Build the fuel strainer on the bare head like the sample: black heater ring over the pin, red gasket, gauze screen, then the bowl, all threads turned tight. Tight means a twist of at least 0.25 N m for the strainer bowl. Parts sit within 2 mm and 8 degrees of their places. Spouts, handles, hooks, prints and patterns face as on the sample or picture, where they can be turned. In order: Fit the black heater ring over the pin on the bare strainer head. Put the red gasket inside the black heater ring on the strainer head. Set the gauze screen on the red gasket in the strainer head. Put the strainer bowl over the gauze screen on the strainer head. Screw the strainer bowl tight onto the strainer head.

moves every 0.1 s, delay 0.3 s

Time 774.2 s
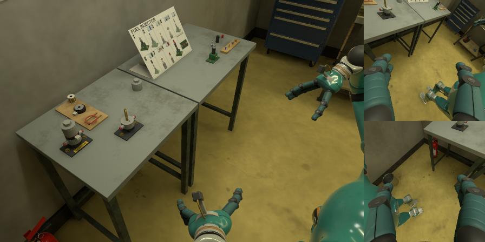C544 R608647421432568473478515596126t500425646i512574647m488574647e691665459 L518647330511557582595469509126t500575645i512426647m488426647e526680250

hold
R500497500 L500497499
R501489499e504488498 L501489499e498493504
R502479498501500501500e507477496 L502479499501500501500e496485505
R502472498e508471495 L502473499e498478504
R501473499e505472495 L501473499e500475503
R500473500e504472495 L500473499e501474501
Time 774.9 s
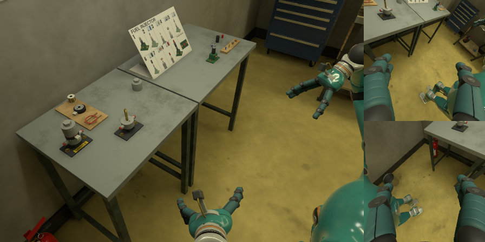C544 R609643421432568473478515596126t500425646i512574647m488574647e691663459 L518643329511556582595469509126t500575645i512426647m488426647e525678251

R499479501e506476495 L499479500e502478500
R498487502e510480494 L498487502e502484500
R497498503499500499500 L497498503499500499500e501494501
Le500499501
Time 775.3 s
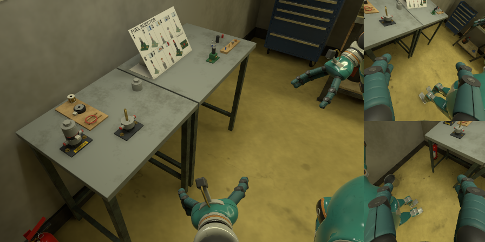C544 R609632420431568474478514596126t500425646i512574647m488574647e693650456 L519631329510556582595470509126t500575645i512426647m488426647e525668252

R499502501 L499502501
hold
hold
R499501503501501499500t500503500i500497500m500497500
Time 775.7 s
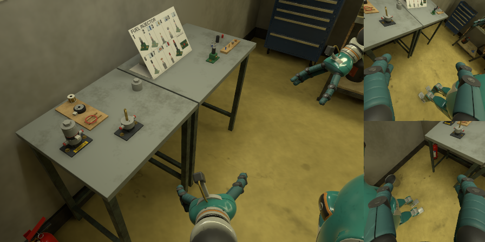C544 R608631421432568473478516596126t500425646i512574647m488574647e696645455 L518630330511557582594469509126t500575645i512426647m488426647e525664252

R497506509503503498500t500512500i500489500m500489500
R494511516505505496500i500489500m500489500
R491515522507506494500t500510499i500490499m500490499
R488519529509508493500t500507499i500490499m500490499
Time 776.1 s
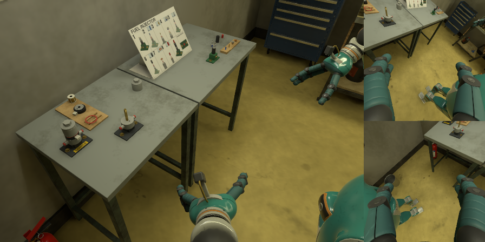C544 R608631422432569475479515597126t500427646i512571647m488571647e695645455 L518630330511557582595469509126t500575645i512426647m488426647e525664252

R487523533511510493500t500506500i500489500m500489500
R487525535512511493500t500506500i500488500m500488500
R487525536513512493500t500506500i500487500m500487500
R486525536513512493500t500507500i500495500m500495500
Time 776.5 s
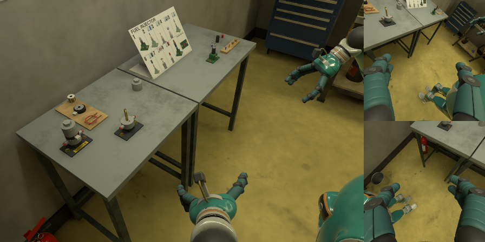C544 R604638433437577489490505599098t500441645i512556646m488556646e693644455 L518630330511557582595469509126t500575645i512426647m488426647e525664252

R486524535513512494500t500508500i500495500m500495500
R486525535513512495500t500509500
R486525535513511496500t500500501i500496500m500496500
R488522531512510496500t500510500i500489499m500489499
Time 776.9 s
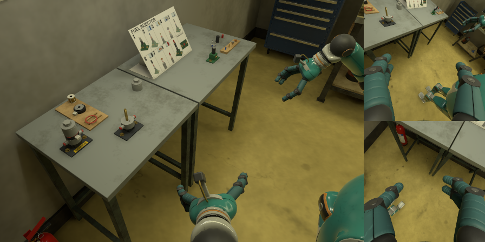C544 R598649449446583514506487599079t500448646i512545647m488545647e689645456 L518630330511557582595469509126t500575645i512426647m488426647e525664252

R490518525510508497500t500503500i500499500m500499500
R493513518507506498500t500503499i500502500m500502500
R496508511504504499500
R498504506502502500500
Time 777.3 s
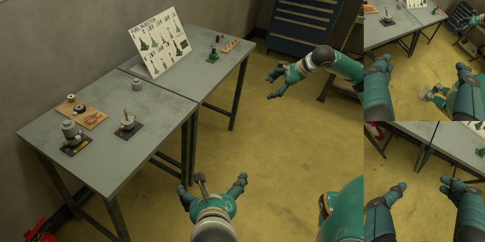C544 R593659464455581537520469593064t500457646i512537646m488537646e684647457 L518630330511557582595469509126t500575645i512426647m488426647e525664252

hold
Ri500501500m500501500
hold
hold
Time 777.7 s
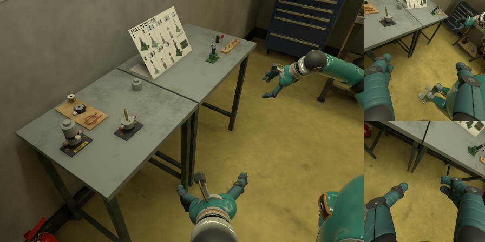C544 R591662468458580543524464590067t500457645i512541646m488541646e682649457 L518630330511557582595469509126t500575645i512426647m488426647e525664252

B503499502
B509498506
B516497510
B524495514
B530493518
B536492522
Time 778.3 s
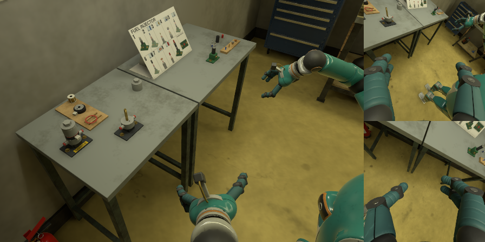C544 R590662468457580543523464590067t500457645i512542646m488542646e680649459 L517629329510556582595469510126t500575645i512426647m488426647e525664253

B541492526
B547491530
B552490532
B556489535
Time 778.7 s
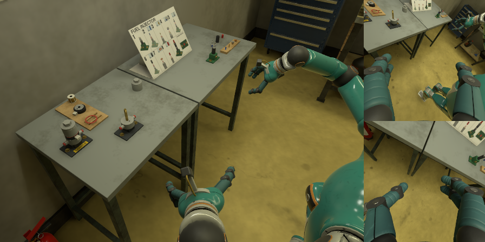C544 R576662476455580540518464591067t500457645i512542646m488542646e666649470 L510630333506557582594469515126t500575645i512426647m488426647e522664257

B560488537
B564488540
B568488542
B570487543
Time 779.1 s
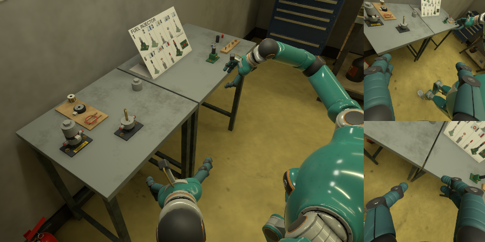C544 R549662487451580536510464593068t500457645i512542646m488542646e639649490 L497630338498557582592469524126t500575645i512426647m488426647e517664263

B571487544
B572487545
B572487545
B572486545
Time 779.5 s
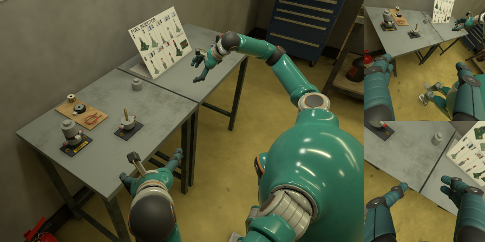C544 R513662497448580530498464593068t500457645i512542646m488542646e603649511 L480630344488557582588469535126t500575645i512426647m488426647e508664271

B572487545
B570487543
B568487542
B564488540
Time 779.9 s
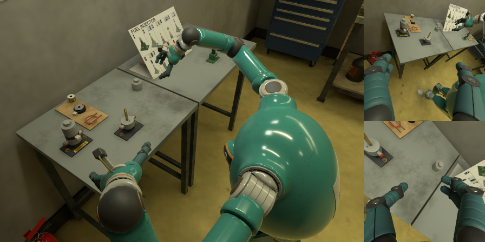C544 R472662503444580522486464592068t500457645i512542646m488542646e559649529 L461630346477556579583469546126t500575645i512426647m488426647e498664278

B561489538
B557489536
B553489533
B548490530
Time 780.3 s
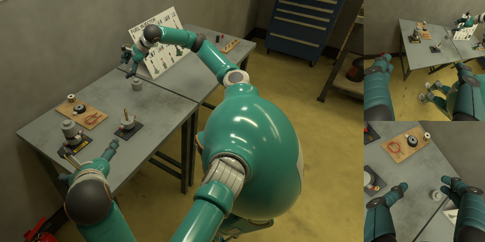C544 R434662503442580515474464590068t500457645i512542646m488542646e517649540 L442630347467557576576469556126t500575645i512426647m488426647e488664284

B542492526
B536493523
B531494519
B524495515
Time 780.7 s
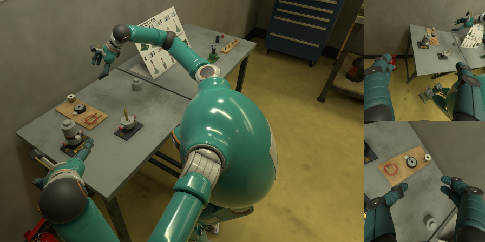C544 R403663500441580509465464587068t500457645i512542646m488542646e483649545 L427630345460557572570469564126t500575645i512426647m488426647e480664287

B518496511
B511497507
hold
hold
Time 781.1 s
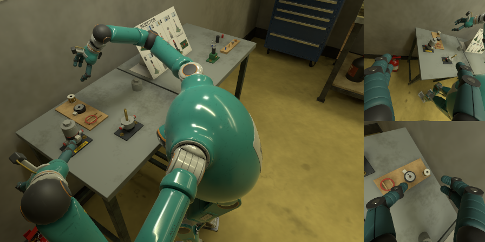C544 R384663496440580505460464584068t500457645i512542646m488542646e459649546 L418630343455557569566469568126t500575645i512426647m488426647e474664289

hold
hold
hold
R498505499500500497500
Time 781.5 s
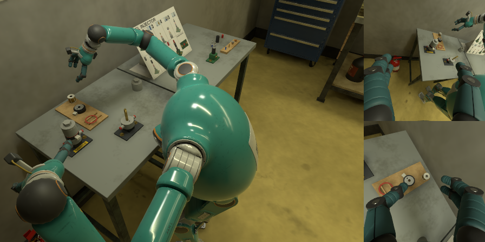C544 R382662496440580505459464584068t500457645i512542646m488542646e458649547 L417630343455557569566469569126t500575645i512426647m488426647e473664289

R497509498500500494500
R494517496499500490500
R492524495499499485500
R490530495499499481500
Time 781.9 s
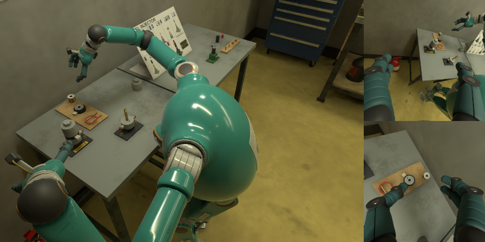C544 R382663496441581505459465584068t500457645i512542646m488542646e457649546 L417630343455557569566469569126t500575645i512426647m488426647e473664289

R488532494499499480500
R488534494499500480500
R489533494499500480500
R490530494499499482500e482501475
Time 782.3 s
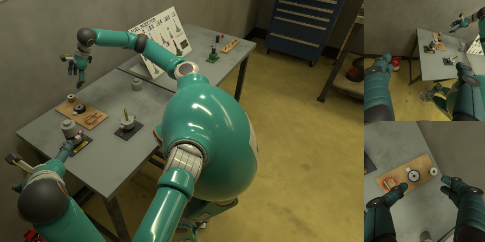C544 R379673494459591503452475584068t500457645i512542646m488542646e451651540 L417630343455557569566469569126t500575645i512426647m488426647e473664289

R491526495499499485500e486496478
R494517498499500490500
R497511498499500493500
R498507499500500496500
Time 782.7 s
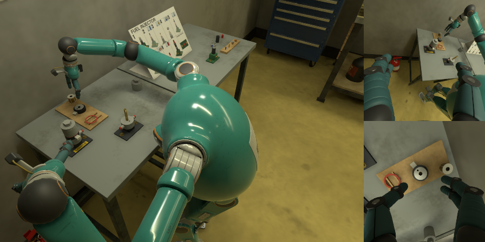C544 R375687491488599501446492584068t500457645i512542646m488542646e441654529 L417630343455557569566469569126t500575645i512426647m488426647e473664289

R498504500500500498500
hold
R500500500
hold
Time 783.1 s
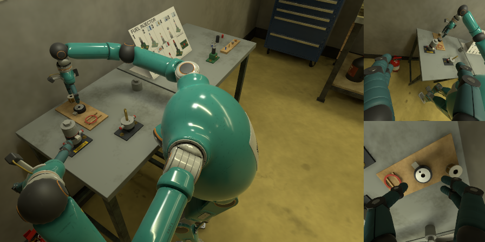C544 R374693490500600500445500584068t500457645i512542646m488542646e438654524 L417630343455557569566469569126t500575645i512426647m488426647e473664289

hold
hold
R501506500
R501514499
R502523498
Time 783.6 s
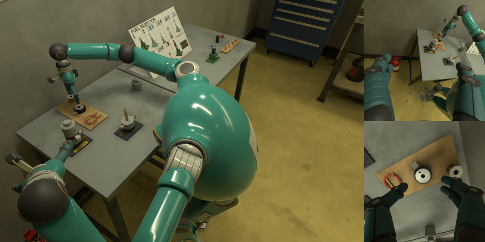C544 R374693490500600500445500584068t500457645i512542646m488542646e438654523 L417630343455557569566469569126t500575645i512426647m488426647e473664289

R502529498
R502530499
R501526499
R500518499
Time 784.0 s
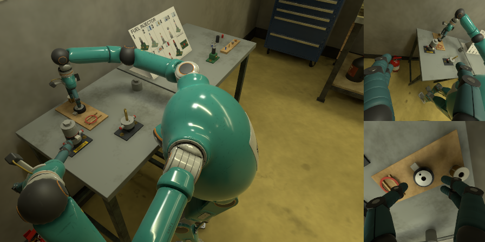C544 R374700490500600500445500584068t500457645i512542646m488542646e438657524 L417630343455557569566469569126t500575645i512426647m488426647e473664289

R500512500
R500505500
R500502500
hold
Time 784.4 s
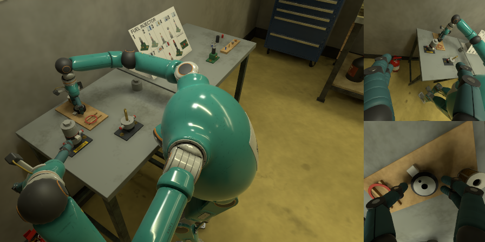C544 R374710490500600500445500584068t500457645i512542646m488542646e439663525 L417630343455557569566469569126t500575645i512426647m488426647e473664289

hold
Rt500505500i500495500m500495500
hold
Rt500505500i500495500m500495500
Rt500505500i500495500m500495500
Rt500505500i500495500m500495500
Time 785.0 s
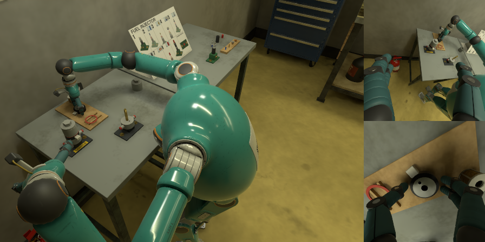C544 R374711490500600500445500584063t500459645i512540646m488540646e439664526 L417630343455557569566469569126t500575645i512426647m488426647e473664289

Rt500505500i500495500m500495500
Rt500501500i500500501m500500501
Rt500505500i500497500m500497500
Rt500510498i500493499m500492499
Rt500514497i500489498m500489498
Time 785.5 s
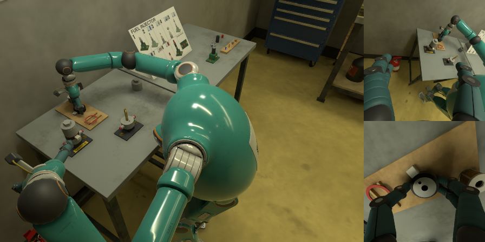C544 R374711490500600500445500584054t500464646i512535647m488535647e439664526 L417630343455557569566469569126t500575645i512426647m488426647e473664289

R500497500
R500492500t500514497i500488498m500488498
R502483499500499500500
R505474498500497500500e500484502
R513469495500492500500
R524472490500485500500
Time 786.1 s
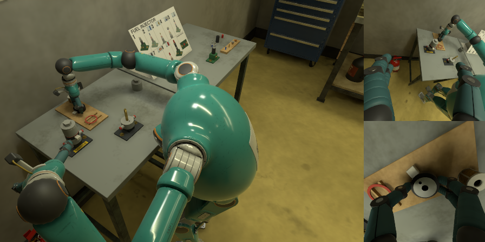C544 R374709490500600500445500584051t500466645i512534647m488534647e439663525 L417630343455557569566469569126t500575645i512426647m488426647e473664289

R532477486500479500500e510483514
R537482485500476500500e512482515
R539483484500475500500e513481515
R539484483500475500500e511483512
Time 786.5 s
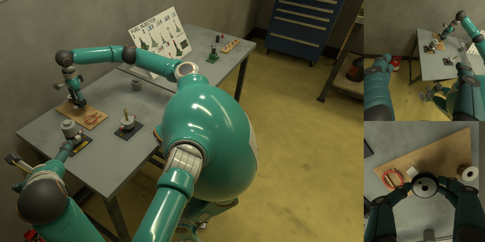C544 R380698487500600500435500576051t500466645i512533647m488534647e440657528 L417630343455557569566469569126t500575645i512426647m488426647e473664289

R539484483500474499500e509486509
R540483483500474499500e509483507
R540484483500475499500e508483505
R540483483500475499500e506488504
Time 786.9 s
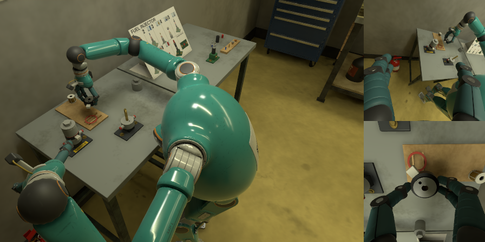C544 R399690480499600500410499544051t500466645i512533647m488534647e446648535 L417630343455557569566469569126t500575645i512426647m488426647e473664289

R539483484500474499500e504490502
R540484484500474500500e503489500
R537485484500476500500e504484499
R532489486500480499500e503485498
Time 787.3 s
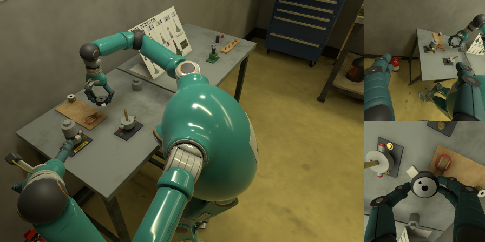C544 R414683473499600500401499512051t500466645i512533647m488534647e449643537 L417630343455557569566469569126t500575645i512426647m488426647e473664289

R524493489500484499500e502489499
R517498493500489499500e500496499
R510499496499493499500e499500498
R506499497499496500500
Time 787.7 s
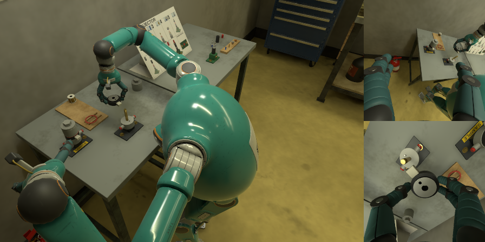C544 R429677467499600500403499477051t500466645i512533647m488534647e450637536 L417629343455556569566469569126t500575645i512426647m488426647e473664289

R503501499500498500500
R501500499
hold
hold
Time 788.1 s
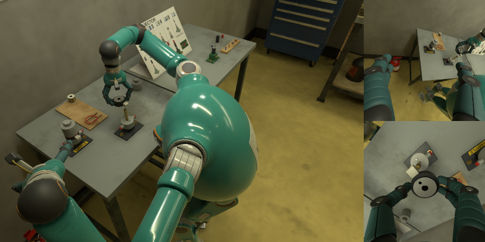C544 R435677465499600500406499465051t500466645i512533647m488534647e450636536 L417630343455557569566469569126t500575645i512426647m488426647e473664289

hold
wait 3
R504502495
R509504490
R513505487500500499500
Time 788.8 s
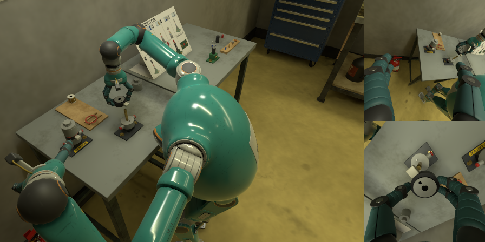C544 R435677464499600500407500465051t500466645i512533647m488534647e450636535 L417630343455557569566469569126t500575645i512426647m488426647e473664289

R513506486
R509507490
R504508496
R500507500
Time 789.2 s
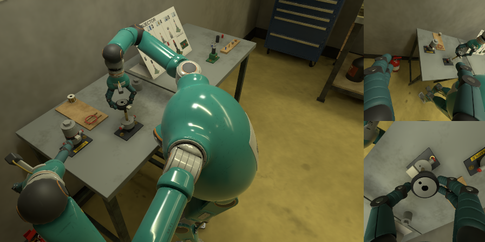C544 R439678460500600500406500465051t500466645i512533647m488534647e448636533 L417630343455557569566469569126t500575645i512426647m488426647e473664289

R500507500
R500511500
R500518500
R500523500
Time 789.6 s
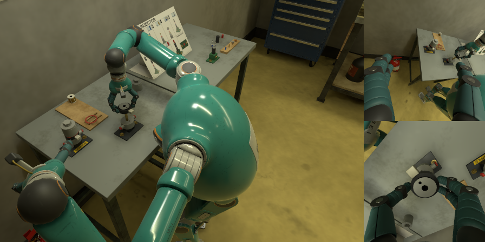C544 R440681458500600500406500465051t500466645i512533647m488534647e447637531 L417630343455557569566469569126t500575645i512426647m488426647e473664289

R500525500
R500521500
R500514500
R500509501
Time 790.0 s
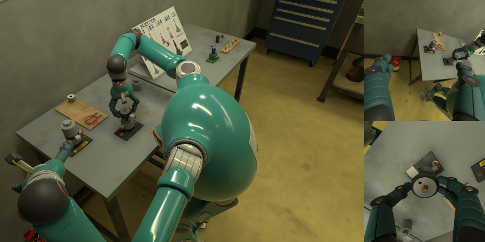C544 R441690458500600500406500465051t500466645i512533647m488534647e446640532 L417630343455557569566469569126t500575645i512426647m488426647e473664289

R500507500
R500507500
R500506500
R500504500
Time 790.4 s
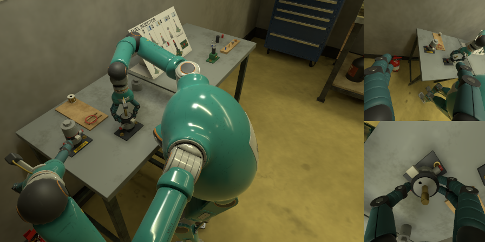C544 R441696458500600500406500465051t500466645i512533647m488534647e445644533 L417630343455557569566469569126t500575645i512426647m488426647e473664289

R500502500
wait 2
R500501500t500507499i500494499m500494499
R500500500t500501500i500500501m500500501
Rt500499500i500502500m500502500
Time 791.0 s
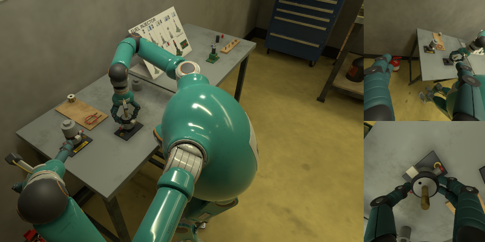C544 R441697458500600500406500465051t500465645i512534647m488534647e445646533 L417630343455557569566469569126t500575645i512426647m488426647e473664289

Rt500498500i500503500m500503500
Rt500496500i500503500m500503500
Rt500493500i500507500m500506500
Ri500506500
R500498500t500499500i500501500m500501500
R500492500
R499484500
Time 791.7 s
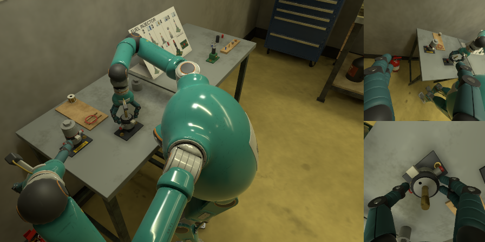C544 R441697458500600500406500465063t500459645i512540647m488540647e445646533 L417630343455557569566469569126t500575645i512426647m488426647e473664289

R500472500
R499465500500501500500
R495468501500503500500
R489478503500506500500
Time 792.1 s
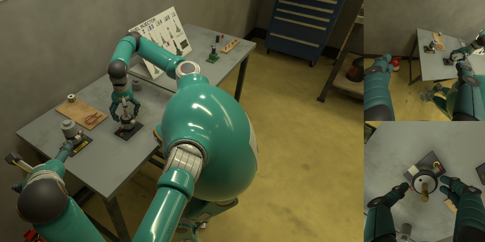C544 R440692458500600500406500465063t500459645i512540647m488540647e445644532 L417630343455557569566469569126t500575645i512426647m488426647e473664289

R478493506500511500500
R469506508500516500500
R463516510500519500500e500506502
R459520511500521501500
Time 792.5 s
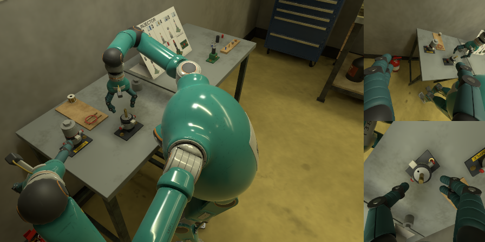C544 R435681460500600500404500474063t500459645i512539647m488540647e447638532 L417630343455557569566469569126t500575645i512426647m488426647e473664289

R457521511500522501500
R457521511500522501500
R457521511500522501500
R458520511500522501500
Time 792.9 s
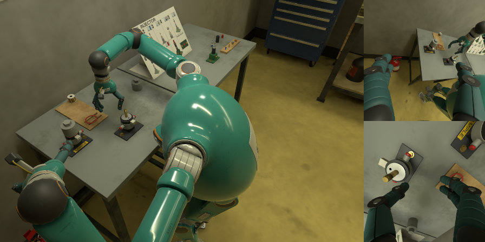C544 R419688464500600500400500504063t500459645i512539647m488540647e446642533 L417630343455557569566469569126t500575645i512426647m488426647e473664289

R463518509500520501500
R470515507501516502500
R479511506501511501500
R487507504500507501500
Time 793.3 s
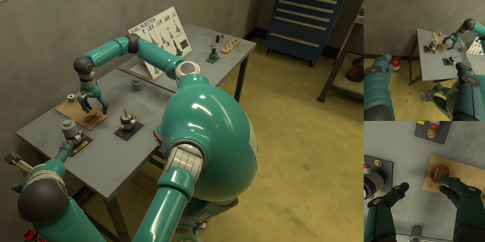C544 R403696468500600500405500532063t500459645i512539647m488540647e444646531 L417630343455557569566469569126t500575645i512426647m488426647e473664289

R492504502500504501500
R496502501
R498500500500501500500
hold
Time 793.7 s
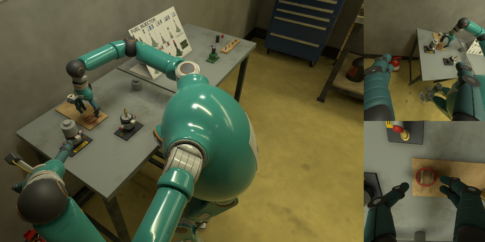C544 R394700470499600501411498546063t500459645i512539647m488540647e441649528 L417630343455557569566469569126t500575645i512426647m488426647e473664289

hold
hold
hold
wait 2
R500508500500501500500
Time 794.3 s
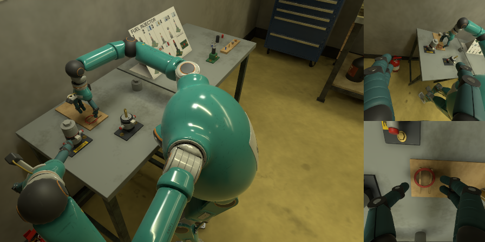C544 R394700470499600501412498547063t500459645i512539647m488540647e441649528 L417630343455557569566469569126t500575645i512426647m488426647e473664289

R500515501500503500500
R500521501500503500500e501506502
R500522501500502500500
R500516500
R501511500500501500500
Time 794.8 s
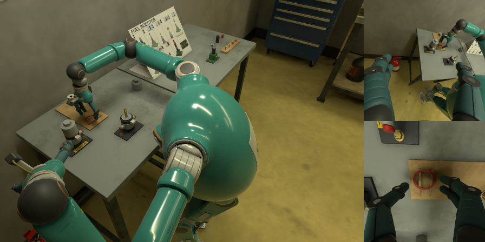C544 R394706471499600501413498550063t500459645i512539647m488540647e441651529 L417630343455557569566469569126t500575645i512426647m488426647e473664289

R500507500
R500506501
R500504500
hold
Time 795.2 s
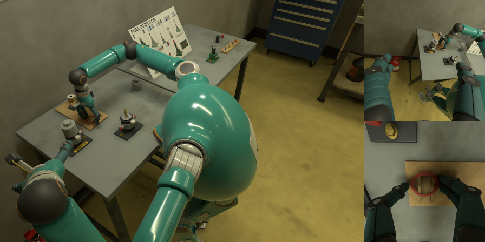C544 R394711471498600501414498551063t500459645i512539647m488540647e441653529 L417630343455557569566469569126t500575645i512426647m488426647e473664289

hold
Ri500500499
R500502500
Rt500501500m500499500
hold
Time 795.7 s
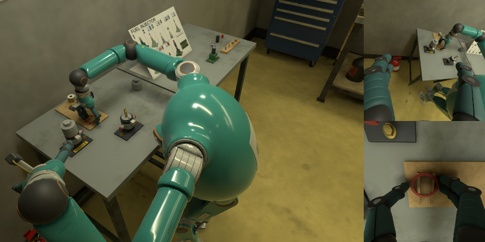C544 R394711471498600501414498551063t500459645i512539646m488539647e441653529 L417630343455557569566469569126t500575645i512426647m488426647e473664289

Ri500500501
hold
Rt500505500i500496500m500496500
Ri500495500m500495500
Rt500505500
Rt500505500i500495500m500495500
Rt500501500i500495500m500495500
Ri500495500m500495500
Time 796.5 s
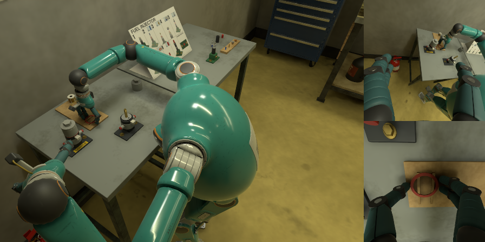C544 R394711471498600501414498551058t500463645i512537646m488538646e441653529 L417630343455557569566469569126t500575645i512426647m488426647e473664289

Ri500495500m500495500
Ri500501500m500495500
Ri500501500m500495500
Ri500499500m500499500
Rt500505499i500495499m500497499
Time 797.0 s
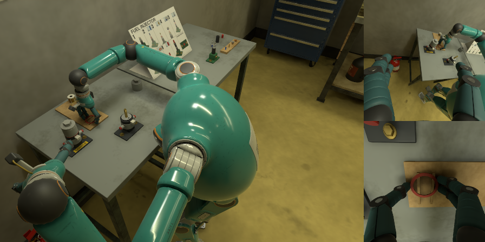C544 R393711471498600501414498551054t500463646i512533647m488535647e441653529 L417630343455557569566469569126t500575645i512426647m488426647e473664289

Rt500508499i500493499m500495499
Rt500507499i500494499
Rt500507499m500495500
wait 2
R500499501
R501494501
R501484500499499500500
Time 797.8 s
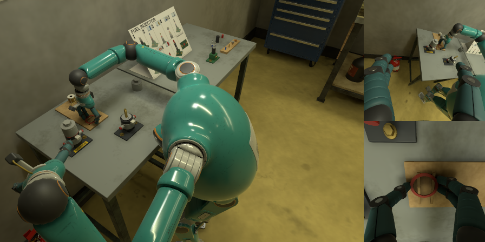C544 R394711471498600501414498551052t500464645i512532646m488534646e441653529 L417630343455557569566469569126t500575645i512426647m488426647e473664289

R504475499499498500500
R512469496500493500500
R522465494500488500500
R531466492500483500500
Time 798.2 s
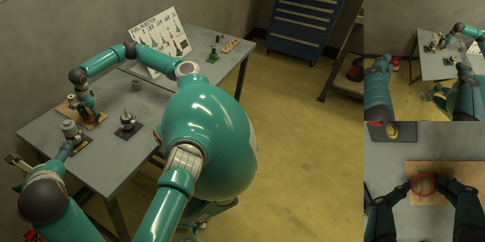C544 R394707471498600500413498550052t500464645i512532646m488534647e442651529 L417630343455557569566469569126t500575645i512426647m488426647e473664289

R537470490500480499500
R539473489500478499500e507483504
R539473489500478499500
R540473490500478499500
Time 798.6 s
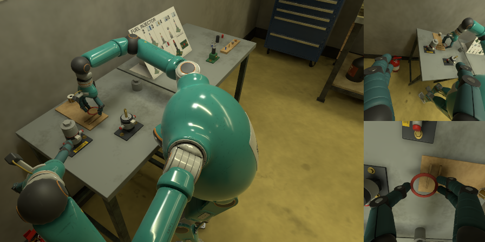C544 R402694468498600500407498536052t500464645i512532646m488534647e444645531 L417630343455557569566469569126t500575645i512426647m488426647e473664289

R540475490500478500500
R541482489500478500500
R541489489500478499500
R535495491500481499500
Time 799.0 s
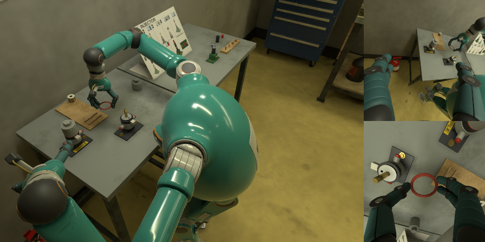C544 R419682464498600499400498504052t500464645i512532646m488534647e447639533 L417630343455557569566469569126t500575645i512426647m488426647e473664289

R526500493500485499500
R515508495500491499500
R507516497500496499500
R502525499
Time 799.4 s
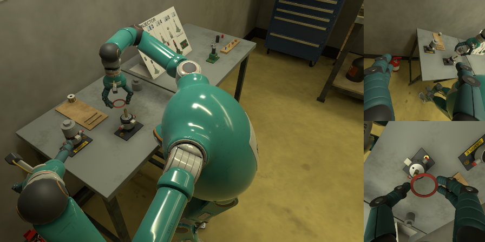C544 R436677460498600499404498473052t500464645i512532646m488534647e448635532 L417630343455557569566469569126t500575645i512426647m488426647e473664289

R500528500
R500524500
R500518500
R500511500e501502503
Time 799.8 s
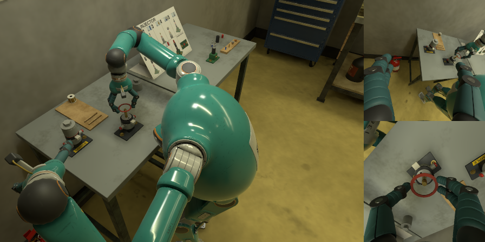C544 R440683458499600499407499464052t500464645i512532646m488534647e446639532 L417630343455557569566469569126t500575645i512426647m488426647e473664289

R500506500
hold
R500501500
hold
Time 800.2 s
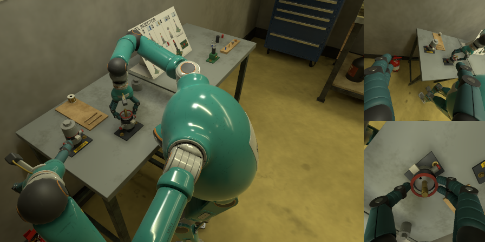C544 R441691458499600499407499464052t500464645i512532646m488534647e446642533 L417630343455557569566469569126t500575645i512426647m488426647e473664289

hold
hold
hold
hold
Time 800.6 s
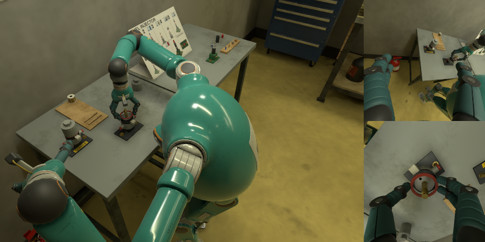C544 R441692458499600499407499464052t500464645i512532646m488534647e446642533 L417630343455557569566469569126t500575645i512426647m488426647e473664289

R500501500499500502500
R500501501497500503500
R501501501496500504500
R501502501497500504500
R501503501497500503500
R500503500497500503500
R499504500
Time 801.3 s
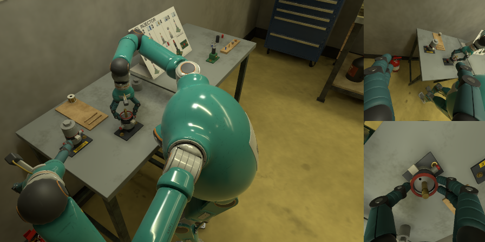C544 R441692458495600496407494464052t500464645i512532646m488534647e448643535 L417630343455557569566469569126t500575645i512426647m488426647e473664289

R500504500
R499504499
R499503498
R499502498501500499500
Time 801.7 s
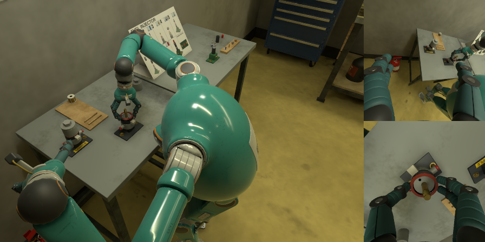C544 R441694458491599492407489465052t500464645i512532646m488534647e449644537 L417630343455557569566469569126t500575645i512426647m488426647e473664289

R499502499503500498500
R499502499503500498500
R499502499503500498500
R499502499503500498500
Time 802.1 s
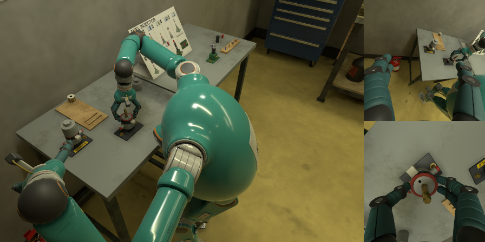C544 R440695458492599492407490465052t500464645i512532646m488534647e449644537 L417630343455557569566469569126t500575645i512426647m488426647e473664289

R499502499503500498500
hold
hold
hold
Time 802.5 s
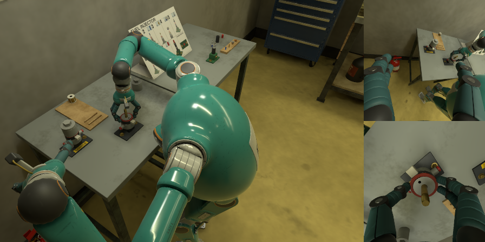C544 R440695458495600497407494464052t500464645i512531646m488533647e446644534 L417630343455557569566469569126t500575645i512426647m488426647e473664289

Rt500504500i500498500m500498500
R500500500t500499500i500499500m500499500
Rt500498500i500502500m500502500
Rt500497500i500503500m500503500
Rt500497500i500504500m500504500
Rt500494500i500508500m500507500
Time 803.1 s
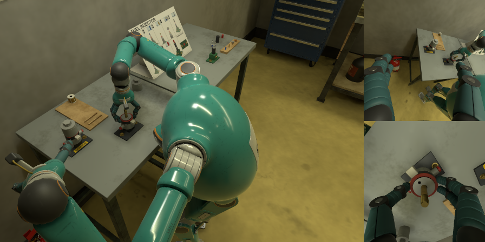C544 R440696458496600499407496464053t500463646i512532646m488534647e445644533 L417630343455557569566469569126t500575645i512426647m488426647e473664289

Rt500497500i500508500
R500499500t500505500i500495500m500495500
R500493500t500511500i500495500m500495500
R500484500t500505500m500495500
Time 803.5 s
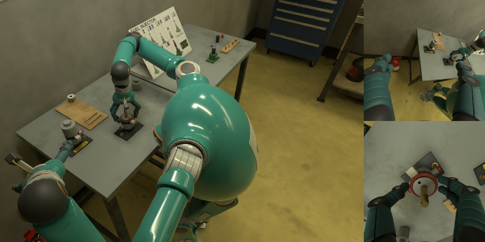C544 R440696458496600499407496464061t500459646i512536646m488538647e445644533 L417630343455557569566469569126t500575645i512426647m488426647e473664289

R499473500t500505500i500496500m500495500
R499466501500501500500m500496500
R494468505500505501500t500512498i500491499m500491499
R488478509499509503500t500503500i500498500m500497500
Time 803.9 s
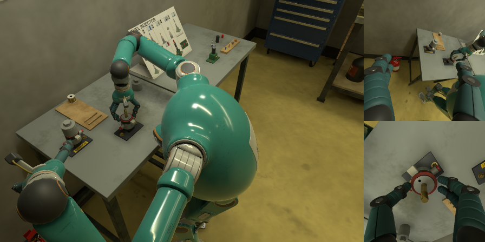C544 R440692458496600499407496464053t500465646i512535646m488535647e446642533 L417630343455557569566469569126t500575645i512426647m488426647e473664289

R480491516498515505500t500499500m500501500
R473502521497520507500m500502501
R468508524496523508500m500502500
R467509525495524509500i500501500
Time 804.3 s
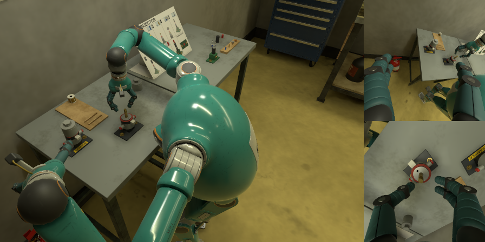C544 R438680460494600498405494471039t500472645i512528646m488529646e448636534 L417630343455557569566469569126t500575645i512426647m488426647e473664289

R466510526493525509500
R466510527492524509500
R466510527492524508500
R466509526492524508500e517504514
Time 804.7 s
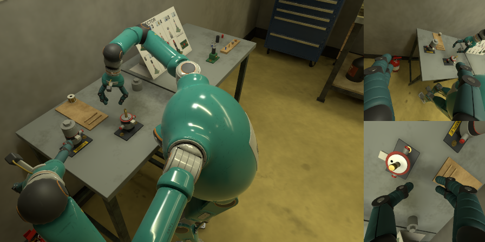C544 R425682469482598497402482503045t500469645i512530646m488531647e455639542 L417630343455557569566469569126t500575645i512426647m488426647e473664289

R466510526490524508500
R467510526489523508500
R467510526489523508500
R466509526488523508500
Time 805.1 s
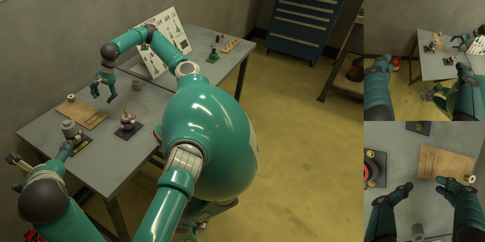C544 R410686481469595494412473540045t500469645i512531646m488531647e463642549 L417630343455557569566469569126t500575645i512426647m488426647e473664289

R466510526487522508500
R466510526486522508500
R466509526486521507500
R468509525485520507500
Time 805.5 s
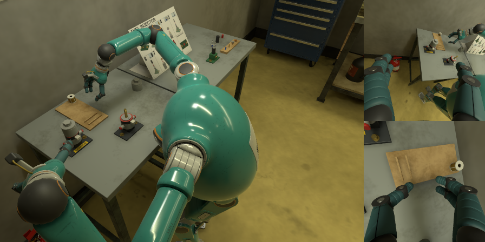C544 R395690492455589492435474572045t500469645i512531646m488531647e469645553 L417630343455557569566469569126t500575645i512426647m488426647e473664289

R471509522486518506500
R476508519488515505500
R482505513491510504500e501503501
R488504509494507503500
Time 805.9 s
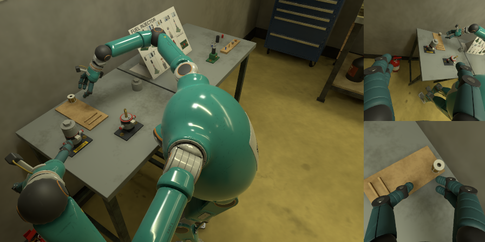C544 R380694503443582489463487592045t500469645i512531646m488531647e471650556 L417630343455557569566469569126t500575645i512426647m488426647e473664289

R493501505497504502500
R497501503498502501500
R499500501
hold
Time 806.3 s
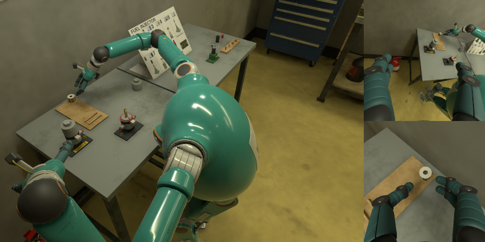C544 R372697509437577488480499598045t500469645i512531646m488531647e472652556 L417630343455557569566469569126t500575645i512426647m488426647e473664289

hold
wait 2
R496505498
R492510497
R488516496501500500500
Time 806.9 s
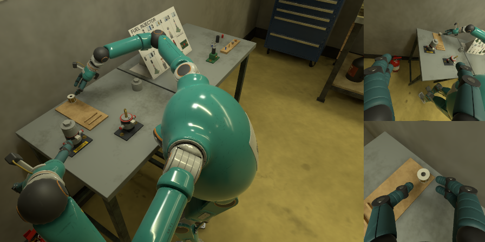C544 R371697510436576488482501598045t500469645i512531646m488531647e472653556 L417630343455557569566469569126t500575645i512426647m488426647e473664289

R485520496
R484521496
R486517497
R490511498
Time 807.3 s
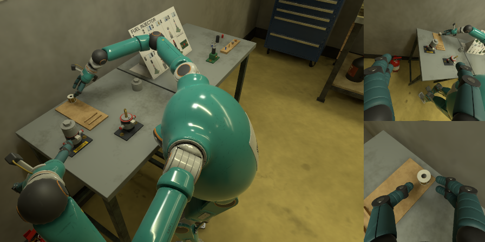C544 R368701509436576488482500598045t500469645i512531646m488531647e469655555 L417630343455557569566469569126t500575645i512426647m488426647e473664289

R494508499
R497504500
hold
hold
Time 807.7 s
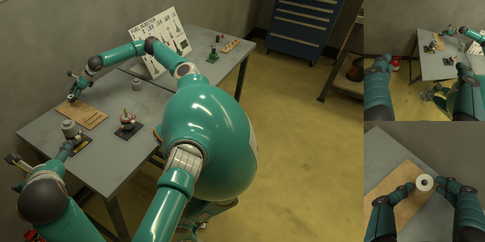C544 R362708507436576488482500598045t500469645i512531646m488531647e464660552 L417630343455557569566469569126t500575645i512426647m488426647e473664289

hold
Rt500505500i500495500m500495500
hold
Rm500495500
Rt500504500i500496500m500495500
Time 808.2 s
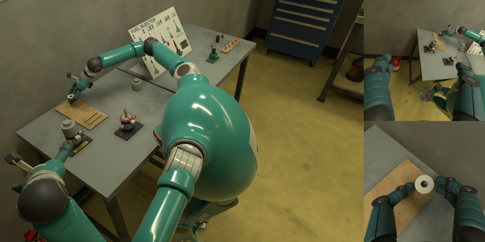C544 R361709507436576488482500598045t500469645i512531646m488531647e463660551 L417630343455557569566469569126t500575645i512426647m488426647e473664289

Rt500504500i500496500m500495500
Rt500504500i500496500m500495500
Rt500499500i500499500m500495500
Rt500502500i500499500m500499500
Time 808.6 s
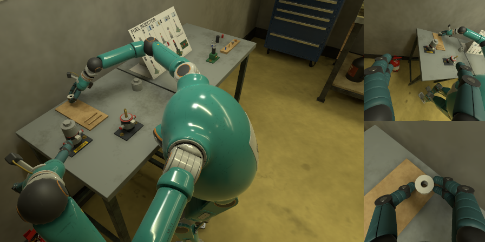C544 R361709507436576488482500598033t500475645i512525646m488525647e463660551 L417630343455557569566469569126t500575645i512426647m488426647e473664289

Rt500506498i500497499m500497499
Rt500507498i500496499
R500497500t500505499i500497499
R500492500i500496499m500496499
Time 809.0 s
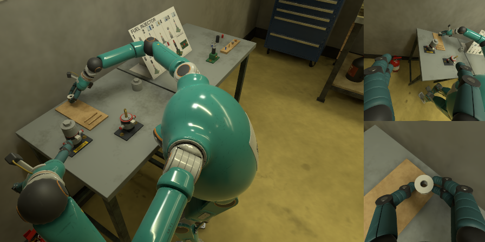C544 R361709507436576488482500598031t500475646i512524647m488522647e463660551 L417630343455557569566469569126t500575645i512426647m488426647e473664289

R501483498
R504475497500498499500
R511472493501495498500
R519476487503490497500t500505499e506483503
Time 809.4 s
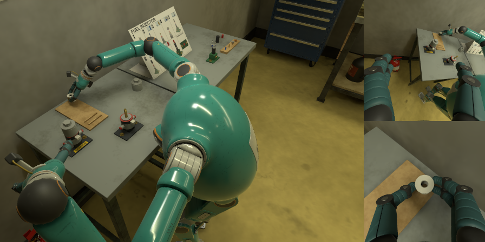C544 R361707507436576488482500598030t500476645i512523646m488523647e463660552 L417630343455557569566469569126t500575645i512426647m488426647e473664289

R526480480503486495500
R531485478503484494500
R533487477503483495500t500506498
R534488477502482496500i500495499m500495498
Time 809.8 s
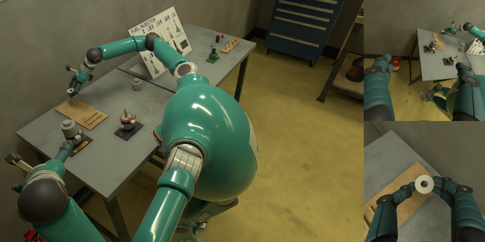C544 R367696503440578484472498596030t500476646i512523646m488523647e465654552 L417630343455557569566469569126t500575645i512426647m488426647e473664289

R534487476501481496500t500507498
R533488476501482496500t500506498
R533488476501482496500
R533488476500481497500
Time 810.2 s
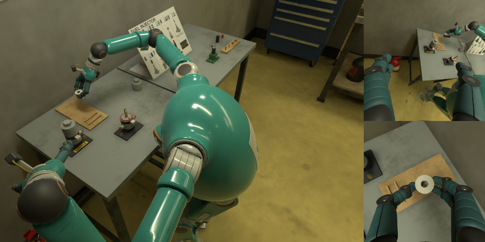C544 R382690493451583473448497585029t500477645i512523646m488522647e468650554 L417630343455557569566469569126t500575645i512426647m488426647e473664289

R533488476499481498500e507493503
R533488476498481499500
R533488476498482499500
R533489476497482499500
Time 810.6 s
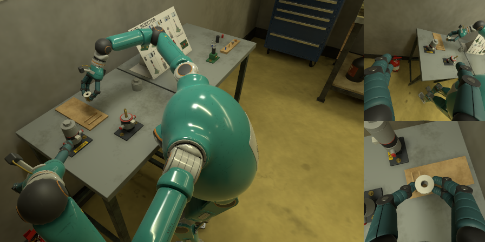C544 R396685482464585462427499568029t500477645i512523646m488522646e471648555 L417630343455557569566469569126t500575645i512426647m488426647e473664289

R533488476496481500500
R533488477496481500500
R534489477496482501500
R534490476495482502500
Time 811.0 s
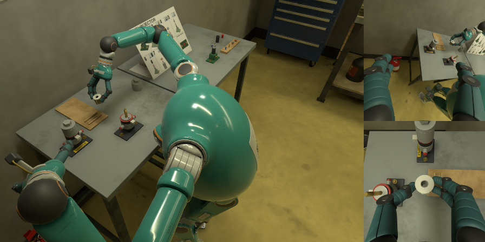C544 R411680471476584451411502546029t500477645i512523646m488522646e473646556 L417630343455557569566469569126t500575645i512426647m488426647e473664289

R531492477494484502500
R527496480495486501500
R521499485496489501500e499502500
R513501490497493501500e501500501
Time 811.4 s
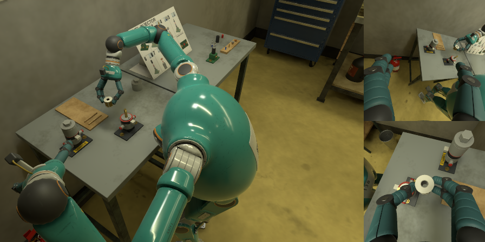C544 R427675460490579440402501518029t500477645i512523646m488522646e473646556 L417630343455557569566469569126t500575645i512426647m488426647e473664289

R508501494498495501500
R505501497
R503501498499499500500
hold
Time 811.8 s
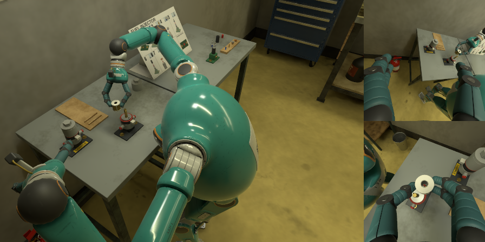C544 R434675455496576436400500506029t500477645i512523646m488522646e473647556 L417630343455557569566469569126t500575645i512426647m488426647e473664289

hold
hold
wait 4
R504501504
R509503508
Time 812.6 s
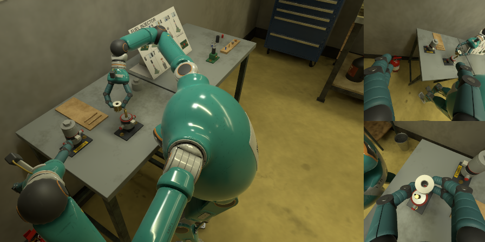C544 R435675454497576435400500504029t500477645i512523646m488522646e473647556 L417630343455557569566469569126t500575645i512426647m488426647e473664289

R513505512
R514506512
R509507508
R503508503501499500500
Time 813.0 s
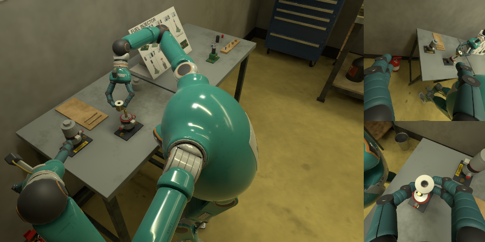C544 R438676456497576435400500504029t500477645i512523646m488522646e476646557 L417630343455557569566469569126t500575645i512426647m488426647e473664289

R500508501
R500508500
R500512500
R500517500
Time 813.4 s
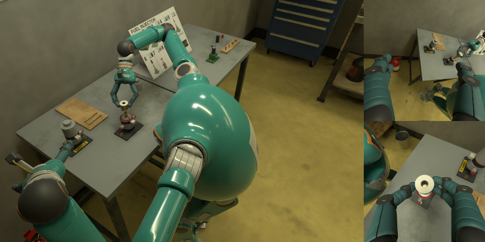C544 R441679459497576435400500504029t500477645i512523646m488522646e482645560 L417630343455557569566469569126t500575645i512426647m488426647e473664289

R500517500
R500513500
R500510500
R500508500
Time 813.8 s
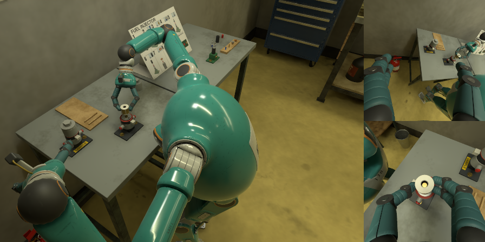C544 R441685459498576435400500504029t500477645i512523646m488522646e482647560 L417630343455557569566469569126t500575645i512426647m488426647e473664289

R500508500
R500507500
R500504500
hold
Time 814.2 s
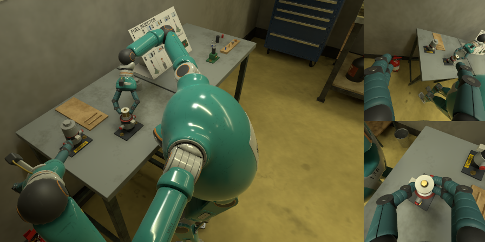C544 R441689459498576435400500504029t500477645i512523646m488522646e482648560 L417630343455557569566469569126t500575645i512426647m488426647e473664289

hold
R500500501t500503499i500497499m500498499
Rt500500501i500499500m500500501
R500500500t500499500i500502500m500501500
Rt500497500i500503500m500503500
Rt500496500i500504500m500504500
Rt500492500i500508500m500508500
Rt500485500i500515500m500515500
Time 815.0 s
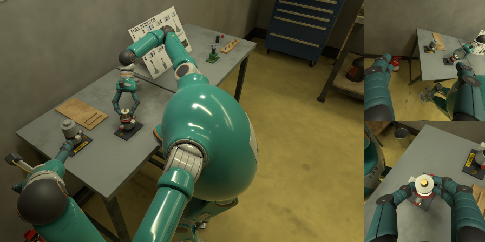C544 R441690459498576435400500504031t500475646i512524647m488523647e483649560 L417630343455557569566469569126t500575645i512426647m488426647e473664289

R500498500t500486500i500514500m500515500
R500492500
R500485501500500501500i500504500
R500477504501499502500
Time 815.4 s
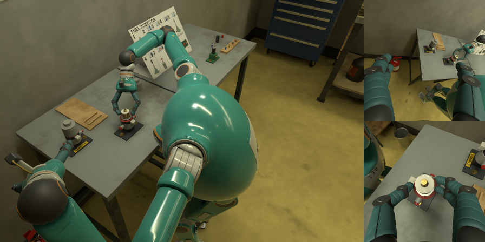C544 R441690459498576435400500504049t500466646i512533647m488532647e482649560 L417630343455557569566469569126t500575645i512426647m488426647e473664289

R500474508502496503500
R500481517505491507500
R500492526507486511500
R500500534509482513500
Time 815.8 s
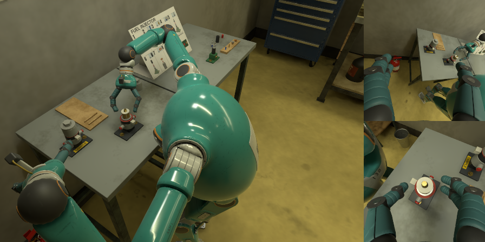C544 R441684460497576436400499503067t500457646i512542647m488542647e483647560 L417630343455557569566469569126t500575645i512426647m488426647e473664289

R500505538511479514500
R499506540512477514500
R499506540512477513500
R500507541512476512500
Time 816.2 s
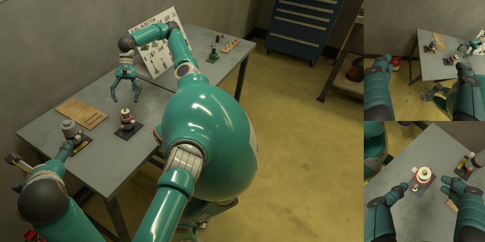C544 R441680470497582442403485484067t500457646i512542647m488542647e489643561 L417630343455557569566469569126t500575645i512426647m488426647e473664289

R500507540511476511500
R500506540511475510500
R500506540512475509500
R499506540512475508500
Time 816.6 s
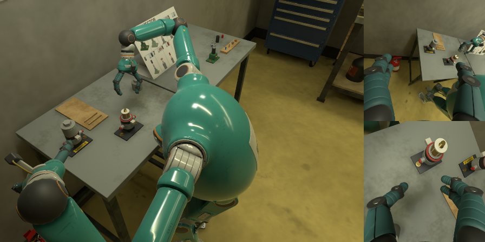C544 R441682488498590456418473449067t500457646i512542647m488542647e499638562 L417630343455557569566469569126t500575645i512426647m488426647e473664289

R499507540511474508500
R500507541511473507500
R500506540512473505500
R500506540512473504500e506499499
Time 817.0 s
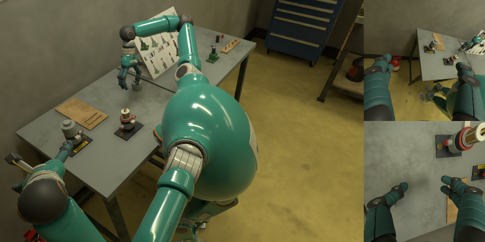C544 R441685505499596470446474420067t500457646i512542647m488542647e505634561 L417630343455557569566469569126t500575645i512426647m488426647e473664289

R500507539511474503500
R500505534510477502500
R500504529509481501500
R500504520506486501500
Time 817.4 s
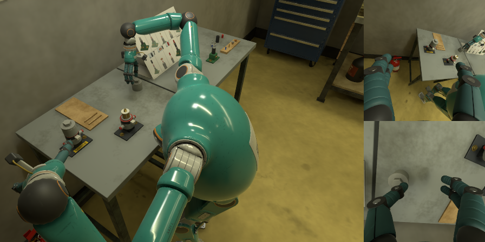C544 R441688523500599486484486402067t500457646i512542647m488542647e510631560 L417630343455557569566469569126t500575645i512426647m488426647e473664289

R500502513504491500500
R500501507502495500500
R499501504501497500500
hold
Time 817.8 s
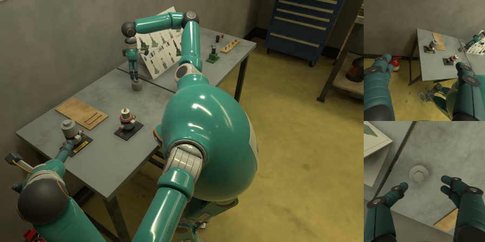C544 R441690536500600497513497401067t500457646i512542647m488542647e512630559 L417630343455557569566469569126t500575645i512426647m488426647e473664289

hold
hold
hold
hold
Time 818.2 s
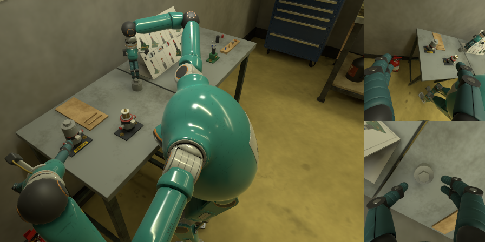C544 R441690538501600499518499402067t500457646i512542647m488542647e512630559 L417630343455557569566469569126t500575645i512426647m488426647e473664289

R501506500
R502513500501500501500
R502521501
R501527501
R500528501
R500524500
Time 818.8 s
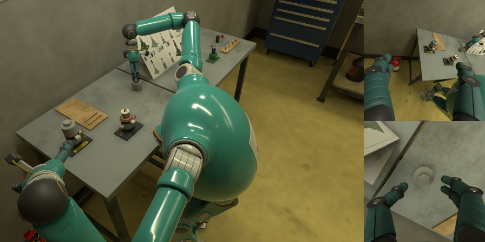C544 R441694538500600500518500402067t500457646i512542647m488542647e512630559 L417630343455557569566469569126t500575645i512426647m488426647e473664289

R500517500
R500511500
R500506500
hold
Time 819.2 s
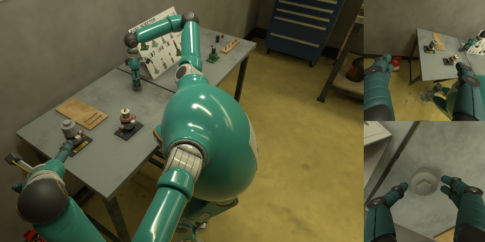C544 R441705538500600500518500402067t500457646i512542647m488542647e511631560 L417630343455557569566469569126t500575645i512426647m488426647e473664289

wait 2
Rt500505500i500495500m500495500
hold
Rt500505500i500495500m500495500
Rt500505500i500495500m500495500
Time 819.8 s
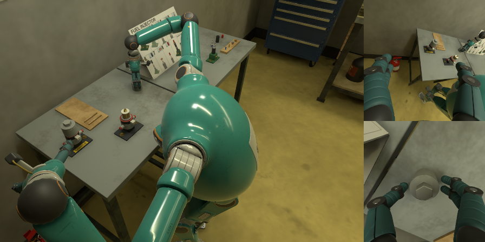C544 R441707538500600500518500402067t500457646i512542647m488542647e511632560 L417630343455557569566469569126t500575645i512426647m488426647e473664289

Rt500505500i500495500m500495500
Rt500501500i500495500m500495500
Rt500499500i500495500m500499500
Rt500504499i500498499m500498499
Rt500512498i500494499m500493499
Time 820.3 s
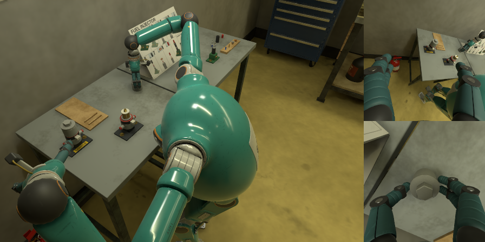C544 R441707538500600500518500402053t500464646i512534647m488535647e511632560 L417630343455557569566469569126t500575645i512426647m488426647e473664289

Rt500518496i500490498m500489498
R500496500t500518496i500488498m500487498
R500490499t500518496i500487498m500486498
R500481497500498500500i500486497
R501473494500495500500m500486497
R502470486500488500500t500517496
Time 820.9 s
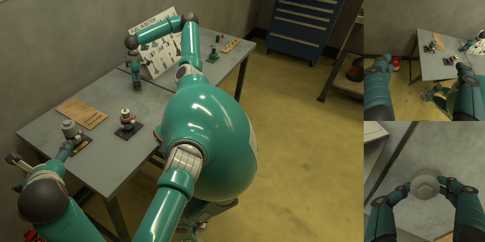C544 R441706538500600500518500402050t500466645i512533647m488534646e511631560 L417630343455557569566469569126t500575645i512426647m488426647e473664289

R503473475500479500500
R503479466500472500500
R504483462500468500500
R504485460500467499500
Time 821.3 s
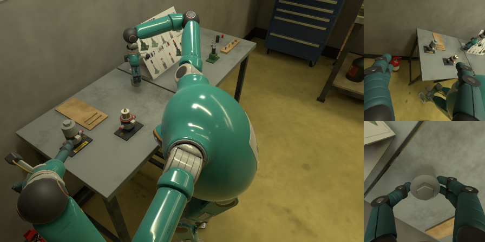C544 R442695534499600500530500405050t500466645i512533647m488534647e512630559 L417630343455557569566469569126t500575645i512426647m488426647e473664289

R505485460500467499500
R504485460500467500500
R504485460500467500500e462514499
R505485459500466500500
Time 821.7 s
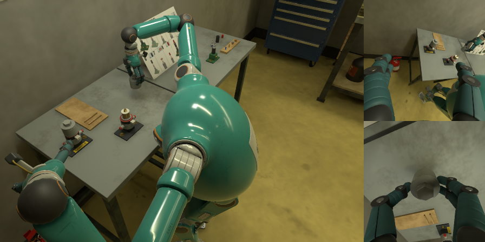C544 R443688518500600500570500429050t500466645i512533647m488534647e506634561 L417630343455557569566469569126t500575645i512426647m488426647e473664289

R505484459500466500500
R505485460500467499500
R504485461499467499500e453503481
R504485460499467499500e458494478
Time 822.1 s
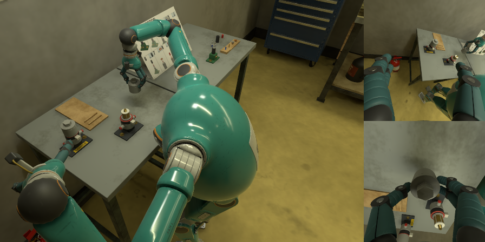C544 R446681499499600501598501478050t500466645i512533647m488534647e484642559 L417630343455557569566469569126t500575645i512426647m488426647e473664289

R505485459500467500500e462486475
R505486459500466500500e464483471
R504488460499466500500e469482470
R504491462499468500500e474482471
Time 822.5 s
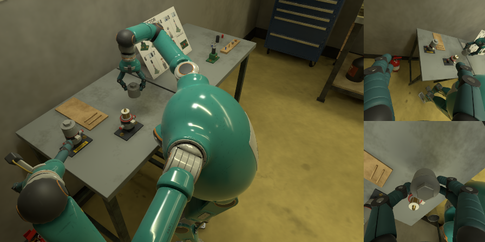C544 R447675484500600500598500521050t500466645i512533647m488534647e469642553 L417630343455557569566469569126t500575645i512426647m488426647e473664289

R504494466500472500500e476486471
R504498473500478500500e479495475
R502501482499485500500e485502483
R501499489499490500500e492500490
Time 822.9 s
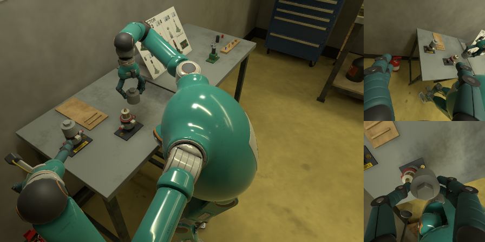C544 R449670467500600501576500564050t500466645i512533647m488534647e455635540 L417629343455557569566469569126t500575645i512426647m488426647e473664289

R501500494499494500500
R500499497
R500500499
R500499499500500500500
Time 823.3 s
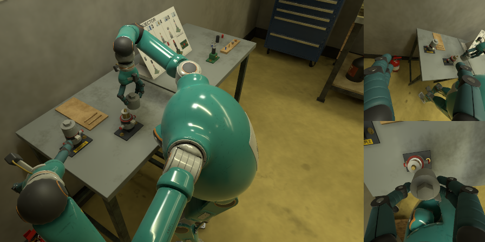C544 R450670460500600500561500580050t500466645i512533647m488534647e448633531 L417629343455557569566469569126t500575645i512426647m488426647e473664289

R500500500
hold
hold
hold
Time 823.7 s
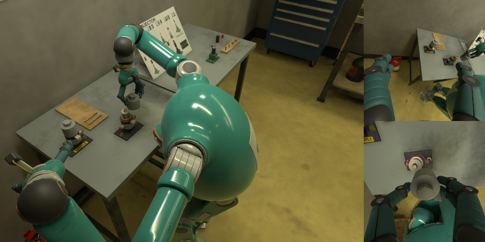C544 R450670459500600500560500580050t500466645i512533647m488534647e447634531 L417630343455557569566469569126t500575645i512426647m488426647e473664289

hold
R494501499
R486503499
R479506499501500500500
R476509498
R483515498
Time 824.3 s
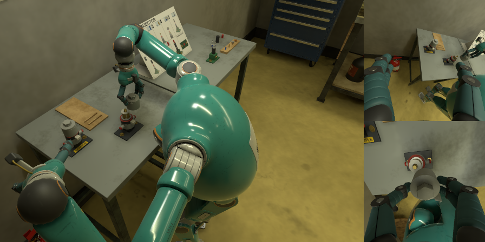C544 R449671459500600500560500580050t500466645i512533647m488534647e447634531 L417630343455557569566469569126t500575645i512426647m488426647e473664289

R492520499500500500500
R498520500
R500517500
R501512500e501503503
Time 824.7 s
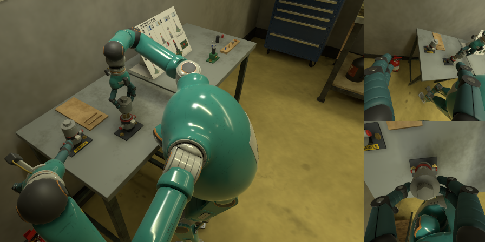C544 R440675459500600501560499580050t500466645i512533647m488534647e445638530 L417630343455557569566469569126t500575645i512426647m488426647e473664289

R500507500
R500504500
R500505500
R500506500
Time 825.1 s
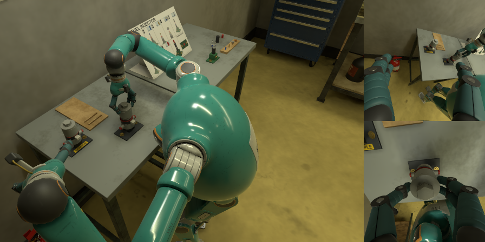C544 R440683459500600501560499580050t500466645i512533647m488534647e444642531 L417630343455557569566469569126t500575645i512426647m488426647e473664289

R500505500
hold
hold
hold
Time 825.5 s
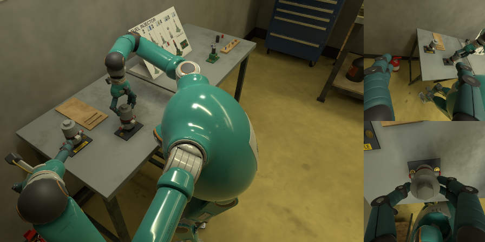C544 R440685458500600500560500580050t500466645i512532646m488534646e444643531 L417630343455557569566469569126t500575645i512426647m488426647e473664289

R500502501500506500500
R500502501500513500500
R500502501500524500500
R500502501500534499500
R500502501500544499500e505489502
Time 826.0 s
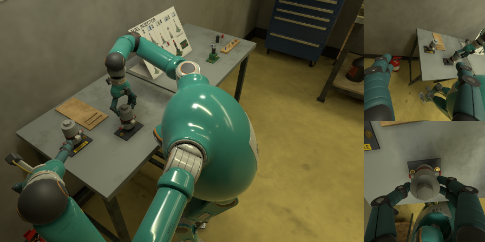C544 R440685459500600500563500578049t500466645i512532646m488534646e444643531 L417630343455557569566469569126t500575645i512426647m488426647e473664289

R500502500500552500500
R500502500500555500500
R499501500500556500500
R499501500500555500500e505489502
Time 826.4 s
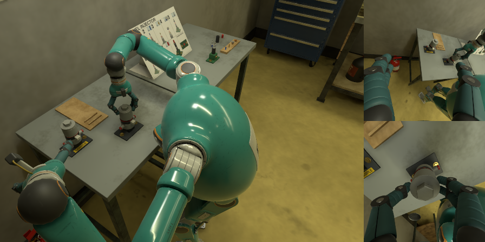C544 R440685459501600500591499542049t500466645i512532646m488534646e446640532 L417630343455557569566469569126t500575645i512426647m488426647e473664289

R499501499500556500500
R499501499500556500500
R498501499500556500500e504488500
R498501499500555500500
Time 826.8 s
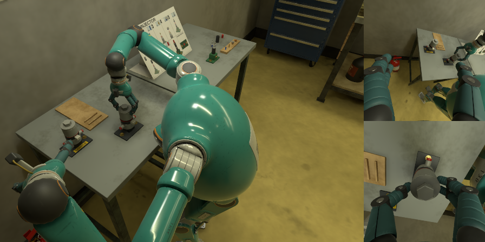C544 R440685459500600500593500464050t500467645i512533646m488534646e448636532 L417630343455557569566469569126t500575645i512426647m488426647e473664289

R498501499500556500500
R497501500500556500500e505489499
R497501500500555500500
R497501500500556500500
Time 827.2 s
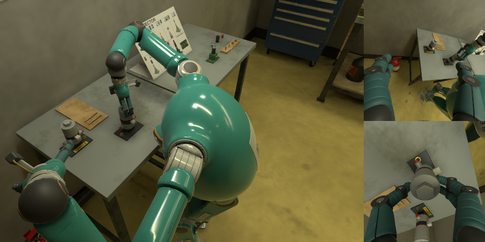C544 R441685459500600501529500404050t500467645i512533646m488534646e450630532 L417630343455557569566469569126t500575645i512426647m488426647e473664289

R497501500500556501500e506488500
R497501501500556501500
R497501501500556500500
R497501501500556500500
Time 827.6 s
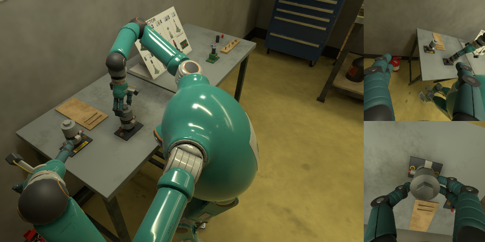C544 R441685459501600500460501408049t500466645i512532646m488534646e451627532 L417630343455557569566469569126t500575645i512426647m488426647e473664289

R497501502500556500500e506489499
R497500502500555500500
R498501502500556500500
R498501503500556500500e506490498
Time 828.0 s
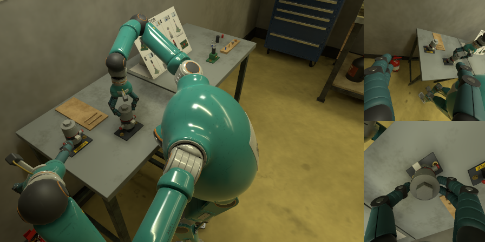C544 R441686458500600500406500466050t500466645i512532646m488533646e453623532 L417630343455557569566469569126t500575645i512426647m488426647e473664289

R499500503500556500500
R499500502500556500500
R500500502500555500500e506489497
R500500502500548500500
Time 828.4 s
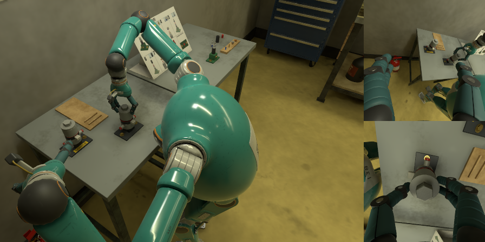C544 R440686458500600500410500544050t500465645i512532646m488533646e456618531 L417630343455557569566469569126t500575645i512426647m488426647e473664289

R500500502500538500500
R500500502500523500500
hold
hold
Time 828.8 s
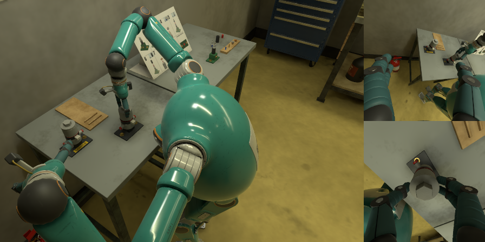C544 R440686458500600500465500594050t500465646i512531646m488533646e458614530 L417630343455557569566469569126t500575645i512426647m488426647e473664289

hold
R500501501501499500500t500509498i500494499m500494499
R500501501501496500500t500499500i500499500m500499500
R500500501500492499500t500499500i500502500m500501500
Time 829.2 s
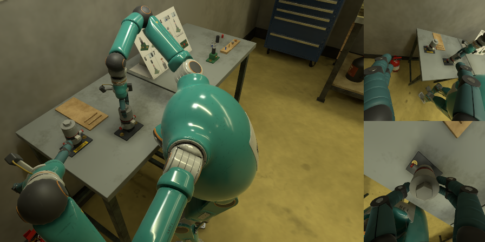C544 R440686458500600500485500599050t500465646i512531646m488533646e458613530 L417630343455557569566469569126t500575645i512426647m488426647e473664289

R500500501500485499500t500498500i500503500m500503500
R501501501500469500500t500497500i500504500m500504500e499504502
R501500500500454501500t500497500i500505500m500505500
R500500500500447500500t500497500i500505500
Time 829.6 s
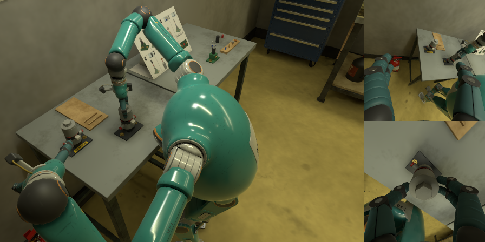C544 R440686459500600501476500597053t500463646i512533646m488533646e458614529 L417630343455557569566469569126t500575645i512426647m488426647e473664289

R500500500500445500500t500499500
R500500500500445500500e496508502
R500500500500445500500t500501500
R500500500500445500500
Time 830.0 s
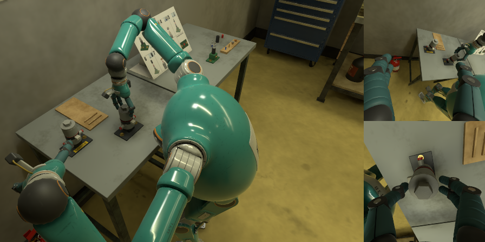C544 R440686459500600501421500561062t500459646i512538646m488538646e457617531 L417630343455557569566469569126t500575645i512426647m488426647e473664289

R500501500500445500500
R500500500500446500500e496508501
R500500500500446500500
R500500500500445500500
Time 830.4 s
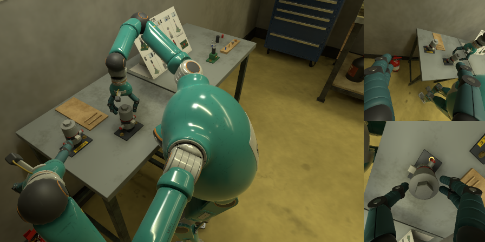C544 R440686459500600500401500485062t500460646i512539646m488538646e454621532 L417630343455557569566469569126t500575645i512426647m488426647e473664289

R500500500500445500500
R500500500500445500500e495509499
R500500500500445500500
R500500500500445501500
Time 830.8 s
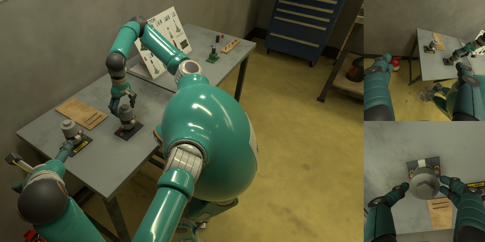C544 R440686459500600500443500418062t500460646i512539646m488538646e452626532 L417630343455557569566469569126t500575645i512426647m488426647e473664289

R500501500500445501500e495510499
R500501500500445500500
R500500500500445500500
R500500500500445500500e496509500
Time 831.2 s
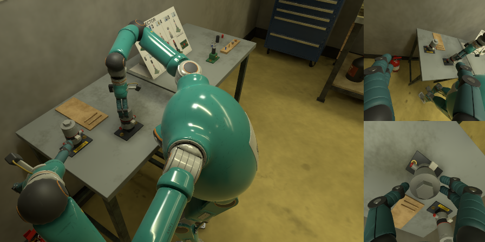C544 R440686459500600500520500402062t500460646i512539646m488538646e450630533 L417630343455557569566469569126t500575645i512426647m488426647e473664289

R500500500500446500500
R500500500500445500500
R500500500500445500500
R500500500500445501500e496509498
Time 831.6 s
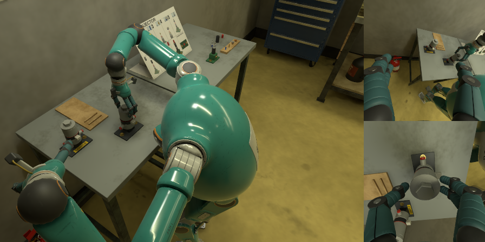C544 R440686459501600500585499447062t500460646i512539646m488538646e448635533 L417630343455557569566469569126t500575645i512426647m488426647e473664289

R500500500500446501500
R500500500500453500500
R500501500500463500500
R500500500500479500500
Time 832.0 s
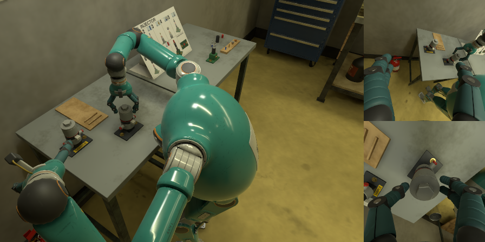C544 R440686459500600500597500525062t500460646i512539646m488538646e446639532 L417630343455557569566469569126t500575645i512426647m488426647e473664289

hold
R500500500500499500500
hold
hold
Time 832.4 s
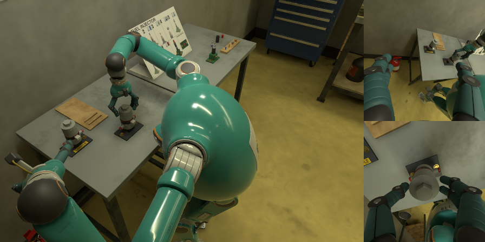C544 R440686459501600500577499564062t500460646i512539646m488538646e445643531 L417630343455557569566469569126t500575645i512426647m488426647e473664289

R500500500500502500500t500504500i500496501m500496501
R500500500500505500500t500505500i500495501m500495501
R500499500500510500500t500505500i500495500
R500499500500515500500t500505500i500495500m500495500e502493500
R500500500500524500500t500500499i500495500m500495500
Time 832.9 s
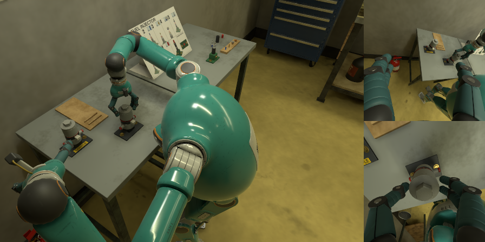C544 R440686459501600500578499563058t500462646i512537647m488537646e445643531 L417630343455557569566469569126t500575645i512426647m488426647e473664289

R500501500500533500500t500501500i500499500m500499500
R500500500500543500500t500507499i500496499m500495499
R500500500500551500500t500515497i500491498m500491498e505488501
R500500500500556500500t500519496i500487497m500487497
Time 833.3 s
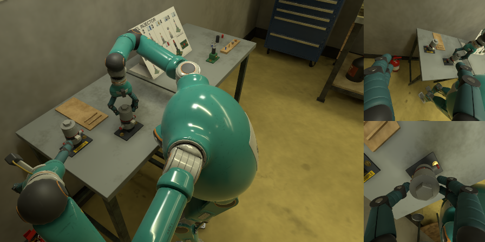C544 R440686459501600500592499539053t500463645i512533647m488533647e445641532 L417630343455557569566469569126t500575645i512426647m488426647e473664289

R500500500500557500500t500517496m500487497
R500500500500557500500t500517496i500486497m500485497e505489502
R499500500500557500500
R499500500500557500500e505487500
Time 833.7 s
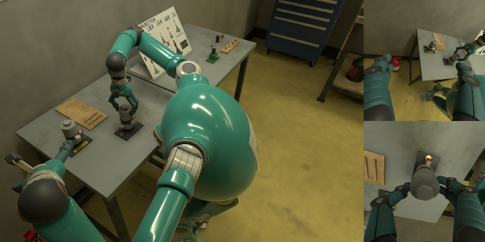C544 R440686459500600500594500465050t500466645i512532647m488533647e447637532 L417630343455557569566469569126t500575645i512426647m488426647e473664289

R499500500500557500500
R498500500500556500500
R498500500500556500500e505489500
R498500500500557500500
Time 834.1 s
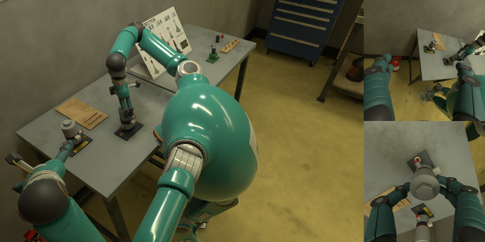C544 R441686459500600500537500407050t500466645i512532647m488533647e449632533 L417629343455557569566469569126t500575645i512426647m488426647e473664289

R498500501500557500500
R498500501500557500500e506489500
R498500501500557500500
R498500501500557500500
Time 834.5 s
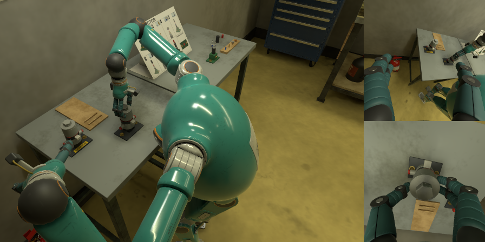C544 R441686458500600500457501410050t500466645i512532647m488533647e451627532 L417630343455557569566469569126t500575645i512426647m488426647e473664289

R498500502500556500500e507488500
R498500502500557500500
R499500502501557500500
R499500502500556500500
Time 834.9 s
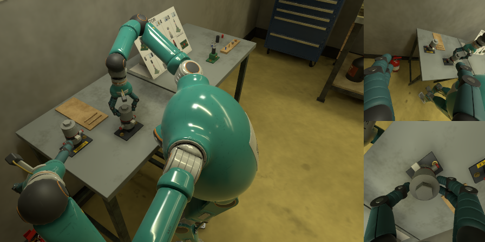C544 R440686458500600500404500471050t500465645i512532647m488533647e453623532 L417630343455557569566469569126t500575645i512426647m488426647e473664289

R499500502500556500500e507488498
R499500502500556500500
R500500502501555500500
R500500502500548500500
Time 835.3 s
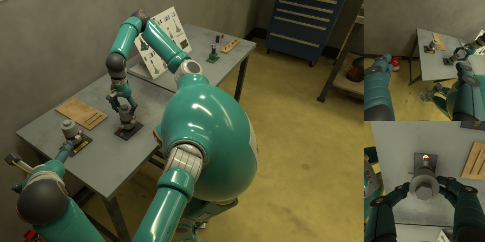C544 R440686458500600500420500560050t500465645i512531647m488532647e456617531 L417630343455557569566469569126t500575645i512426647m488426647e473664289

R500500501500539500500
R500500501500522500500
hold
R500499501500501500500
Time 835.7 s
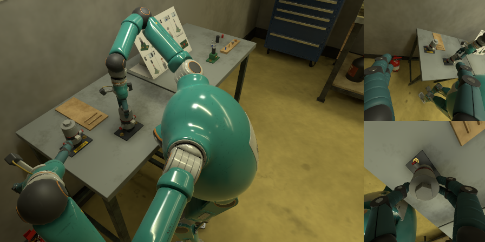C544 R440686458500600500472500596050t500465645i512531647m488532647e458615530 L417630343455557569566469569126t500575645i512426647m488426647e473664289

hold
Rt500514497i500491498m500491498
R500500501500498500500t500505499i500497499m500497499e502497499
R500500501500496500500t500499500i500501500m500501500
R500499501500492500500t500498500i500502500m500502500
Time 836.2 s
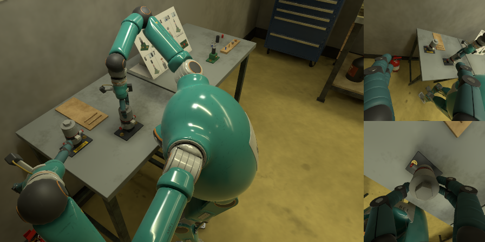C544 R440686458500600500485500599050t500465645i512531647m488532647e458614530 L417630343455557569566469569126t500575645i512426647m488426647e473664289

R500500500500485500500t500497500i500503500m500503500
R500500500500469500500t500497500i500505500m500505500
R500500500501454500500t500497500i500506500m500505500
R500500500500448500500t500499500e495509502
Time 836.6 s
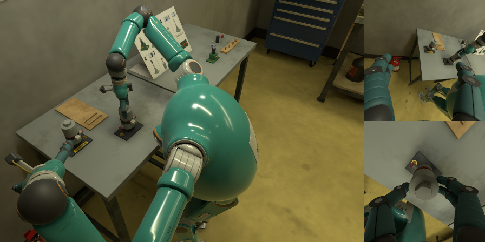C544 R440686459500600500476500597054t500462645i512533647m488533647e458614530 L417630343455557569566469569126t500575645i512426647m488426647e473664289

R500500500500447500500
R500500500500447500500
R501501500500446500500
R500500500500446500500e496508501
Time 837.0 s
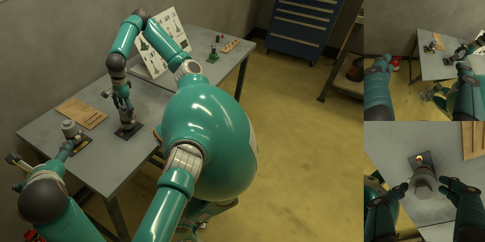C544 R440686459500600501428500569062t500459645i512538647m488538647e456617531 L417630343455557569566469569126t500575645i512426647m488426647e473664289

R500500500500447500500
R500500500500446500500
R500500500500445500500
R500500500500446500500e496508501
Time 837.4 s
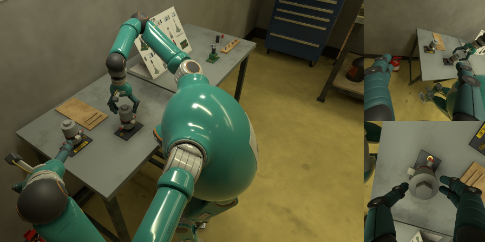C544 R440686459500600500400500498062t500459645i512539646m488539647e454621532 L417630343455557569566469569126t500575645i512426647m488426647e473664289

R500500500500446500500
R500500500500447501500
R500501500500446500500
R500500500500446500500e496508500
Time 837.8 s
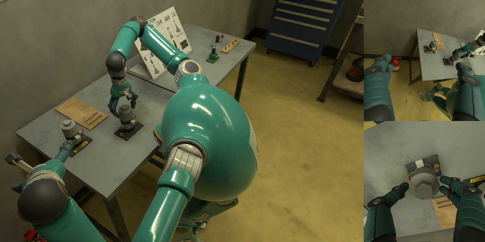C544 R440686459501600500432500427062t500459645i512539646m488539647e452626532 L417630343455557569566469569126t500575645i512426647m488426647e473664289

R500500500500447500500
R500500500500447501500
R500501500500446500500
R500500500500446500500e496508499
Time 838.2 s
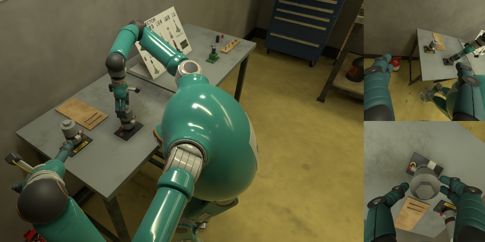C544 R440686459501600500504500400062t500459645i512539646m488539647e450630533 L417630343455557569566469569126t500575645i512426647m488426647e473664289

R500500500500446500500
R500500500500446501500
R500500500500446500500
R500500500501447500500e495509498
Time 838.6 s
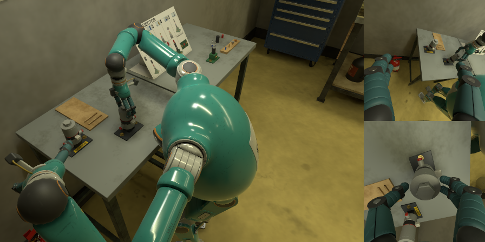C544 R440686459501600500574499432062t500459645i512539646m488539647e448634533 L417630343455557569566469569126t500575645i512426647m488426647e473664289

R500500500500447500500
R500500500500453500500
R500500500500463500500
R500500500500478501500
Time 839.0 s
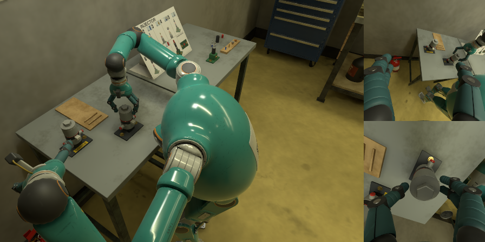C544 R440686459501600501600499505062t500459645i512539646m488539647e446639532 L417630343455557569566469569126t500575645i512426647m488426647e473664289

hold
R501500500500499500500
R500500500
hold
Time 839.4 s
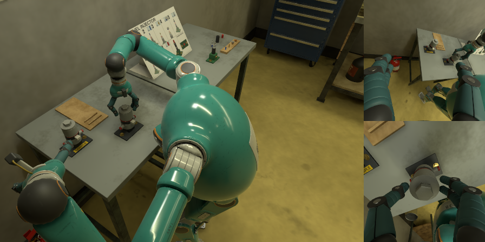C544 R440686459500600501583499556062t500459645i512539646m488539647e445642531 L417630343455557569566469569126t500575645i512426647m488426647e473664289

Rt500504500i500496500m500496500
R500500500500502500500t500505500i500495500m500495500
R500500500500505500500t500505500i500495500m500495500
R500500500500510500500t500505500i500495500m500495500
R500500500500515500500t500499500i500495500m500495500e502494500
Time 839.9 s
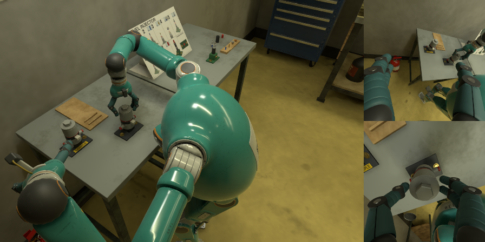C544 R440686459500600501583500556057t500462645i512536647m488536647e445643531 L417630343455557569566469569126t500575645i512426647m488426647e473664289

R500500500500524500500t500499500i500499500m500501500
R500500500500533500500t500507499i500496499m500496499
R500500500500543500500t500515497i500492498m500491498
R500500499500550500500t500519496i500488498m500486498e505488503
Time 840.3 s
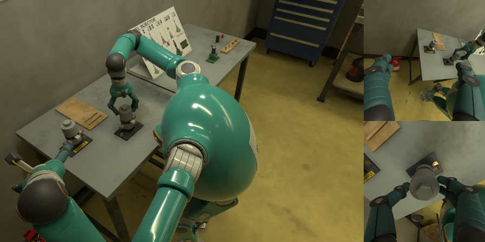C544 R440686459500600501591499541053t500463646i512533647m488534647e445641532 L417630343455557569566469569126t500575645i512426647m488426647e473664289

R500500499500554500500t500517496i500488498m500486498
R500500499500556500500t500517496i500487497m500485497
R499500499500555500500e505487500
R499500499500556500500
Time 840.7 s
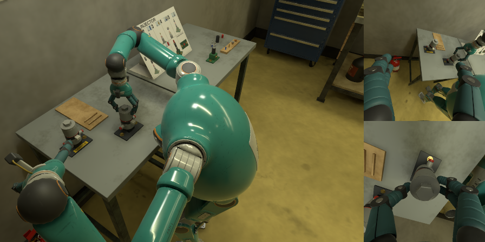C544 R440686459500600501597500476050t500466645i512533646m488534647e447638532 L417630343455557569566469569126t500575645i512426647m488426647e473664289

R499500500500555500500
R498500500499555500500
R498500500500555500500e505490500
R498499500500555500500
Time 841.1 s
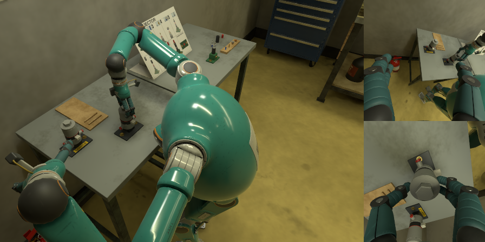C544 R441686459501600501549500413050t500466645i512532646m488533646e449632532 L417630343455557569566469569126t500575645i512426647m488426647e473664289

R498499500500556501500
R497500501500556501500e506488499
R497500501500555500500
R497499501500556500500
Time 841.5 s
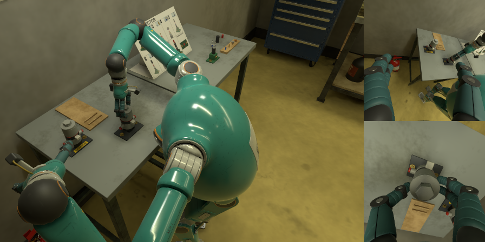C544 R441686458500600500461500408050t500466645i512532646m488533647e451628532 L417630343455557569566469569126t500575645i512426647m488426647e473664289

R497500502500556500500e506489499
R498500502500555500500
R498499502500555500500
R498499502500555500500
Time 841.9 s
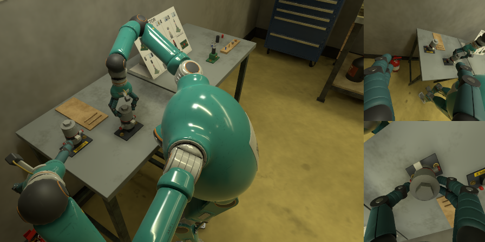C544 R441686458500600500410500455050t500465645i512532646m488533646e453624532 L417630343455557569566469569126t500575645i512426647m488426647e473664289

R499500503501556500500e506488498
R499500503501555500500
R499499502500555500500
R500499502500554500500e507489498
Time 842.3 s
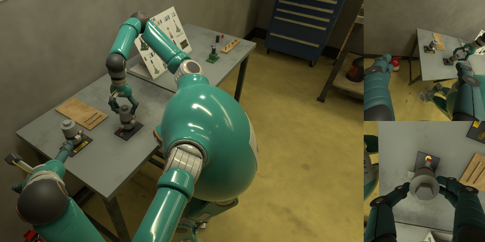C544 R440687458500600500406500535050t500465645i512532646m488533646e455620531 L417630343455557569566469569126t500575645i512426647m488426647e473664289

R500499502500547500500
R500499502501538500500
R501499502501522500500
hold
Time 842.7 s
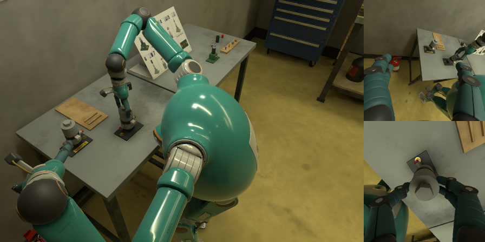C544 R440687458500600500459500591050t500465645i512531646m488532646e457616530 L417630343455557569566469569126t500575645i512426647m488426647e473664289

R501499501500501500500
hold
R501499501500499500500t500514497i500491498m500490498
R501499501500497500500t500505500i500497500m500497500
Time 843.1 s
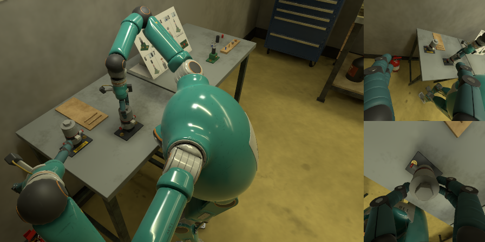C544 R440687458500600501485499599050t500465645i512531646m488532646e458614529 L417630343455557569566469569126t500575645i512426647m488426647e473664289

R501499501500495500500t500499500i500501500m500501500
R501500501500491500500t500498500i500502500m500502500
R500500501501485500500t500497500i500503500m500503500
R500500501501469500500t500497500i500504500m500504500
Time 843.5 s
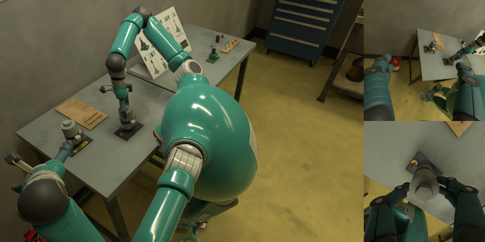C544 R440686458500600500483500599052t500464646i512532646m488533647e458614529 L417630343455557569566469569126t500575645i512426647m488426647e473664289

R500500500500453500500t500497500e496507502
R500500500500446500500
R500500500500445500500t500500499i500502500m500502500
R500501500500443500500t500501500i500502500
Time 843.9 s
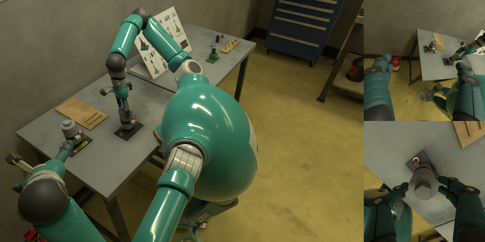C544 R440686459500600501450499587059t500460646i512536646m488536647e457615530 L417630343455557569566469569126t500575645i512426647m488426647e473664289

R500500500500444500500e496509502
R500500500500444500500
R500500500500444500500
R500500500500444500500e496509503
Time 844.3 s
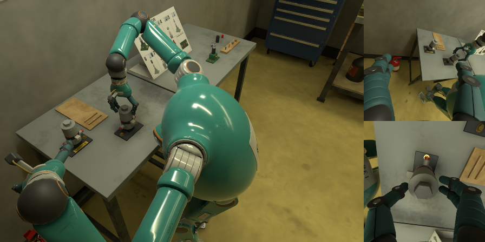C544 R440686459500600500403500523061t500460645i512538646m488538647e455620531 L417630343455557569566469569126t500575645i512426647m488426647e473664289

R500500500500444500500
R500500500500444500500
R500500500500443500500
R500500500500444500500e496508500
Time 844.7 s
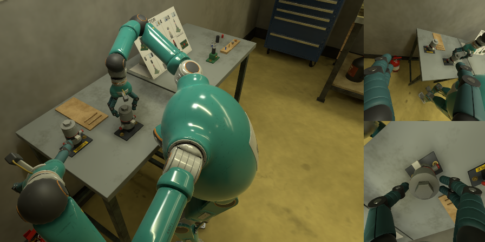C544 R440686459500600500417500445061t500460646i512538646m488538647e453624532 L417630343455557569566469569126t500575645i512426647m488426647e473664289

R500500500500445500500
R500500500500444501500
R500500499500444501500
R500500500500444500500e496508499
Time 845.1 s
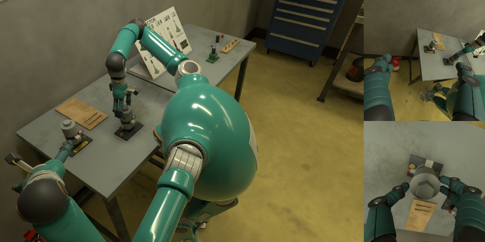C544 R440686459501600500485500401061t500460646i512538646m488538647e451628533 L417630343455557569566469569126t500575645i512426647m488426647e473664289

R500500500500445500500
R500500500500444500500
R501501500500444500500
R500500500500444500500e495510497
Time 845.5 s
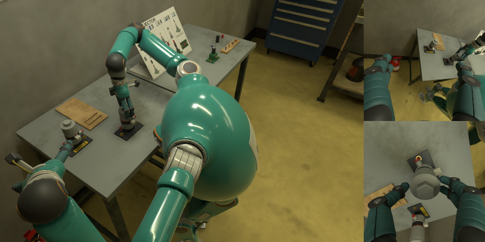C544 R440686459501600500562500422061t500460646i512538646m488538647e449633533 L417630343455557569566469569126t500575645i512426647m488426647e473664289

R500500500500446501500
R500500500500452501500
R500501500500462500500
R500500500500478500500
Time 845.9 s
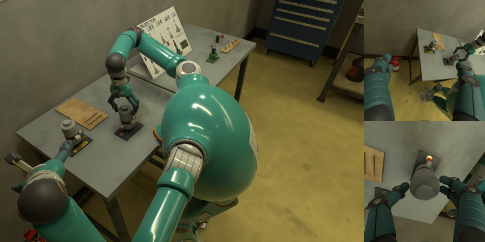C544 R440686459501600500600499492061t500460646i512538646m488538647e447638532 L417630343455557569566469569126t500575645i512426647m488426647e473664289

hold
hold
hold
R500500500501502500500t500505500i500495500m500495500
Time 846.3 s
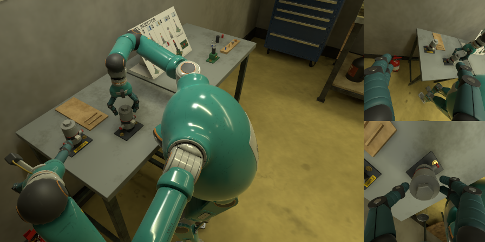C544 R440686459500600500593500537061t500460646i512538646m488538647e445642532 L417630343455557569566469569126t500575645i512426647m488426647e473664289

R500500500501505500500
R500500500500510500500t500505500i500495500m500495500e502495501
R500500500500515500500t500501500i500495500m500495500
R500500500500524500500i500495500m500499500
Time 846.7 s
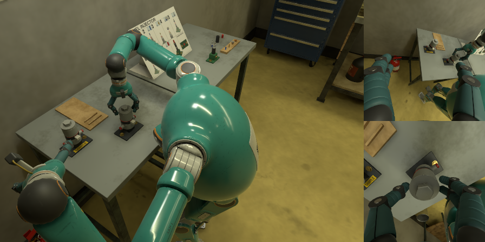C544 R440686459500600501593499536057t500462646i512536646m488536647e445641532 L417630343455557569566469569126t500575645i512426647m488426647e473664289

R500500500500532500500t500504499i500498500m500498500
R499500500500542500500t500512498i500494499m500493499e504491502
R499500500500550500500t500518496i500489498m500488498
R500500500500553500500t500518495i500487497m500486497
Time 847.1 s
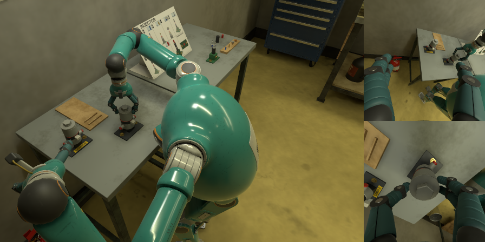C544 R440686459500600501600500508053t500463646i512533647m488534647e446639532 L417630343455557569566469569126t500575645i512426647m488426647e473664289

R500500500499554500500t500518496i500485497m500484497e506489502
R500500500500554500500
R499500500500555500500t500518496
R499500499500554500500e504489500
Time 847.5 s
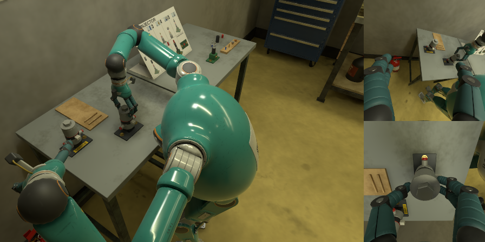C544 R440687459501600501580500440050t500467645i512533646m488534647e447636532 L417630343455557569566469569126t500575645i512426647m488426647e473664289

R499500500500555500500
R498500500500555500500
R498500500500554500500e505490500
R498500500500554501500
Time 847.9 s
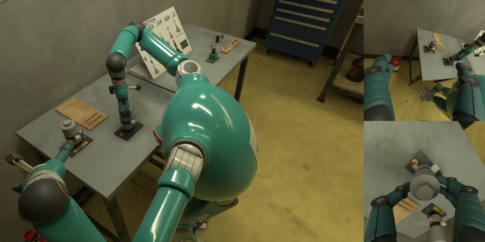C544 R441687459501600500513500401049t500466645i512533647m488533647e450631533 L417629343455556569566469569126t500575645i512426647m488426647e473664289

R498499501500554501500
R498499501500554500500e506488499
R498500501500555500500
R498500501500555500500
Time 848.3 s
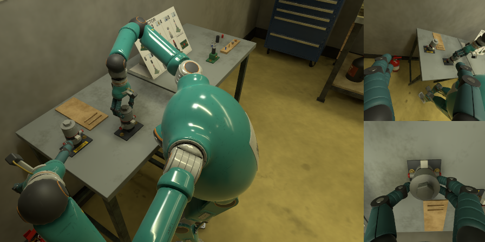C544 R441687458500600500438500421049t500466645i512532647m488533647e452627532 L417630343455557569566469569126t500575645i512426647m488426647e473664289

R498500502500552500500e505491499
R498500502500540500500
R499500502500529500500
R499500502500523500500
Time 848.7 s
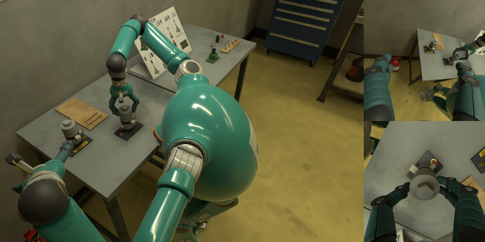C544 R440687458500600500401500489049t500466646i512532646m488533647e453623532 L417630343455557569566469569126t500575645i512426647m488426647e473664289

R499500502500521500500
R499500502501521500500
R499500502501522500500e504492499
R499499502500522500500
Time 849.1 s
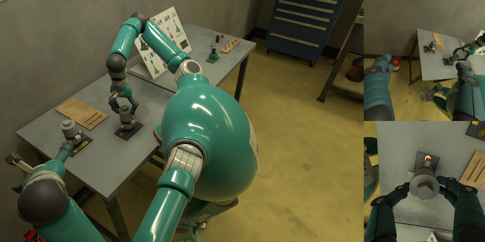C544 R440687458500600500405500532049t500465646i512532647m488532647e455620531 L417630343455557569566469569126t500575645i512426647m488426647e473664289

R499500502500522500500
R499500502500522500500
R500499502501522500500
R500500502501523500500
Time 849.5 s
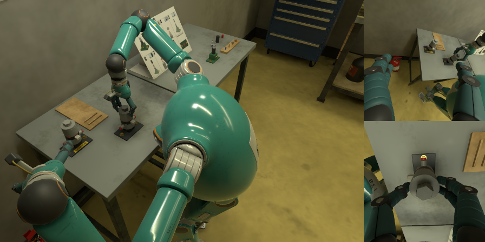C544 R440687458500600500419500559049t500465646i512531647m488532647e456618531 L417630343455557569566469569126t500575645i512426647m488426647e473664289

R499500501500524500500
R500500502500524500500
R501499502500522500500
R501499502500514500500
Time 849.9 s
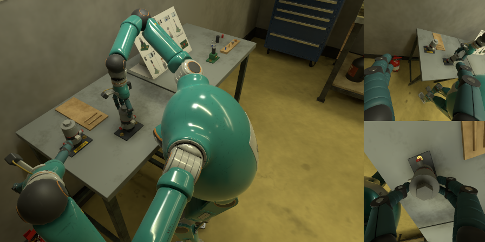C544 R440687458500600500441500580050t500465646i512531647m488532647e456617530 L417630343455557569566469569126t500575645i512426647m488426647e473664289

R500500501
hold
hold
R500499501t500515497i500491498m500490498
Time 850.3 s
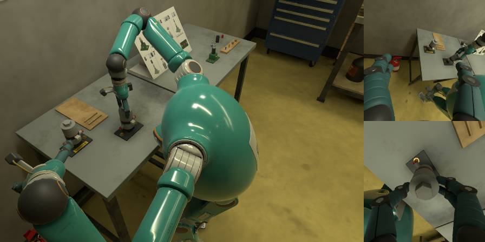C544 R440687458500600500461500592049t500465646i512531646m488532647e457616530 L417630343455557569566469569126t500575645i512426647m488426647e473664289

Rt500505499i500497499m500497499
Rt500499500i500501500m500501500
Rt500498500i500502500m500502500
Rt500497500i500503500m500503500
Rt500497500i500504500m500505500
Rt500491500i500511500m500510500
R500497500t500493500i500509500m500508500
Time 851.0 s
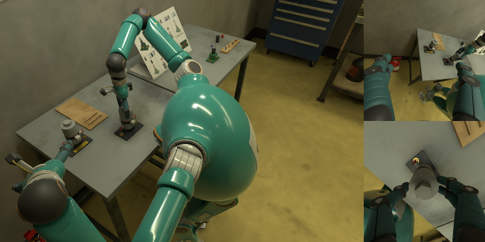C544 R440686459500600500462500592054t500462646i512533646m488533647e457615530 L417630343455557569566469569126t500575645i512426647m488426647e473664289

R500492500500497500500t500488500i500514500m500513500
R500484500500493500500i500512500m500512500
R500475500500489500500e508491500
R499469504500485500500
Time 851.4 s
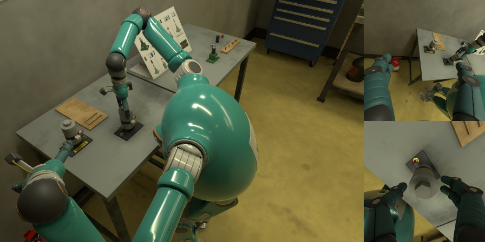C544 R440686459500600500462500592071t500454646i512542647m488542647e457615530 L417630343455557569566469569126t500575645i512426647m488426647e473664289

R497469512500481500500
R493473521500478500500
R490479529501475500500
R490484531501476500500
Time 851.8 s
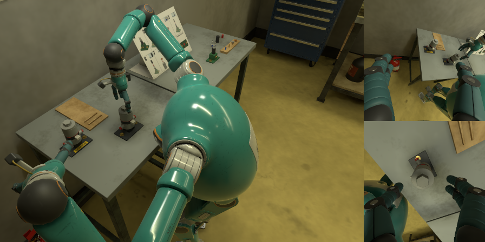C544 R440675460500600500445500584089t500447646i512553647m488553647e460613531 L417630343455557569566469569126t500575645i512426647m488426647e473664289

R492487528501479500500
R493490521500484500500
R495494514500489500500
R497496509501493500500
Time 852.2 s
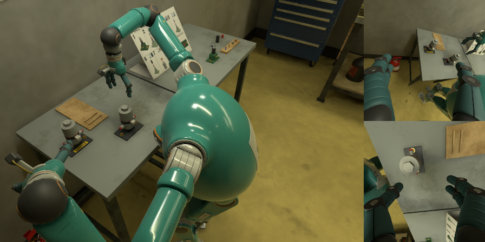C544 R436666472500600500420500560089t500447646i512553647m488553647e466615538 L417630343455557569566469569126t500575645i512426647m488426647e473664289

R498498505501496500500
R499499503
hold
hold
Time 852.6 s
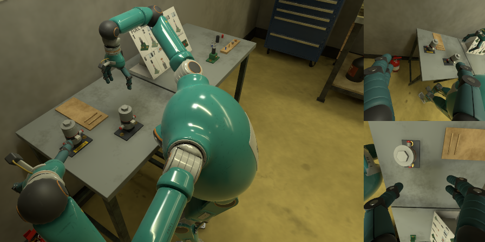C544 R434663477500600501412500547089t500447646i512553647m488553647e469618542 L417630343455557569566469569126t500575645i512426647m488426647e473664289

hold
hold
hold
hold
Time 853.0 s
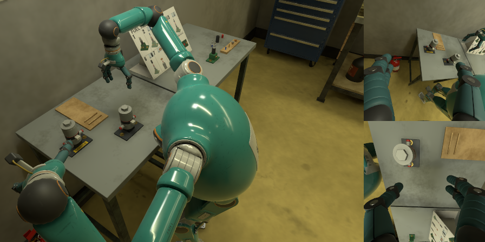C544 R434663478500600501412500547089t500447646i512553647m488553647e469618542 L417630343455557569566469569126t500575645i512426647m488426647e473664289

hold
hold
hold
hold
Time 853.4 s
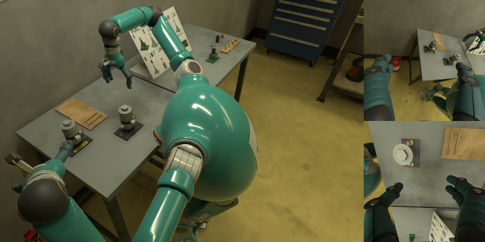C544 R434663478500600501412500547089t500447646i512553647m488553647e469618542 L417630343455557569566469569126t500575645i512426647m488426647e473664289

hold
hold
hold
hold
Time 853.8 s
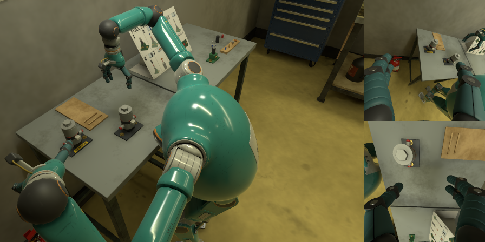C544 R434663478500600501412500547089t500447646i512553647m488553647e469618542 L417630343455557569566469569126t500575645i512426647m488426647e473664289

done
